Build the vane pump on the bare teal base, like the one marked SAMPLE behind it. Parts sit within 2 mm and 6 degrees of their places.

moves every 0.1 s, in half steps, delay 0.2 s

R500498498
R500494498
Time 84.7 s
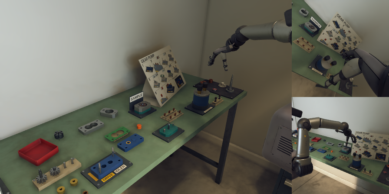C526 R594591529500600500439500579081t513490603i518589604m503590605r489590602e634536443

R500482498e500484500
R500466498e500466500
R500448498e500450500
R500434498e500446500
R500436498e500446500
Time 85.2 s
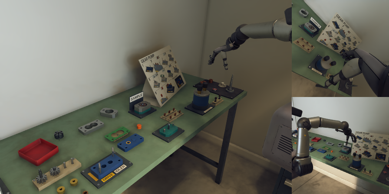C526 R594589529500600500439500579081t513490603i518589604m503590605r489590602e634534443

R500440498e500446500
R498446499e500446500
R498446499e500446500
R498446499e500446500
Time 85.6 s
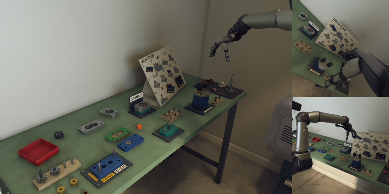C526 R594579529500600500439500579081t513490603i518589604m503590605r489590602e635525443

R500446498e500446500
R500452498e500446500
R500464498e500452502
Re500470502
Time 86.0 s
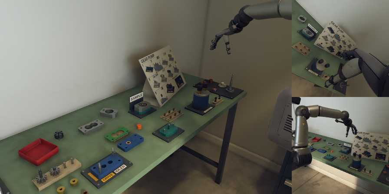C526 R594570529500600500439500579081t513490603i518589604m503590605r489590602e635516443

R500492498
hold
hold
hold
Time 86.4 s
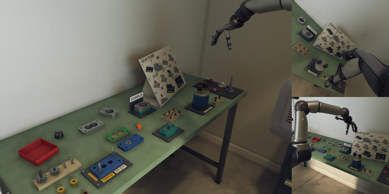C526 R594565529500600500439500579081t513490603i518589604m503590605r489590602e635510443

B500501501
B502505503
B505512507
B508520512
B511528518
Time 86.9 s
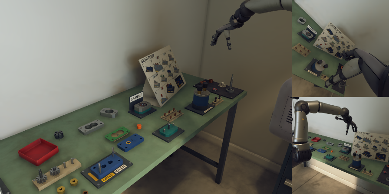C526 R594565529500600500439500579081t513490603i518589604m503590605r489590602e634510443

B514536522
B517543526
B518550530
B520555534
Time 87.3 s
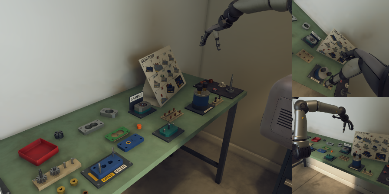C526 R577565523500600500435500576081t513490603i518589604m503590605r489590602e621510439

B522560537
R497498497 B523563539
B524567541
B525569543
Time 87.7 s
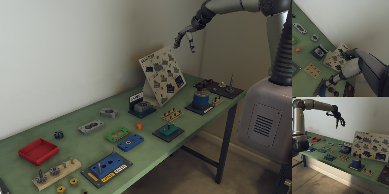C526 R543565510500600500428500570081t513490603i518589604m503590605r489590602e595510430

B526571544
B526571544
B525571543
B525569542
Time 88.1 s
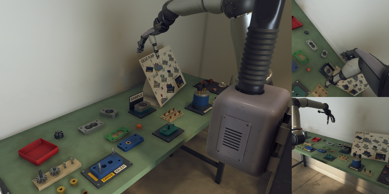C526 R501565488500600500421500561081t513490603i518589604m503590605r489590602e563510415

B524566541
B523563539
B521559537
B520554533
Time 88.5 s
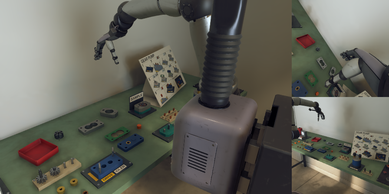C526 R463565461500600500414500551081t513490603i518589604m503590605r489590602e533510397

B518548530
B516541525
B513534521
B510527517
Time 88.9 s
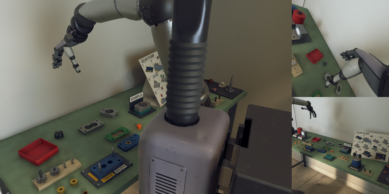C526 R434565436500600500409500542081t513490603i518589604m503590605r489590602e511510379

B507519512
B504511507
hold
hold
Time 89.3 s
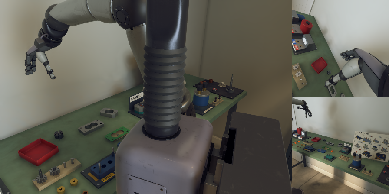C526 R421565423500600500407500538081t513490603i518589604m503590605r489590602e500510369

hold
hold
hold
R495512505500502500500t500502501i500498501m500498500r500498500
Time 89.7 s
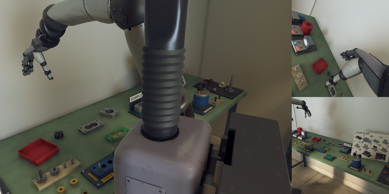C526 R420565421500600500407500537081t513490603i518589604m503590605r489590602e499510368

R493530520500504500500t500510501i500489501m500489500r500489500
R486560545500508500500t500511501i500488501m500488500r500488500
R481584564500510500500t500506500i500490500m500489500r500489500
R476604578500512500500t500504500i500497500m500495500r500495500
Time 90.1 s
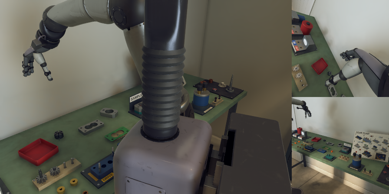C526 R420567422500600500407500538080t513493604i518585605m503586605r490586602e498510369

R473612583500512500500t500502500i500501500m500499500
R473614585502514500500t500509501i500496500m500498500r500499500
R475614584502514500500t500503500i500498500m500499500
R475612584502514501500t500507500i500497500m500497500
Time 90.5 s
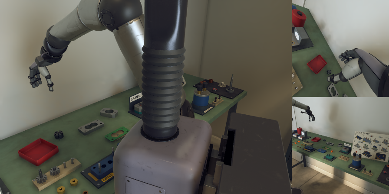C526 R416583434500600499410500543062t513501605i518576606m503576605r490576602e491514380

R475612582500514502500t500498500i500501500m500499500
R475614582500514502500t500498500
R475614582500514500500m500501500
R475614582502512500500
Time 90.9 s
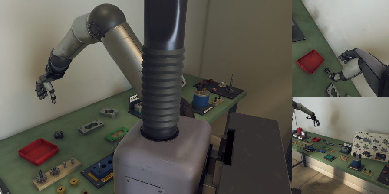C526 R412599447500600500413500549054t513507605i518573606m503574605r490575602e481523395

R475612582502512500500
R476616578502514501500
R480620569500514502500
R485626547500514502500
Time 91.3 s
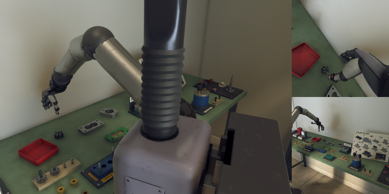C526 R407621463501600500418501557058t513504605i518574606m503575605r490575602e472538407

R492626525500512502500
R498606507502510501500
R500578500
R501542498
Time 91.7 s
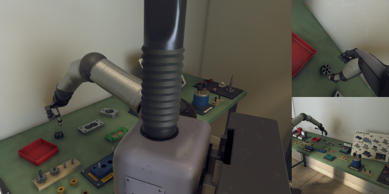C526 R404642473500600499422501563058t513504605i518575606m503575605r490575602e467558414

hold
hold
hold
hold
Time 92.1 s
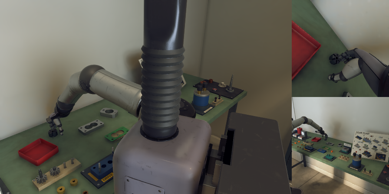C526 R404653473500600500424500565058t513504605i518575606m503575605r490575602e466566416

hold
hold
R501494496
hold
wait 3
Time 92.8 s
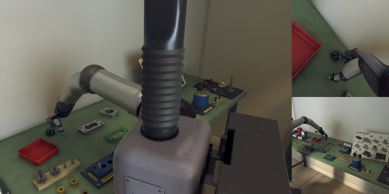C526 R404653473500600500424500565058t513504605i518575606m503575605r490575602e466566415

R501492498500504500500
R501488498500506500500
R501482498500510500500
R501482498500510500500
hold
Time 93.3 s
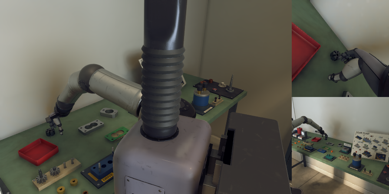C526 R404652473500600500425500567058t513504605i518575606m503575605r490575602e465565415

hold
hold
hold
hold
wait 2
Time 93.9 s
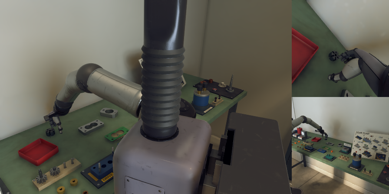C526 R404650473500600500428500569058t513504605i518575606m503575605r490575602e464564413

R501498498
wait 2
B504500500
B516499500
R500500498 B529499500
R494504499500500498500 B534499500
B526499500
hold
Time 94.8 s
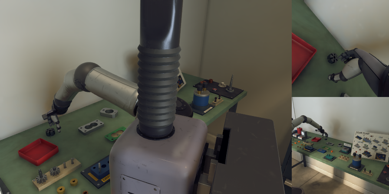C526 R400649475499600500428499569058t513504605i518575606m503575605r490575602e459564415

hold
hold
hold
hold
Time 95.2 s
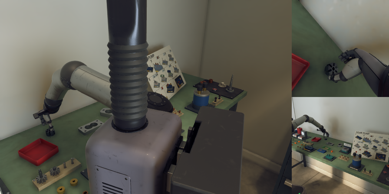C526 R392651479501600500428501569058t513504605i518575606m503575605r490575602e453563418

hold
hold
R503496497
Re497502495
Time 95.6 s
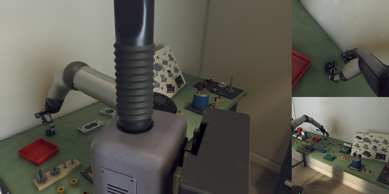C526 R393650478500600500428500569058t513504605i518575606m503575605r490575602e453564417

hold
hold
hold
R500512498t500501500i500499500m500497500r500498500
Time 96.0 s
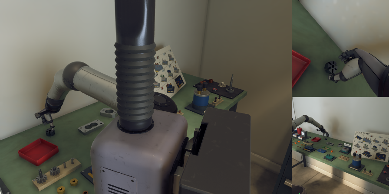C526 R393650478500600500428500569058t513504605i518575606m503575605r490575602e453565417

R498526500t500503500i500496500m500495500r500495500
R498536500m500495500
R498534500t500503500i500496500m500495500r500495500
R500526498500500502500t500503500i500496500m500495500r500495500
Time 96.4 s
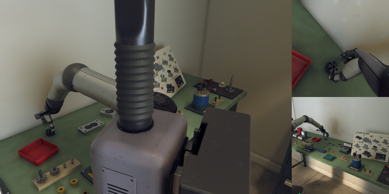C526 R393651478500600500428500569056t513505605i518574606m503573605r490574602e452566417

R501518496t500503500i500496500m500495500r500495500
Rt500503500i500496500m500495500r500495500
R501504498t500504500i500495500m500495500r500495500
Rt500504500i500495500m500495500r500495500
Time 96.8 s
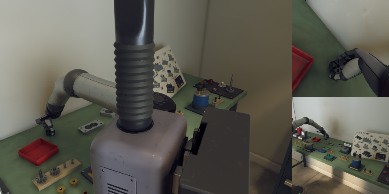C526 R393657478500600500428500569046t513509605i518568606m503566605r490567602e453571418

Rt500504500i500494500m500501500r500495500
R501498498t500501500i500494500r500495500
Rt500500499i500494500r500495500
Rt500507499i500496499m500496499
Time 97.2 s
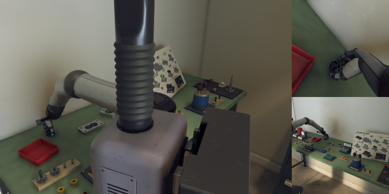C526 R393658478500600500428500569037t513512605i518562606m503562606r490561602e453572418

Rt501516498i500493498m500493499
R501494498t502522496i500491497m500493498
R501488498i499490497
R501472498t501517497m500494499r500498500
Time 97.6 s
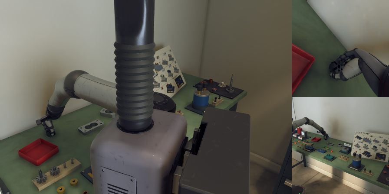C526 R393658478500600500428500569035t513513604i518560606m503561605r490556602e453572418

R501452498t501515497i499489498
R501416498500498500500
R506390499500494500500
R531382509502490500500t501518496i500488497m501493498
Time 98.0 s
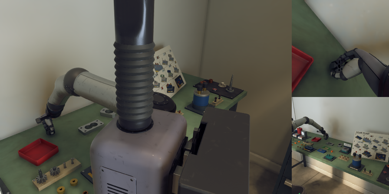C526 R393655478500600500428500569034t513515605i517560605m503561605r490554602e453569418

R565396521502488500500t501520496i500487497
R599428535500488500500t501522494i500486496m500492497
R622456544500488500500
R633478548500488500500
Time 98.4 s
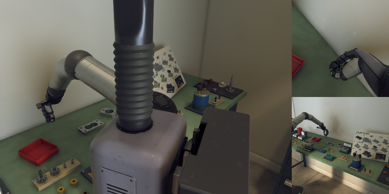C526 R397638480500600501425499566034t513514605i518560606m503561606r490554602e457553419

R635484547500488500500t502522495m501492498
R635486547500488500500
R635486547500488498500
R635488547500488498500
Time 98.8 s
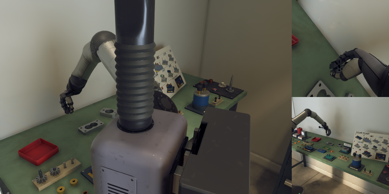C526 R418632488499600501421499561033t513514604i518560605m503561605r490554602e476543430

R628488545500490498500
R606490536500492500500e579500522
R576492525500494500500
R542494512
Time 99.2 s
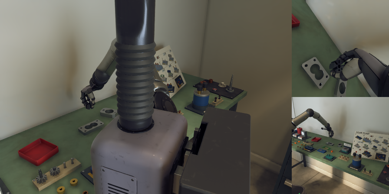C526 R440630496500600500417500555033t513514604i518560605m504561605r490554602e496540438

hold
hold
hold
hold
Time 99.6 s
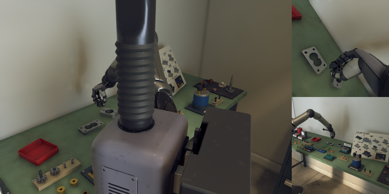C526 R450630500499600500415499553033t513514604i518560605m504561605r490554602e503540440

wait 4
R500496498 B497500499
B488499495
B474499489
B460498482
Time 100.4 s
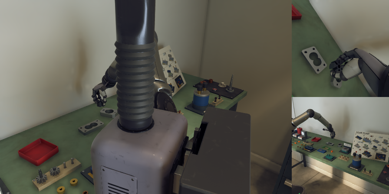C526 R450630500500600500415500553033t513514604i518560605m504561605r490554602e503540440

R511492493 B448498477
B440498474
B435498472
B434498471
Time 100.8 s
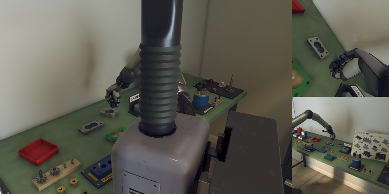C526 R466630499500600500417500556033t513514604i518560605m504561605r490554602e522540435

B435498471
B440498474
B449498477
B460499482
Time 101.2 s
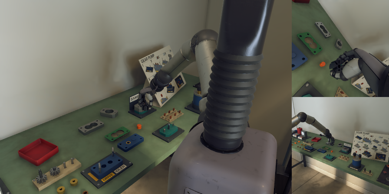C526 R505629492500600500422500563033t513514604i518560605m504561605r490554602e554540425

B473499488
B487500494
Rt503522495m500491497
hold
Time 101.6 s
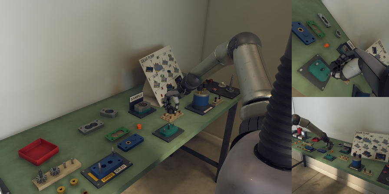C526 R534629485499600501426499567033t513514604i518560605m504561605r490554602e576540416

hold
hold
hold
R497508497502498500500
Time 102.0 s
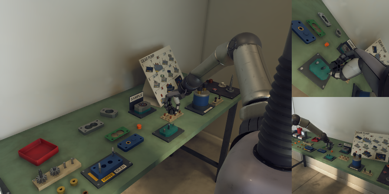C526 R535630485500600500426500568033t514514604i518560605m503560605r490554602e576540416

R492524500
R486552501503496497500
R486570501503496497500
R490570500503496497500
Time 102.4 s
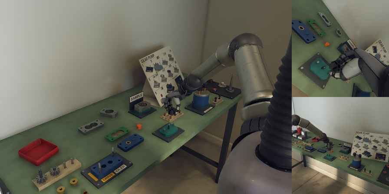C526 R535631485500600501426499567033t514514604i518560605m503560605r490554602e576541416

R494554499
R498528499
hold
hold
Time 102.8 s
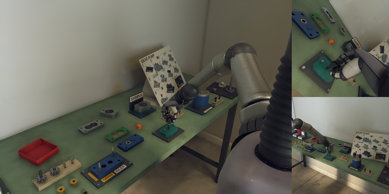C526 R533642485502600502425500566033t514514604i518560605m503560605r490554602e576549420

R501498498
hold
Rt500522495i498487497m501492497
R500498498
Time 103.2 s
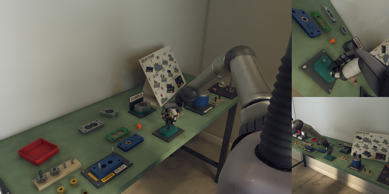C526 R533644485502600503424500565033t514514604i518560605m503560605r490554602e576551421

R498502499
R496506499500498500500
R498510499
R498510499
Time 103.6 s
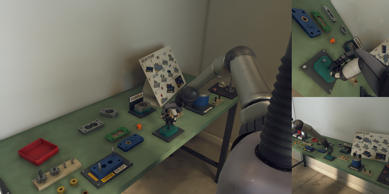C526 R533645485502600503424500565033t513514604i517560606m504560605r490554602e576551421

R500512498
R500512498
R501512498
R501512498
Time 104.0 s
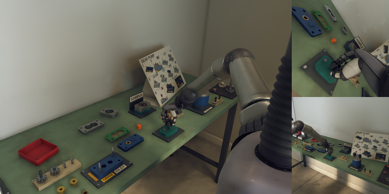C526 R533647486501600502424500565033t514514604i517560606m504560605r490554602e576553422

R501512498
R502512500
R502514500
R500514500
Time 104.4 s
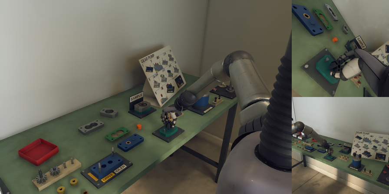C526 R533649485502600502424500565033t514514604i517560606m504560605r490554602e577555422

R500514498
R501512498
hold
R502502500t499522495
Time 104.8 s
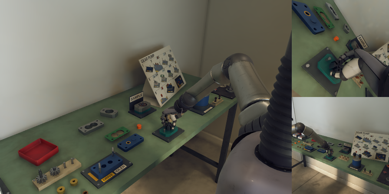C526 R533652485502600502424500565033t514514604i517560606m504560605r490554602e577557423

hold
hold
Rt499521495
Rt499510499i500494499m500496499
Rt500499500i500501500m500501500
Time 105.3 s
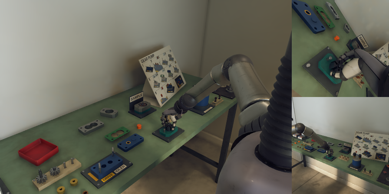C526 R533653486501600502424500565034t514513605i517560606m504561605r490554602e577558423

R501496498t500499500i500502500m500502500r500502500
R501494498t500498500i500503500m500503500r500504500
R500482498t500497500i500503500m500504500r500505500
R500468498500502502500t499493500i500510500m500508500r500510500
R497454497500512502500t499486500i500516500m500515500r500522500
R499448496500524500500t499485500i500518500m500517500r500521500
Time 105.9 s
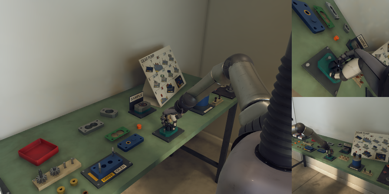C526 R533651486502600503424500565042t514510605i517564606m504565605r490558602e577558423

R499448496500534500500i500511499r500516500
R500452498500542500500r500508499
R500458498500544502500t500499500m500502500
R498460500500546502500
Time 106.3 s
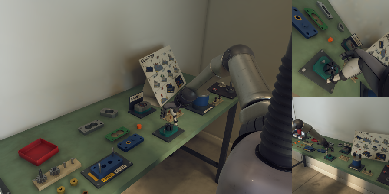C526 R533644486501600502431499572074t513495605i517583606m504581605r490580603e575550420

R496462499500546502500t500501500
R494462499500546500500
R490464500498546500500
R486466503498546500500
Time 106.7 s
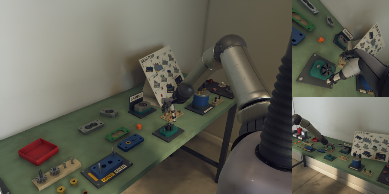C526 R533638486501600502452498588076t513495605i517583605m503583605r490584602e566542416

R483468504500548500500
R479470505500548500500
R476470504500546500500
R474470504500546502500
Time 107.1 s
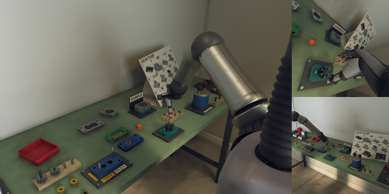C526 R531632487501600501481499598076t513495605i517583605m503583605r490584602e548539409

R475468506500546502500
R475470506500546502500
R474470504500546500500
R476472504500542500500
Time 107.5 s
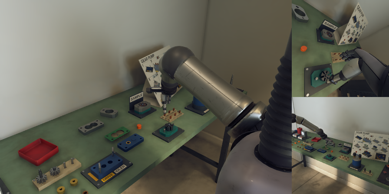C526 R527628488500600501505499600076t513495605i517583605m503583605r490584602e527547399

R480476503500536500500
R488482501500526502500e481540490
R494490499e491524496
R500496498500506500500e495514495
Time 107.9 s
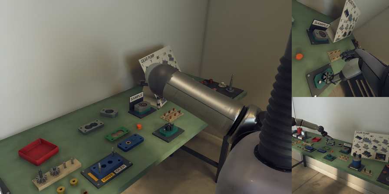C526 R522623489500600500531500595076t513495605i517583605m503583605r490584602e518558394

R500496498e500502500
hold
hold
hold
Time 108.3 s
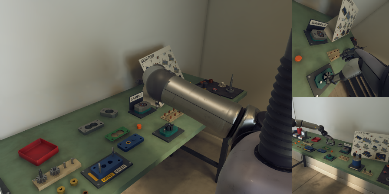C526 R522622489500600500535500594076t513495605i517583605m503583605r490584602e517561393

B503500500
B512501500
B524502500
B537502500
B548503501
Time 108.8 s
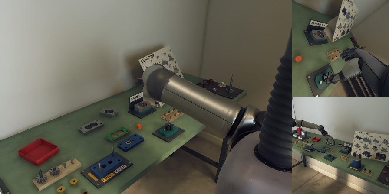C526 R521622489500600500535500594076t513495605i517583605m503583605r490584602e515561394

B557503501
B563504501
B567504501
B568504501
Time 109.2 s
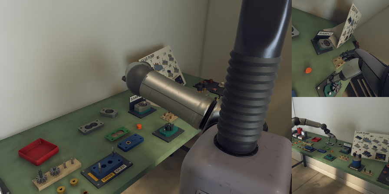C526 R505622498500600500535500594076t513495605i517583605m503583605r490584602e499561403

B567504501
B563504500
B557503500
R503496495 B548503500
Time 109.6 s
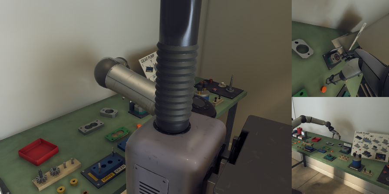C526 R479622512500600500534500594076t513495605i517583605m503583605r490584602e475561416

B538502501
B526502501
B513501500
hold
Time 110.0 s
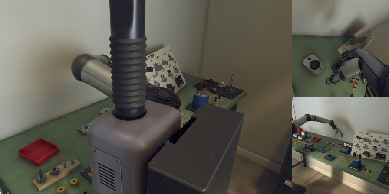C526 R461622522500600500534500594076t513495605i517583605m503583605r490584602e457560426

hold
hold
hold
hold
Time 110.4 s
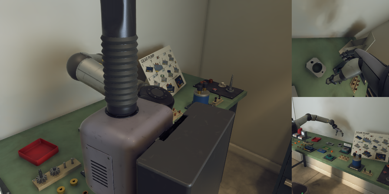C526 R459622523500600500534500594076t513495605i517583605m503583605r490584602e454560427

hold
hold
R500512498
R495534503
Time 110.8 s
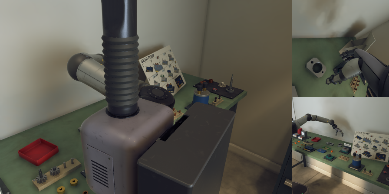C526 R458622523500600500534500594076t513495605i517583605m503583605r490584602e454561427

R488570509
R483600516
R481620517
R483624516
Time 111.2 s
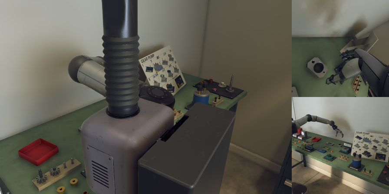C526 R457627524500600500534500594076t513495605i517583605m503583605r490584602e454564429

R488602509
R495574503
R498540499
hold
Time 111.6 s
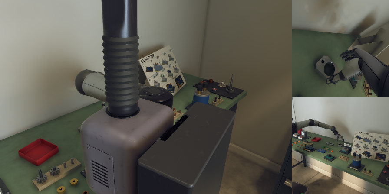C526 R455647527500600500535500594076t513495605i517583605m503583605r490584602e457578434

hold
R500498498
hold
hold
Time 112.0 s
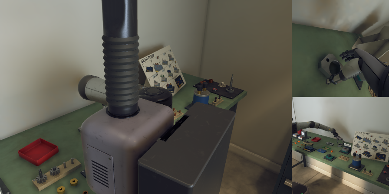C526 R454653527500600500534500594076t513495605i517583605m503583605r490584602e458582435

R500504498t500504500i500494500m500495500r500494500
R500510498
R500518498t500504500i500495500m500495500r500494500
R501524498t500504500i500495500m500495500r500494500
R501524498t500504500i500494500m500495500r500494500
R501518498i501494500m500495500r500495500
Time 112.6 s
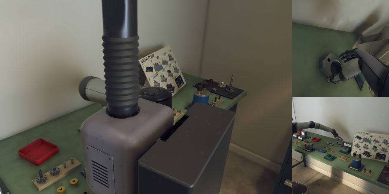C526 R454654527500600500534500594066t513499605i517577605m504579605r490578602e458583435

Rt500503500i501499500m500495500r500495500
Rt500504500m500495500r500500501
R499500496m499500500r500501500
Rt500504500i500496500m500499499r500499500
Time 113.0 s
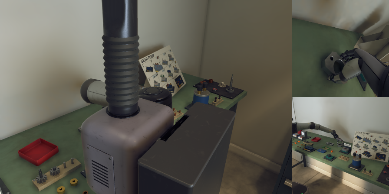C526 R454658527500600500534500594058t513503605i518573605m504573605r490573602e459586436

Rt500513500i499490500m500496499
Rt501522498i499485499m500492499r500497500
Rt501524497m500492499r500496500
Rt501525497i500485499m500491499
R501494498
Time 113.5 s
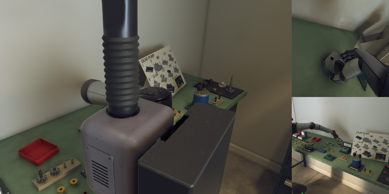C526 R454658527500600500534500594053t513505605i518571605m503571605r490572602e459586436

R501488498
R500472498
R500452498502496500500e487472491
R501418498502486500500e483442490
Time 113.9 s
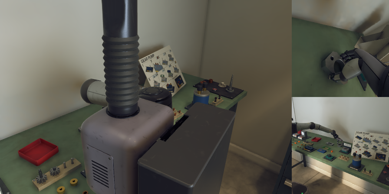C526 R454658527500600500534500594053t513506605i518571606m503571605r489571602e459586436

R501388494500474500500
R497382480500462500500
R492392461500454500500
R484426428500450500500
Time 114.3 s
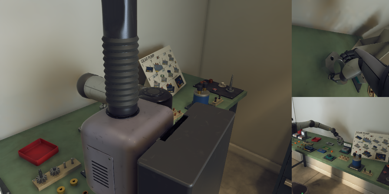C526 R454648527500600500528500596053t513505605i518570606m503571605r489571602e457578434

R476452401500450500500
R471474381500450498500
R469482372500450498500
R468486368500448498500e606376513
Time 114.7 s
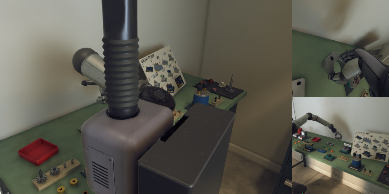C526 R452634518499600500502500600053t513505605i518570606m503571605r489571602e458554429

R465484366500448500500e620396526
R463484367500448500500e616422527
R461482367500448500500e595448518
R461484367500448500500e576464508
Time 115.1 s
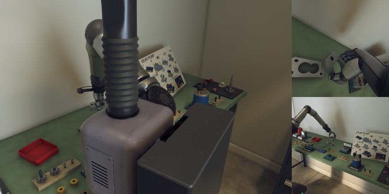C526 R447633497500600500473500596053t513505605i518570606m503571605r489571602e473533430

R464484369500448500500e558472500
R467486372498450500500t500525496m501492499r500497500e542480496
R470486378498454500500e529484493
R475488399498462500500e517490492
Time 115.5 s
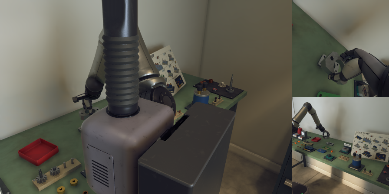C526 R440631476500600501446500584053t513505605i518570606m503571605r489571602e487525432

R482490426500472500500e509492494
R491494457500484500500e505496497
Re504498499
hold
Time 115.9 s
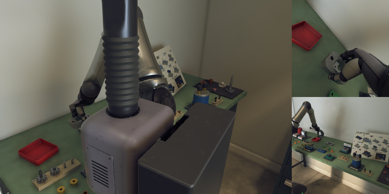C526 R436630458500600500428500569053t513506605i518570606m504571606r489571602e491523431

hold
R500494498
B496496500
B491490500
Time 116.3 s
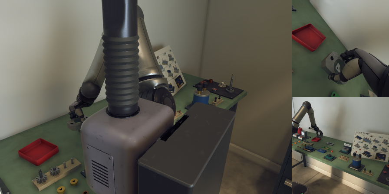C526 R435630456500600500425500567053t513506605i518571606m504571606r489571602e492523431

B483482500
B477475500
B470467500
B465461499
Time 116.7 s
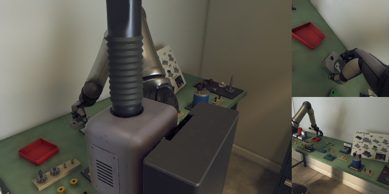C526 R439630457500600500426500567053t513506605i518571606m504571606r489571602e496522432

B460457499
B457453499
B454449500
B452447500
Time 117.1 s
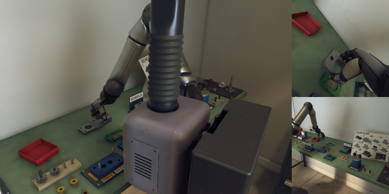C526 R456630462500600500426500567053t513506605i518571606m504571606r489571602e516522438

B451446500
B451446499
B452447499
B454450499
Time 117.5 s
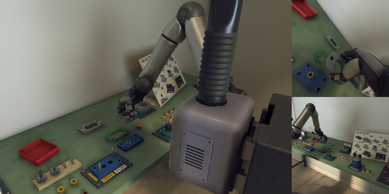C526 R484630470500600500426500567053t513506605i518571606m504571606r489571602e544522446

B457454500
B461458500
B467463500
B472469499
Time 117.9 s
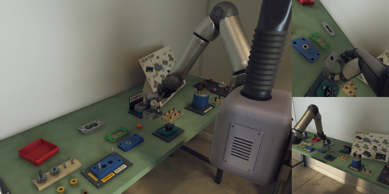C526 R515630478500600500426500567053t513506605i518571606m504571606r489571602e571522453

B478476499
B485483500
B492491500
hold
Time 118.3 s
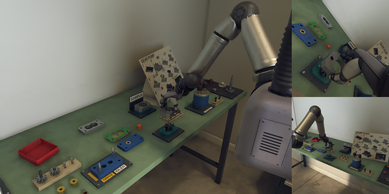C526 R533630483500600500426500567053t513506605i518571606m504571606r489571602e589522458

hold
hold
hold
hold
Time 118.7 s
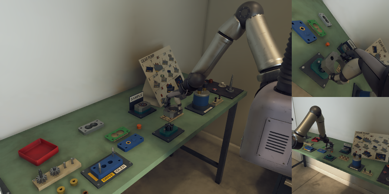C526 R536630484500600500426500567053t513506605i518571606m504571606r489571602e592522458

hold
hold
hold
R496508499
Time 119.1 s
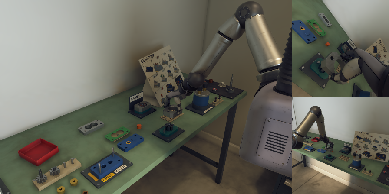C526 R536630484500600500426500567053t513506605i518571606m504571606r489571602e592522459

R492526500502498500500
R486554501504498499500
R482574502505496497500
R484574502
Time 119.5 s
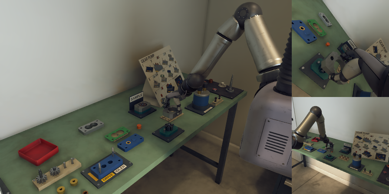C526 R535631484500600500426500567053t513506605i518571606m504571606r489571602e591524460

R490558500
R497532497
hold
hold
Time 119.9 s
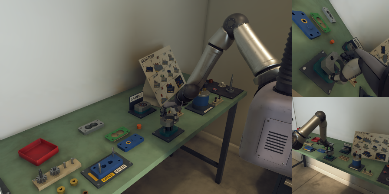C526 R532644485502600502425500566053t513506605i518571606m504571606r489571602e585534467

hold
Rt499525497i499486498
hold
hold
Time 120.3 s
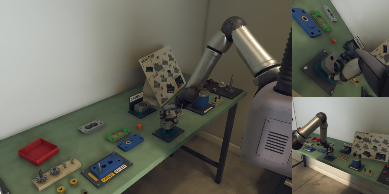C526 R532646485501600502425499566053t513506605i518571606m504571606r489571602e585536468

R500496498
R500500498500500502500
R499504496
R501508498
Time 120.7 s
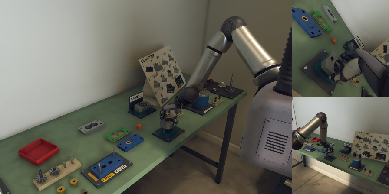C526 R532646485501600502425499566053t512505605i518570605m504571606r489571602e585536468

R501510498
R501510498
R499510496t502526497
R499508496
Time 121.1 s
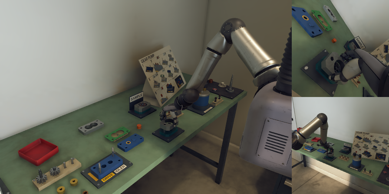C526 R532648485501600502425499566053t512505605i518570605m504571606r489571602e585538470

R500510498
R500510498
R501510498
R501510498
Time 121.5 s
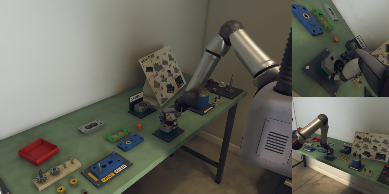C526 R532650485501600503425499566053t513505605i517570605m504571606r489571602e584540471

R501506498
hold
hold
Rt500525497m500493499
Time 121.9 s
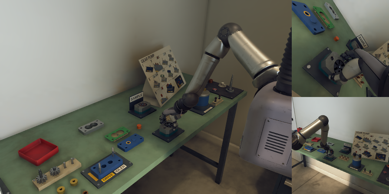C526 R532652485501600502425499566053t513505605i517570605m504571606r489571602e583542472

R500500498t500512500i500494500m500497500r500499500
R500498498t500499500i500501500m500501500r500501500
Rt500499500i500502500m500502500r500502500
R501496498t500498500i500503500m500503500r500503500
R501488498t500497500i500503500m500504500r500504500
R501476498t500492500i500509500m500509500r500510500
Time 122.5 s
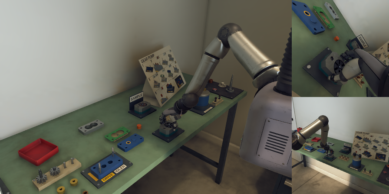C526 R532652485501600502425499566056t513503605i518572605m503572606r489572602e583542472

R500452500i500510500m500510500r500510500
R501434506500502500500
R506430525502504501500
R511440545503506503500
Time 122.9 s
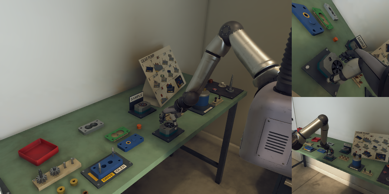C526 R532650485501600503425499566069t513497605i518579606m503579606r489579603e584539471

R512460549e533480498
R508476541500504502500e526492504
R504488524e514498505
Re504500501
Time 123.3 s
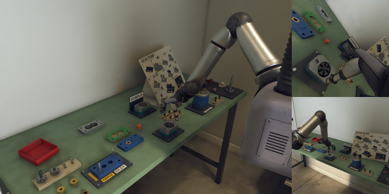C526 R534639491499600504426497568077t513495605i518584605m503584606r489584603e589532467

hold
hold
hold
Ri499501500m500495499r500499500
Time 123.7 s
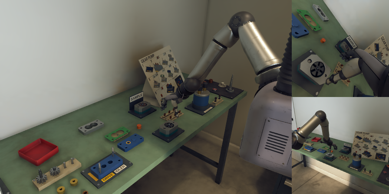C526 R534638494499600503427497568077t513495605i518584605m503584606r489584603e590531468

Rt500498499i498503499m500478494r500484499
Rt500496499i496504499m501460478r501461487
Rt500495499i496504499m501463465r502455466
Rm501477465r502469456
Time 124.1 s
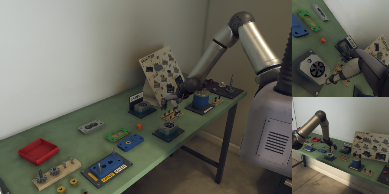C526 R534638494499600504427497568071t513494604i516586605m504568602r489573602e590531468

Rm500492479
hold
Rm500499497r500500496
hold
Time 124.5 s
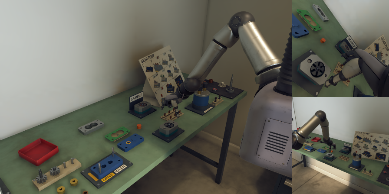C526 R534638494499600504427497568060t513490603i513588604m505537564r491533558e590531468

R500500502t500509500i500493500
R502506510502502501500t500514496i500488494
R505510519t500515489i500488491
R506514525t500512487i500489487
R507514529500504502500t500510491i500490492
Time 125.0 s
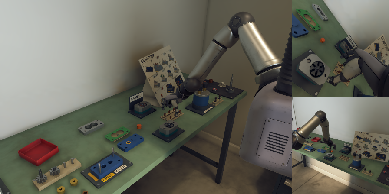C526 R534638495499600504427496569043t513501602i513576602m505536563r491534556e591532468

R507516529t501511496i501490496
R505514530501504504500t501510499i501491499
R507516529t501511499i501488499
R507516529502504501500i501495500
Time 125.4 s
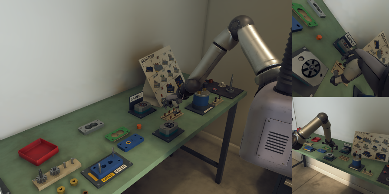C526 R535641500498600504429495570022t513515591i513564592m505536563r491534556e592535471

R507516529502504501500i501495500
R505514530t500504500i500497500
R505514530500502502500t500496500i501495499m500500499r500500499
R508516531502502501500t500497500i500498500m500501500
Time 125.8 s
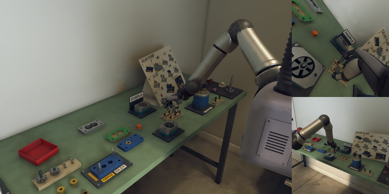C526 R536644506497600505430494571009t514524590i515555592m505536562r491534556e593539474

R508520533503504503500t500499499i500498499
R509530535503504503500t501507497i501494497m500500499r500500498
R509546535501504504500t500502500i500499500m500500501r500500501
R507558527500504502500t501504499i501496499m500500499r500500499
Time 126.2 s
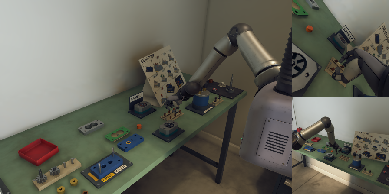C526 R537647511495600506431492572009t514523590i515552591m505537562r491534555e595543477

R504556516t500500502i499503502m500500501r500500501
R501542506t500500501
hold
hold
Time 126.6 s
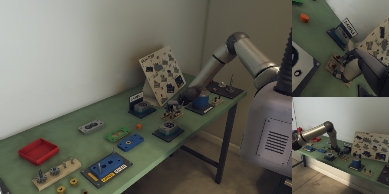C526 R538655516495600506433492574004t515527589i516549591m505537562r491534555e596551481

Ri500501500
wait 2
R500500498t500505500i501495500
R500502498
Ri500495500
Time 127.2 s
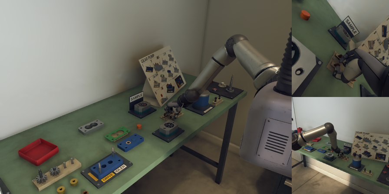C526 R539658516494600507433491574006t515526590i515553592m505536562r491534555e596554482

Rt500502500i500495500
Rt500502500i500495500
Rt500503500i501495499
Rt500499500i500499499
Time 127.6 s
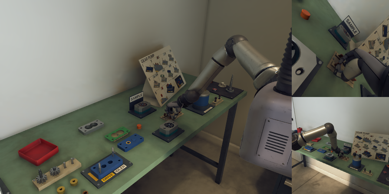C526 R538659516494600507433491574000t515531590i515546592m505536562r491534555e595555482

R500492498t501502498i501497498m500500498r500500499
R501478498m500500497r500500497
R500460492t500503498
R495442470502500501500m500500497
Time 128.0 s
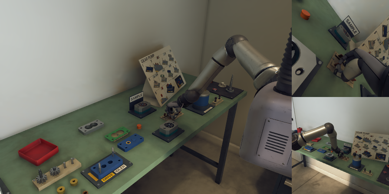C526 R538658516494600507433491574000t515531591i516545592m505536562r491534555e595554482

R488432443r500500498
R480444408504500501500m500500497e486442468
R475464381504502499500e470456468
R471482365504502499500m500501498r500501499
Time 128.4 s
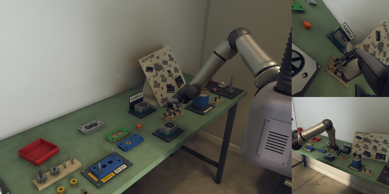C526 R538651513494600507433490574000t515532590i516545592m505536558r491534552e596547479

R472490367504502499500
R478502394
R484512428
R491512463
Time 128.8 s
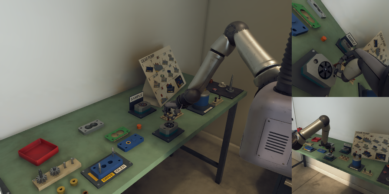C526 R533646490494599510434488574000t515532590i516545592m505537556r491534550e590540474

hold
hold
hold
hold
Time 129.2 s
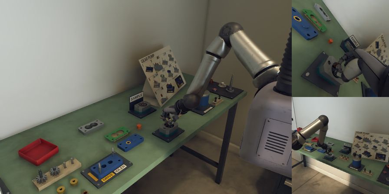C526 R531648484494599510434488574000t515532590i516545592m505537555r491535550e584541472

R500502498502504501500
R500504500506506501500
R501508498
R500510498504504499500
R500510498
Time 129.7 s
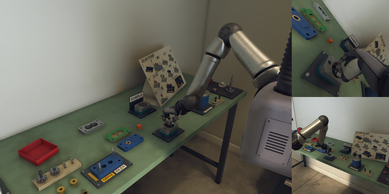C526 R531648484494599512435487575000t515532590i516545592m505537555r491535550e584542472

R500510500
R500510500
R500508500
R500506498
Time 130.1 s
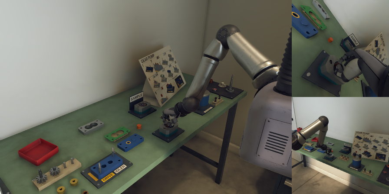C526 R531650484494599513436486576000t515532590i516545592m505537555r491535550e582543472

hold
Rt501503499r500501499
hold
hold
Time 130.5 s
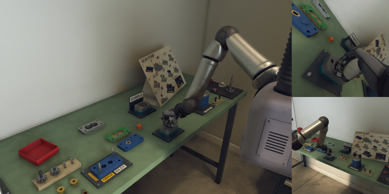C526 R531651484494599513436486576000t515532590i516545592m505537555r491535550e581545473

Rt500501499i500498499
R500500498t499500500i500499500r500499501
Rt500498500i500502500
R500494500t500497500i500503500
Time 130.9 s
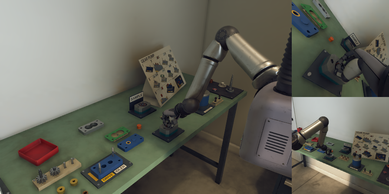C526 R531651484494599513436486576000t515531590i516545592m505537555r491535549e581545473

R502480500t500496500i500504500
R504470509t500496500i499507500m500500502r500500501
R516472539498498500500t500498500m500499504r500500503
R527482576496498499500m500500505r500499504
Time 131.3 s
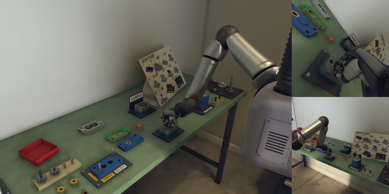C526 R531650484494599513436486576002t514528590i516548592m505537556r491535550e582544473

R539494608496496499500m500500504e574504531
R545502623496496499500m500500503r500500502
R547508626496496501500
R545510625496496501500
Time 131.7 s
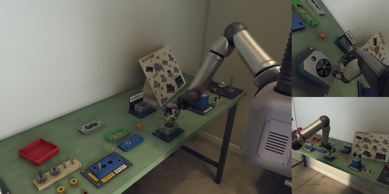C526 R535647494494599511435488575006t514527590i515553592m505537560r491534554e589541474

R543524615496496499500
R536540598496498499500
R524550564
R512546532
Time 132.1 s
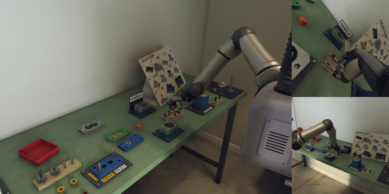C526 R543650518494600508433490574006t514526590i515553592m505537562r491534555e600546480

R504530507
R500514498
hold
hold
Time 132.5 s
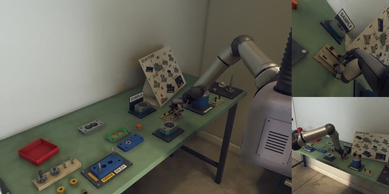C526 R545657524494600507433491574006t514526590i515553592m505537562r491534555e602555483

hold
R500500498500498500500t500503501i500495500
R500502498t500504501
Ri500495500
Rt500503500i501494500
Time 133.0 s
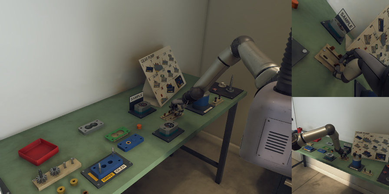C526 R545658524494600507433491574004t515528590i515551592m505537562r491534555e602555484

Rt500503500
Ri501495499
R499496496t500500499i500499499
R499494496t500502498i500497498m500500499r500500499
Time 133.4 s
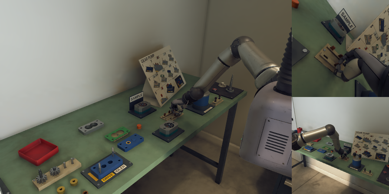C526 R545658524494600507433491573000t514531591i516545593m505537562r491534555e602556484

R500482498m500500497r500500497
R501468496499500502500t501503498i501496498
R499446486495500505500m500500497
R495432470492502508500m500500497r500500498
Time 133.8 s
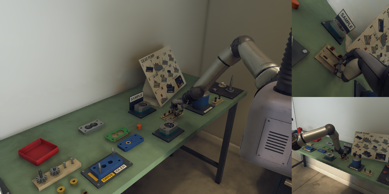C526 R545658524494600507433491573000t514531590i516544592m505537561r491534554e602555484

R487442439488502511500i500497499
R480462410487502514500m500500498r500501498
R475482389487502514500e528490497
R471490381487502515500e527500502
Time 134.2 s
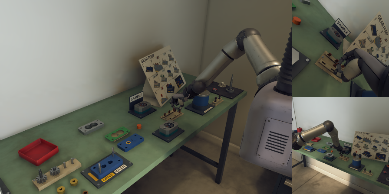C526 R544648518489599502434491574000t515531590i516544592m505537557r491534551e605548481

R471492383487502514500
R474494393489502513500
R480502418490500511500
R489512447494500508500
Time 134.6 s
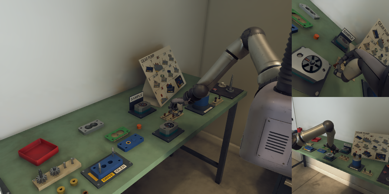C526 R540646501482598496435491576000t515531590i516544592m505537556r491535550e609546481

R494512475
R498508490
hold
hold
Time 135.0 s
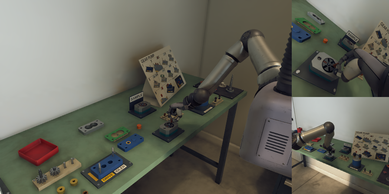C526 R537647490477597492436491576000t515531590i516544592m505537556r491535550e609549482

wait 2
R500500500502502501500
R500504500504502501500
R500508500
R500512498
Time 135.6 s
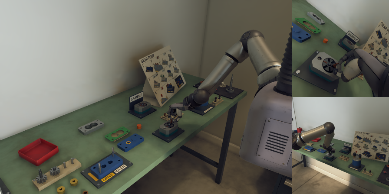C526 R537648490476597492436491577000t515531590i516544592m505537556r491535550e609550482

R500512498
R499512496
R498512499
R497510497
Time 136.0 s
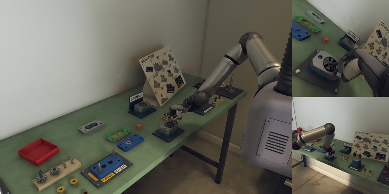C526 R537650490476597493437490577000t515531590i516544592m505537556r491535550e609552483

hold
hold
hold
R500500498t500502499
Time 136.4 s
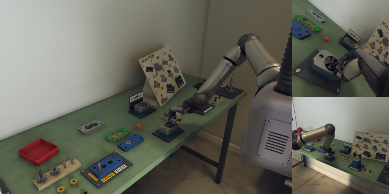C526 R536651490476597493437490577000t515531590i516544592m505537556r491535550e608553483

Rt500501500i500499500
Rt500499500i500501500
R500494498t500498500i500502500
R502480500t500497500i500503500
R504468509501500498500t500496500i499504500
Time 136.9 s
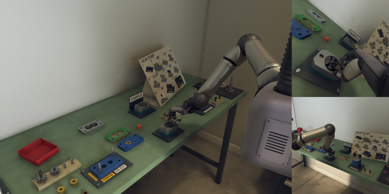C526 R536652490476597493437490577000t515530590i516545592m505537556r491535550e608553483

R516470541505500495500t500496500i499507500m500500502r500499502
R530482579510498489500t500499500r500499504
R540496612511498487500r500499504
R545504625513498485500m500500504r500500503
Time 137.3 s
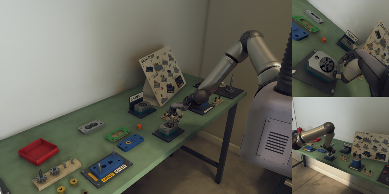C526 R538648494478597495436490576005t515526590i515550592m505537557r491534551e609550482

R548508628512498483500m500500504
R547510626512498483500r500500501
R543522617511498485500m500500502
R537538602511498487500
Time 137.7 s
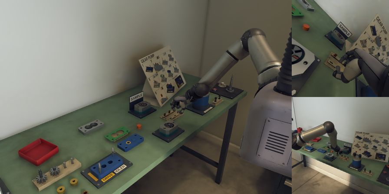C526 R546649514487599501434490575006t515526590i515553592m505536561r491534555e610548481

R527548568
R514548534505500495500
R504532509
hold
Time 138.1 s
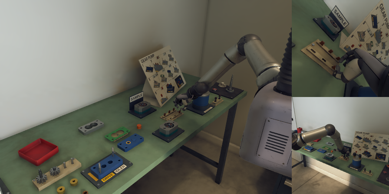C526 R552655531493600506433491574006t515527590i515553592m505536562r491534555e608554484

hold
hold
R501502498t500503500i500495499
R501504496t500504500i501494499
Rt500504500
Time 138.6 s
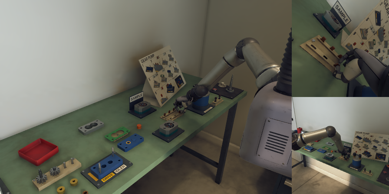C526 R552658531494600506433491574006t515526590i515553592m505536562r491534555e608558485

Rt500503500i501495500
Rt500502500i500496500
Rt500503500i500496500
R500496498t500500499i500499499
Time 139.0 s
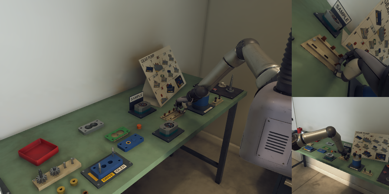C526 R552659531494600506433491574000t515531590i516547591m505536562r491534555e608558485

R500494498t501502498i501497498m500500498r500500499
R500482498500496500500m500500497r500500497
R500468498500492500500t500503499
R499448496498480500500m500500497
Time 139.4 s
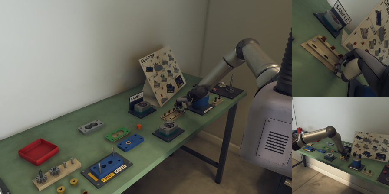C526 R552659531494600506433491574000t514531590i516545592m505536562r491534555e608558485

R495436489494468501500r500500498
R487446470492458502500m500500497
R475464448490454502500i500497499r500501498
R467482432490452502500
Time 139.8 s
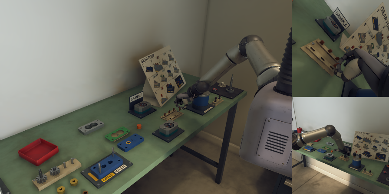C526 R552652531493600505426492567000t514531590i516544591m505537558r491534552e612554484

R461490423490452502500
R460492421491452504500
R460494419491454504500
R460494421491454504500e499516504
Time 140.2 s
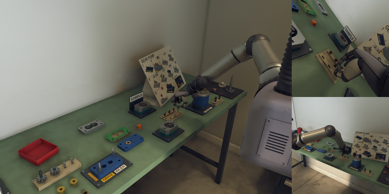C526 R547647521491600497411494545000t514531590i516544592m505536556r491535550e617554483

R460494419490454502500
R460496419490452502500
R460494419490452502500
R460496421491454504500
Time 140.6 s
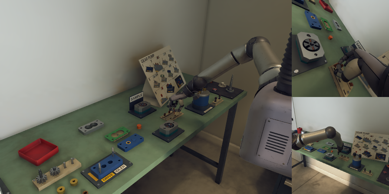C526 R540646508491599489402494520000t514531590i516544592m505536556r491535550e617556484

R463496427491456504500
R472506445492464502500
R484512467494474501500
R492512485496486501500
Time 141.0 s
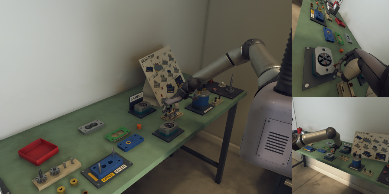C526 R534646495493598482400492494000t514531590i516544592m505536556r491535550e613559485

hold
hold
hold
hold
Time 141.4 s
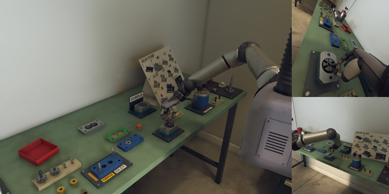C526 R532648491495598479402491483000t514531590i516544592m505536556r491535550e610562486

R500502498498502500500
R500504498499504502500
R500508498
R501510498
R501512496
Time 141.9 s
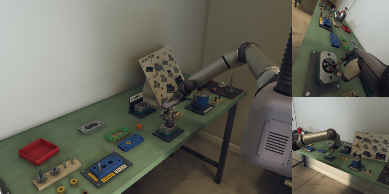C526 R531648490495597478402491483000t514531590i516544592m505536556r491535550e611562486

R499512496
R499510496
R499510496
hold
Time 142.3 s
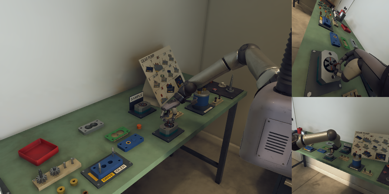C526 R532650490494597478402490484000t514531590i516544592m505536556r491535550e611564486

hold
R500500498
hold
hold
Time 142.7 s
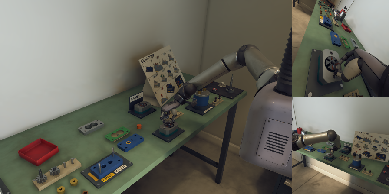C526 R531652490494597478402490484000t514531590i516544592m505536556r491535550e610565486

hold
Rt500501499i500498499
R500500498t501500500i500499500
R500498498t500498500i500502500
R500494498t500497500i500503500
R500480498500504500500t500496500i500504500
R500468500502510500500t500496500i499507500m500500502r500500501
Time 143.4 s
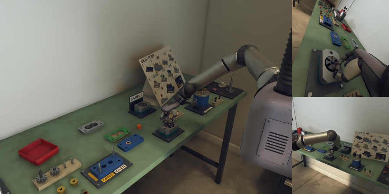C526 R531652490494597478402490484000t515530590i516545592m505536556r491535550e610565486

R501468514505522497500t500498500m500500504r500499503
R501478531507534496500m500500504r500499504
R501492545509542496500m500500504r500499504
R499500554509546496500
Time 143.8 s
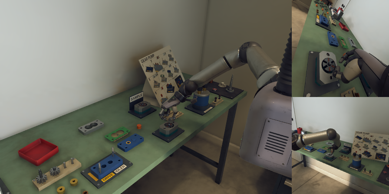C526 R531648491493598480401491491006t514526590i515552592m505536559r491534552e612562486

R499502554509548496500
R499502556509548496500
R499504554512548497500
R499504556512548497500
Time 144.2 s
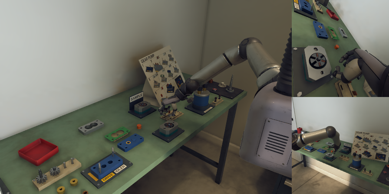C526 R531648501491599487402493517006t514526590i515553592m505536562r491534555e610557485

R499504554511548495500
R499504556509548496500
R499504554511548495500
R499506554511546495500
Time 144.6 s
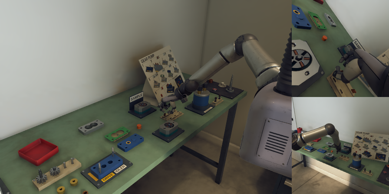C526 R531649510491599495410494543006t514526590i515553592m505536562r491534555e605553483

R498518550512546497500
R498534542510542498500
R500546527508532498500
R501546512503520497500
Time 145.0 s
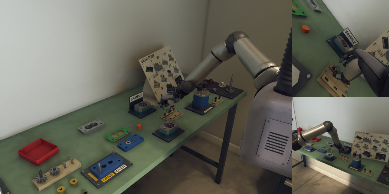C526 R531651520493600503425492565006t514526590i515553592m505536562r491534555e595551481

R500532502
hold
hold
R500498498
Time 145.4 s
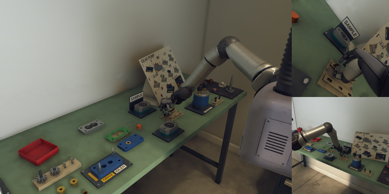C526 R531658523495600506433492574006t514526590i515553592m505536562r491534555e587555480

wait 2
R500500498t500505500i500495500
R500502498502498501500
Ri501495500
Rt500502500i501495500
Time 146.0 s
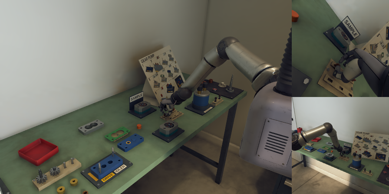C526 R531658523495600506433492574003t514528590i515551592m505536562r491534555e587556480

R501500498500500500500t500502500i501495499
R501498498t500502500i500495499
Rt500499499i500499499
R500492498t501502498i501497498m500500499r500500499
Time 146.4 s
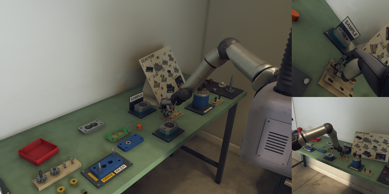C526 R531659523494600507432491573000t514531590i516546592m505536562r491534555e588557481

R500482498500504500500m500500497r500500498
R499466496500510502500
R501448494499522504500i500498499m500500497r500500498
R501436487499534506500m500500497r500500498e485440471
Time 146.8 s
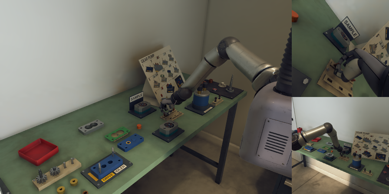C526 R531658523494600507433491574000t515531590i516544591m505536561r491534554e588556480

R507446469498542509500r500500498e482442467
R510464450498548509500r500501498e480452468
R517482434498548509500e478464470
R517490428498550509500
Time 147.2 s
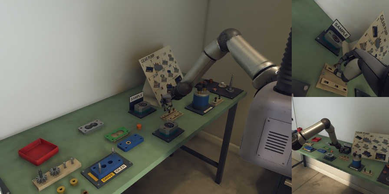C526 R531648520491599507449489585000t515531590i516544591m505536557r491534551e585547476

R517494426498550509500
R516496424498550509500
R516494424498548509500
R516494424498548509500
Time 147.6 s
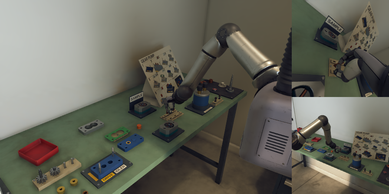C526 R534647510488599509472488595000t515531590i516544591m505536557r491535550e582542471

R516494424498548509500
R514496424498548509500
R514496424498548509500
R513498429498546509500
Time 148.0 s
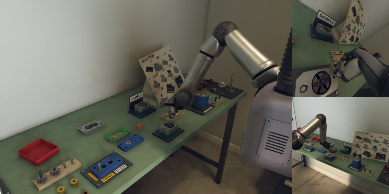C526 R536646498486598511501489599000t515531590i516544591m505536557r491535550e578540467

R511504446499538506500
R506512466499528504500
R504514483
R501508494
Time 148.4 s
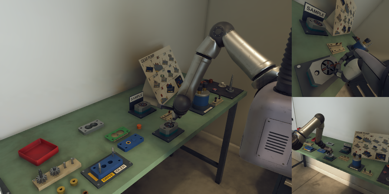C526 R539646486484598515530491595000t515531590i516544591m505536557r491535550e573540464

hold
hold
hold
R500500498
R498500499500500498500
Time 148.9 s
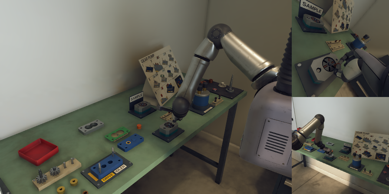C526 R539648485484598515534491594000t515531590i516544591m505536557r491535550e571542464

R498504499
R498508499
R500512498
R500512498
R500510498
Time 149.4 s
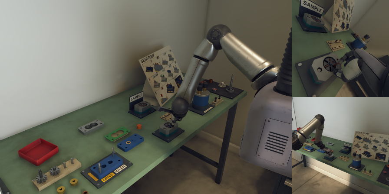C526 R538649485485598515534491594000t515531590i516544591m505536557r491535550e571542464

R498510499
R498508499
hold
hold
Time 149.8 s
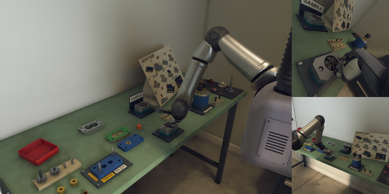C526 R538651485485598515534491594000t515531590i516544591m505536557r491535550e570544465

hold
R500500498t500502499m500501499r500500499
Rt500501500i500499500m500500499r500500499
Rt500499500i500501500m500499500r500500501
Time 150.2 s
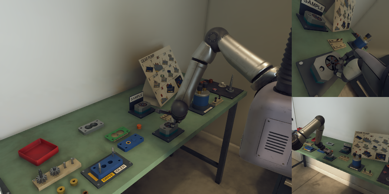C526 R538651485485598515534491594000t515531590i516544591m505536557r491535550e569545465

R501494498502498500500t500498500i500502500m500499501r500500501
R501482498501496498500t500496500i500504500
R500470502501490498500t500495500i499505500
R500470518501480496500t500497500i499506500m500500503r500499502
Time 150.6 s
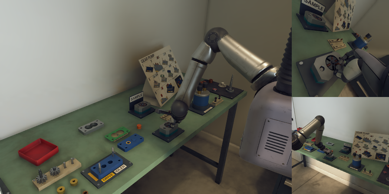C526 R538651485485598515533491594000t515530590i516546591m505536557r491535551e569545465

R501478539501470496500m500501504r500499503
R500488558502462493500t500500501m500501504r500500504
R498496566502458491500r500500503e537496524
R499500570502456491500m500500502
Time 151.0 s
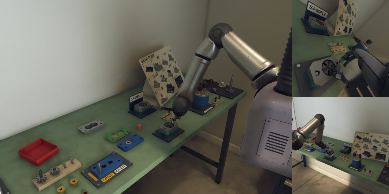C526 R538647489486598514522490597006t515526590i515552591m505536560r491534553e572541465

R499502570502456491500
R499502570502454493500
R498502568502454491500
R498502568502456491500
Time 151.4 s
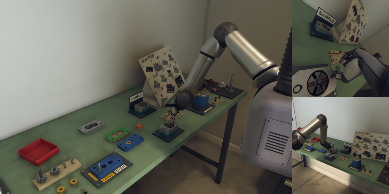C526 R538648501488599511496489599006t515526591i515553591m506536562r491534555e578541469

R499502570502456491500
R501502570502456493500
R501502570502456493500
R501502570502456491500
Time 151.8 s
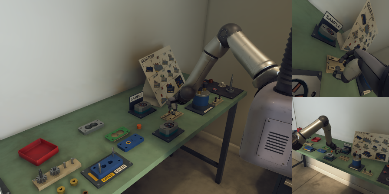C526 R538648513490599509470489595006t515526591i515553591m506536562r491534555e583542472

R500506568502456491500
R499522562502458491500
R500538551502462493500
R502546533501472496500
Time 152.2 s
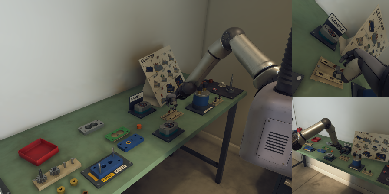C526 R538649523492599508449490585006t515526591i515553591m506536562r491534555e589546477

R502544516501484498500
R500528502
hold
hold
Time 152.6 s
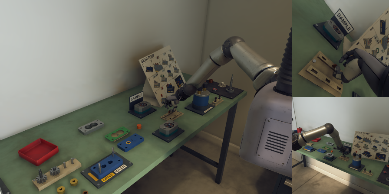C526 R538657531495600507433491574006t515526591i515553591m506536562r491534555e593556482

hold
hold
R501502498498498500500t500505500i500495500
R501504498
Ri501495500
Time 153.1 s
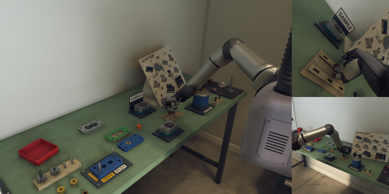C526 R538658530494600507433491574006t515526591i515553591m506536562r491534555e593558483

Rt500503500i501495500
R500500498i501495500
Rt500503500i500495500
R500498498t500501499i500499499
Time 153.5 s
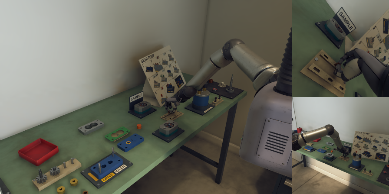C526 R538659530494600506433491573000t515531591i516547592m506536562r491534555e594559483

R500494498t500502498i500498498m500500498r500500498
R500482498500496500500m500500497
R499468496500492500500t501504498i501496498r500500497
R501448494502480500500m500500497
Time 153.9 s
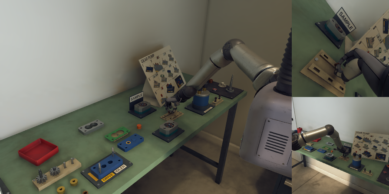C526 R538658530494600506433491573000t514531591i516545592m506537561r491534554e594559483

R501436487502468501500r500500498
R498444466502458501500m500500497r500501498
R497464439502454501500
R494480417502454501500
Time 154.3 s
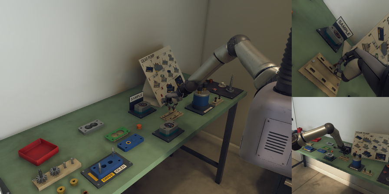C526 R538650529493600506424491564000t515532590i516544591m506537558r491534551e598554483

R492488407502454501500
R491492405502452501500
R493494405502452500500
R493494405502452500500
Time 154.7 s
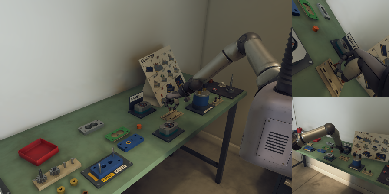C526 R537647517491599506410489542000t515532590i516544592m506537556r491535550e608552483

R493494405502452501500
R493494403502452501500
R493494405502452501500
R494494407500454500500
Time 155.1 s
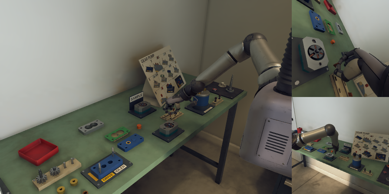C526 R536646501489599505402489515000t515532590i516544592m506537556r491535550e613552483

R493496413500456500500
R494504434500464500500
R496512460500474502500
R500512482
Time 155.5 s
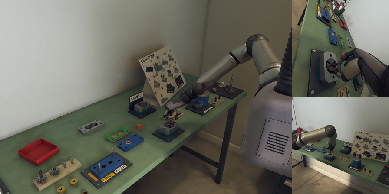C526 R535645487488599503401488492000t515532590i516544592m506537556r491535550e616554483

R501508494500494500500
hold
hold
hold
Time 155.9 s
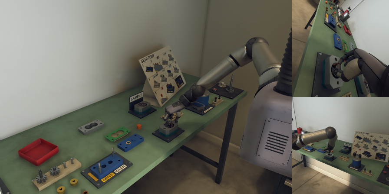C526 R534647483487599501403488480000t515532590i516544592m506537556r491535550e616557484

hold
R500500500500502502500
R498502500
R498504499502504501500
R498508499
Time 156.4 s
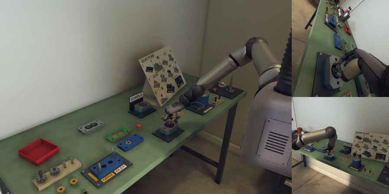C526 R534648483488599501403488480000t515532590i516544592m506537556r491535550e616557484

R500510498
R500512498
R500512500
R500512500
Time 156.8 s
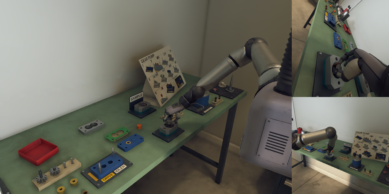C526 R534649483487599502402488482000t515532590i516544592m506537556r491535550e616557485

R498508500
R498504499
hold
hold
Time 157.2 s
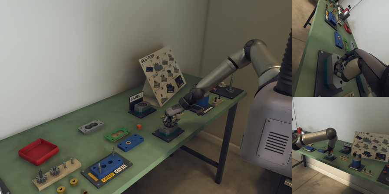C526 R534651483487599502402488482000t515532590i516544592m506537556r491535550e615559485

hold
Rt500503499i500497499r500500499
R500500498t500501500i500499500r500500499
Rt500499500i500501500r500500501
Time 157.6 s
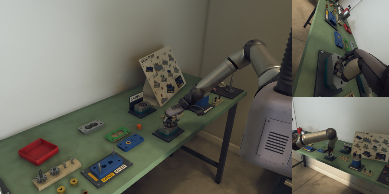C526 R534651483487599503402488482000t515532590i516544592m506537556r491535550e615559485

R500494498t500498500i500502500r500500501
R500480500500504500500t500496499i500504499
R501468506498510500500t500495500i500504499
R507470529498522500500i499506500m500500503r500499502
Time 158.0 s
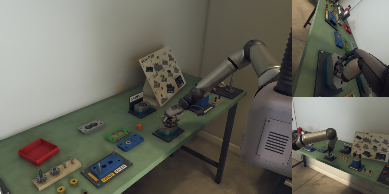C526 R534651483487599503402488482000t514530591i516546592m506537556r491535550e615560485

R511482555498534500500t500498500m500500504r500499503
R516494581498542499500m500500505r500499504
R518500592498546499500r500500503
R517502597498548499500
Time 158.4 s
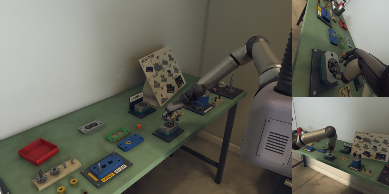C526 R535647487487599503401487492006t514526591i515552592m506536559r491534552e616555484

R519504596498548499500
R519504596500550498500
R519504596500548498500m500500501
R517504597500548498500
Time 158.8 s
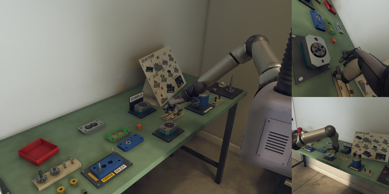C526 R538648505489599504403488523006t514526590i515553592m506536562r491534555e616554484

R517504597498548499500
R517504597498548499500
R519506594498548499500
R517520586500546500500
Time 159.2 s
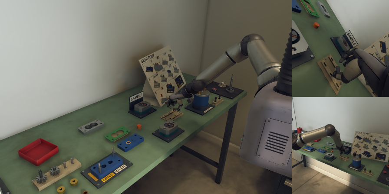C526 R541649522491599506413490549006t514526590i515553592m506536562r491534555e611553484

R514534573500542500500
R508546548500532500500
R504546524500520500500
R501532506
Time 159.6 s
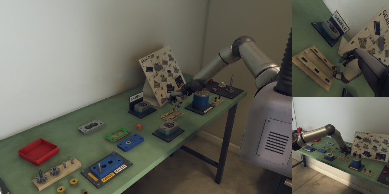C526 R544652535493600506427491568006t514526590i515553592m506536562r491534555e603556484

hold
R501502498
hold
hold
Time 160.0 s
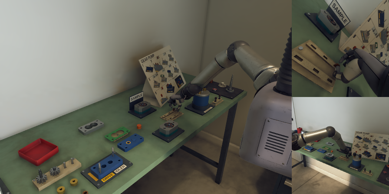C526 R545658538494600507433491574006t514526590i515553592m506536562r491534555e600561485

R499500496500500498500t500504500i500495500
R499502496
Rt500504500i500495500
R500502498t500503500i501495500
Ri501495500
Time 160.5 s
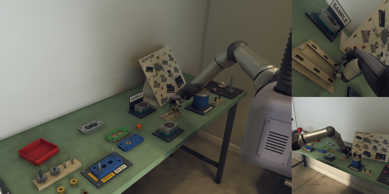C526 R545658538494600507433491574001t514529590i515549592m506536562r491534555e599561485

Rt500503500i501495499
R501496498t500499500i500499499
R501492498t500502498i500498498m500500499r500500499
R500480498500502500500m500500497r500500497
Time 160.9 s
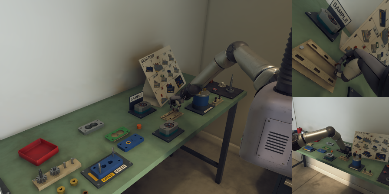C526 R544659538495600507433491574000t514531591i516544592m506536562r491534555e599561485

R499466496500508500500t501503499i501497499
R498448490500522500500m500500497e470444479
R499436478502534500500m500500497r500500498
R500444442502542500500
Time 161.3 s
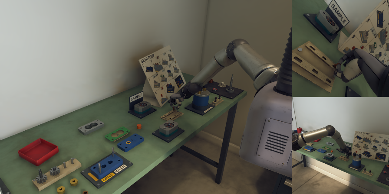C526 R544656538495600506435492575000t514531590i516544592m506536560r491534553e598559484

R505462402503546497500t500503499m500500498r500501498
R504480375503548497500
R502488366503548497500
R492492374501550498500
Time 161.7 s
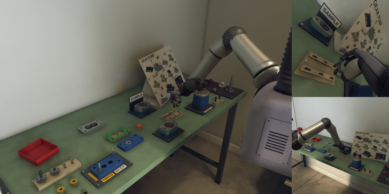C526 R544647528496600508454491588000t515531590i517544592m506536557r491535550e590546477

R483494387501550498500
R468494405501550498500e412488419
R461496415501550498500
R456496422501550498500
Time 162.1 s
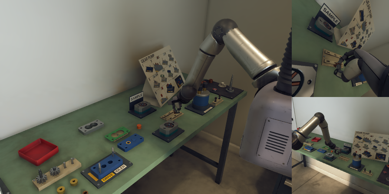C526 R543646510499599510478490597000t514531590i517544592m506536556r491535550e575537464

R455498425501550498500
R455496427501548498500
R456498430500546498500
R469506448500538498500
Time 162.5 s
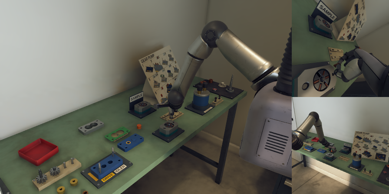C526 R537646497504599511506488599000t514531590i517544592m506536556r491535550e564538453

R482514467500528498500
R492514485500516500500
hold
hold
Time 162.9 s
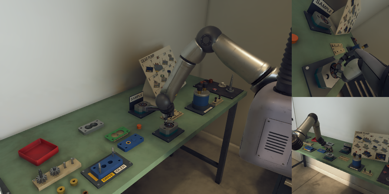C526 R531647487508599510530488595000t514531590i517544592m506536556r491535550e559541449

hold
R501498498500502500500
R500500498500508498500
R500504498499512496500
R500508498499512496500
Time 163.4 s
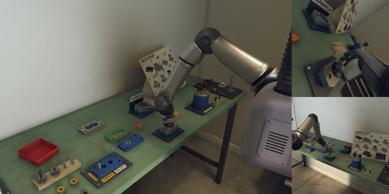C526 R530647487507599510532488594000t514531590i517544592m506536556r491535550e558543450

R500512498
R501510498
R501510498t502503499m500501499r500500499
R501510498
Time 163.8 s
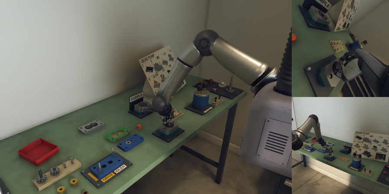C526 R530649487510599509537488592000t514531590i517544592m506536556r491535550e557545451

R501510498
hold
hold
hold
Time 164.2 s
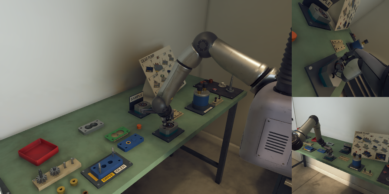C526 R530651487510599509537488592000t515531590i517544592m506537556r491535549e556547451

Rt500502499
R501500498t500501500i500499500
R501498498t500499500i500501500
R501494498t500498500i500502500
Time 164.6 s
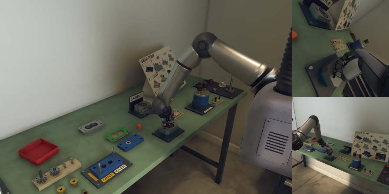C526 R530651487510599509537488592000t515531590i517544592m506537556r491535549e556547451

R500480498t500496500i500503500
R500466498500498500500t500495500i500504500
R504462499498484500500i499507500m500499503r500499503
R508468498498470500500t500499500m500499504r500499504
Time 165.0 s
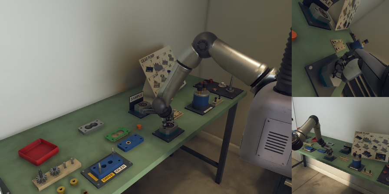C526 R530651487510599509537488592000t515529590i517546592m506537556r491535549e557546451

R510478498496458501500m500500505r500499505
R509484496496454499500i499501499
R509488496496452499500m500500503r500500502e515468486
R511490495496452499500i499500500
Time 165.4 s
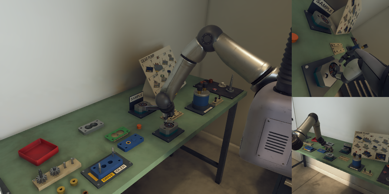C526 R531646487509599509528489595006t515526590i516552592m506536559r491534552e560540450

R511492495496452501500r500500501
R511492495496452499500
R509492496496452501500
R509492496496452499500
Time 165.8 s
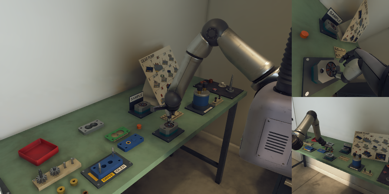C526 R533644486506599509497492600006t515526590i515553592m506536562r491534555e563535448

R509492496496452501500
R510492498496452499500
R510492498496452501500
R510490498496450501500
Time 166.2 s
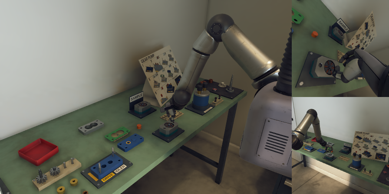C526 R534643486504600508470494595006t515526590i515553592m506536562r491534555e567531450

R509490496496450501500
R509490496496450499500
R510492498496452499500
R509492496496452499500
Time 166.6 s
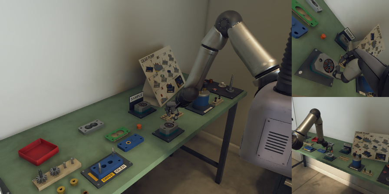C526 R536642486502600506447496585006t515526590i515553592m506536562r491534555e576530457

R510492498496452501500
R509492496496452501500
R509490496496452501500
R510490498496452499500
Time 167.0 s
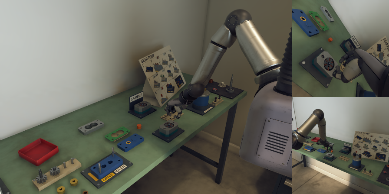C526 R537640485501600504423498564006t515526590i515553592m506536562r491534555e587529464

R508490498496452499500
R508492498496454499500
R507494496498462500500
R505496497498474500500
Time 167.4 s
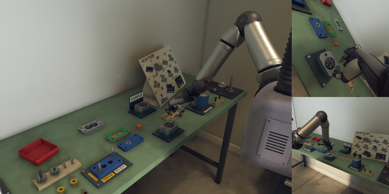C526 R539639485500600501408500540006t515526590i515553592m506536562r491534555e599531470

R501496498500486500500
R500498498500494500500
hold
hold
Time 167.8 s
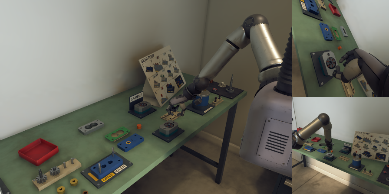C526 R540638485500600500403500523006t515526590i515553592m506536562r491534555e606534473

hold
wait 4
Rt503501501i500502501m499500501
Rt520511501i498516507m499501512r500499506
Rt535525495i501544504m497525539r499507528
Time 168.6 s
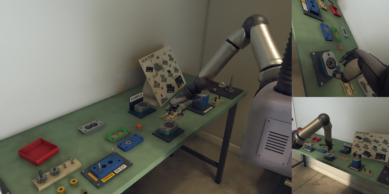C526 R540638485500600500402500522006t515526590i515553592m506536562r491534555e606534474

Rt535539484i505556493m497569536r496542544
Rt518545474i506547483m499585511r494579526
Rt499539473i507525485m501563488r495576499
Rt489525483
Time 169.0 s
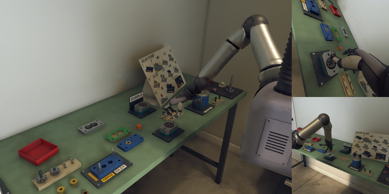C526 R540638485500600500402500522024t554555584i516604594m502580607r489555597e606534474

Rt491511493i502499501m501506495
Rt496496503i496480516m500483510r500497503
Rt496482510i492454524m499443512r502464515
Rt488469511i493438519m501420484r505427499
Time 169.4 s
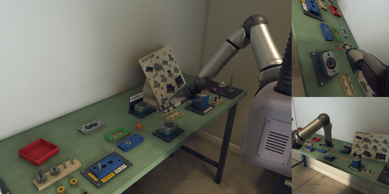C526 R540638485500600500402500522021t548587562i521617585m504623592r485617586e606534473

Rt477462503i498442506m502437461r506428468
Rt477468496i500466499m503471462r504457459
Rt484480497i501486498
Rt492491498i500496499m500499494
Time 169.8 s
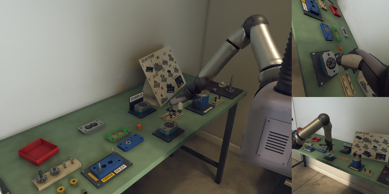C526 R540638485500600500402500522000t535559573i513558608m504543582r490545587e606534473

Rt497497499r500499495
R500504498i500497499r500500495
R500512498500498500500t499499499i501497499
R500528498t498499498
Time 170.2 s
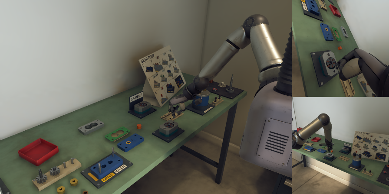C526 R540638485500600500402500522000t520539570i514543606m505537563r492533559e606534474

R500544498500496500500i500499500
R501550498
R500542498
R501528498
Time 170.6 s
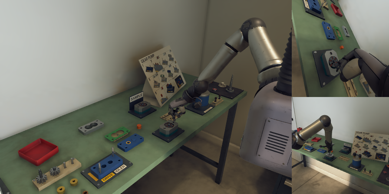C526 R540642485500600500402500521000t518538568i515541605m505537563r492533555e605537476

hold
hold
R500500498
hold
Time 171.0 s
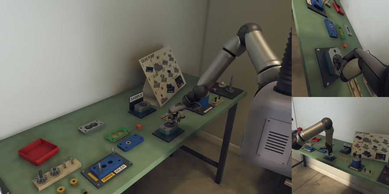C526 R540648485500600500402500520000t518537567i514540605m505537563r492533555e604542478

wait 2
R500500498
R500502498
R500504498
hold
R500504498
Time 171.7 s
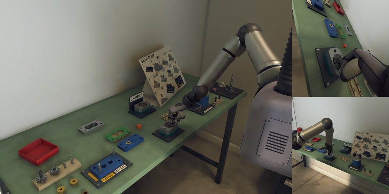C526 R540648485500600500402500520000t518537567i514540605m505537563r492533555e604543479

R500498498
hold
hold
hold
hold
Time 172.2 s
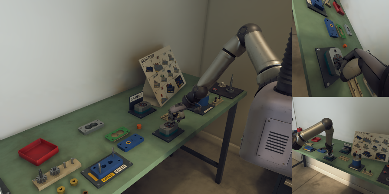C526 R540649485500600500402500520000t518537567i514540605m505537563r492533555e604543479

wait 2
R498500500498498500500
R496500501
R494500501
R494500499
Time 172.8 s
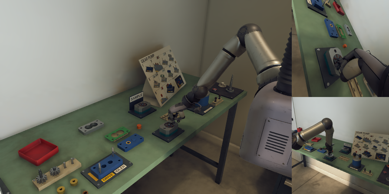C526 R540649485500600500402500520000t518537567i514540605m505537563r492533555e604543479

R493500498
R493500498
R494498499
hold
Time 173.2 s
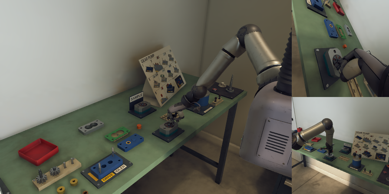C526 R539649485500600499402500519000t518537567i515539604m505537563r492533555e604544479

Ri500501500
R500492498
R500480498
R500460498i500499500
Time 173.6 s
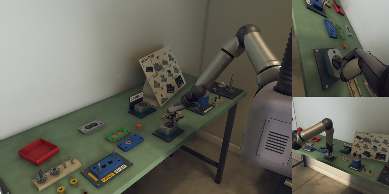C526 R538649485500600499402500519000t518537567i515540604m505537563r492533555e603544479

R500446498i500498500
R501446498i500499500
R501458498i500501500
R500474498
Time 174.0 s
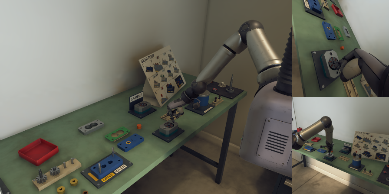C526 R538644486500600499402500519000t518537567i515540604m505537563r492533555e604540477

hold
hold
Ri500501501
hold
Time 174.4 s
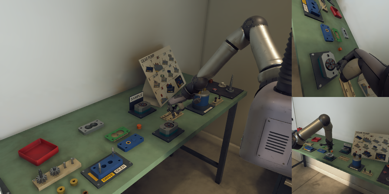C526 R538638485500600499402500519000t517537567i515538604m505537563r492533555e606536474

hold
R505486497502504500500
R511472495502510500500
R523446492502518500500
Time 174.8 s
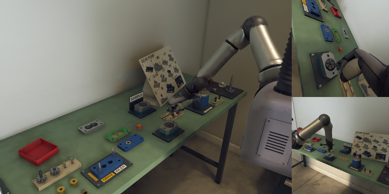C526 R538638485500600499402500519000t518537567i515539604m505537563r492533555e606535474

R531430490500524500500
R531430492500522500500
R525446494500518500500
R514468497
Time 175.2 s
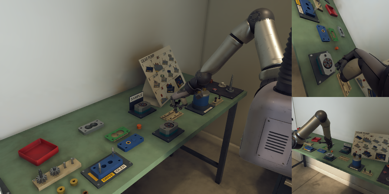C526 R542630485500600500404500529000t518537567i515540604m505537563r492533555e607528469

hold
R500496498
hold
hold
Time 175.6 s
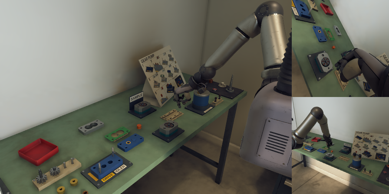C526 R544624484500600500406500535000t518537567i515540604m505537563r492533555e610522463

Rt500500502i499503501
Rt499498515i499515503m500500509r500499504
Rt497484532i500529504m499508526r499502522
Rt496464534i501537501m498533539r498524543
Rt496456520i503532497m499550531r498548541
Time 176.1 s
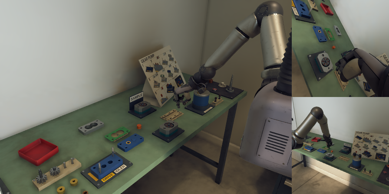C526 R544625484500600500406500535000t517537577i514548607m505536569r492533558e610522462

Rt498468506i503522496m499544515r499548523
Rt500484498m500521501r500531504
Rt500494498m500509499r500516498
Rr500509499
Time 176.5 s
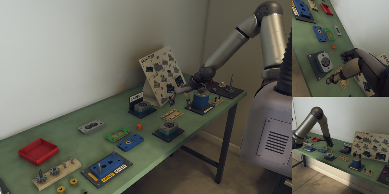C526 R544625484500600500406500535080t513493604i517587605m503585606r490578604e610522462

Rr500505499
Rt501499500
Rt500499500
hold
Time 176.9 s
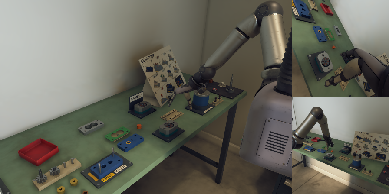C526 R544625484500600500406500535081t513490603i517589604m503590605r490590602e610522462

hold
hold
hold
hold
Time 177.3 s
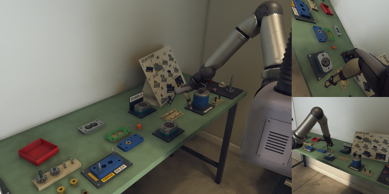C526 R544625484500600500406500535081t513489603i517589604m503590605r490590602e610522462

hold
hold
hold
hold
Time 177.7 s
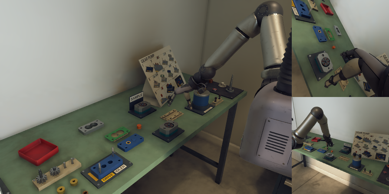C526 R544625484500600500406500535081t513489603i517589604m503590605r490590602e610522462

done
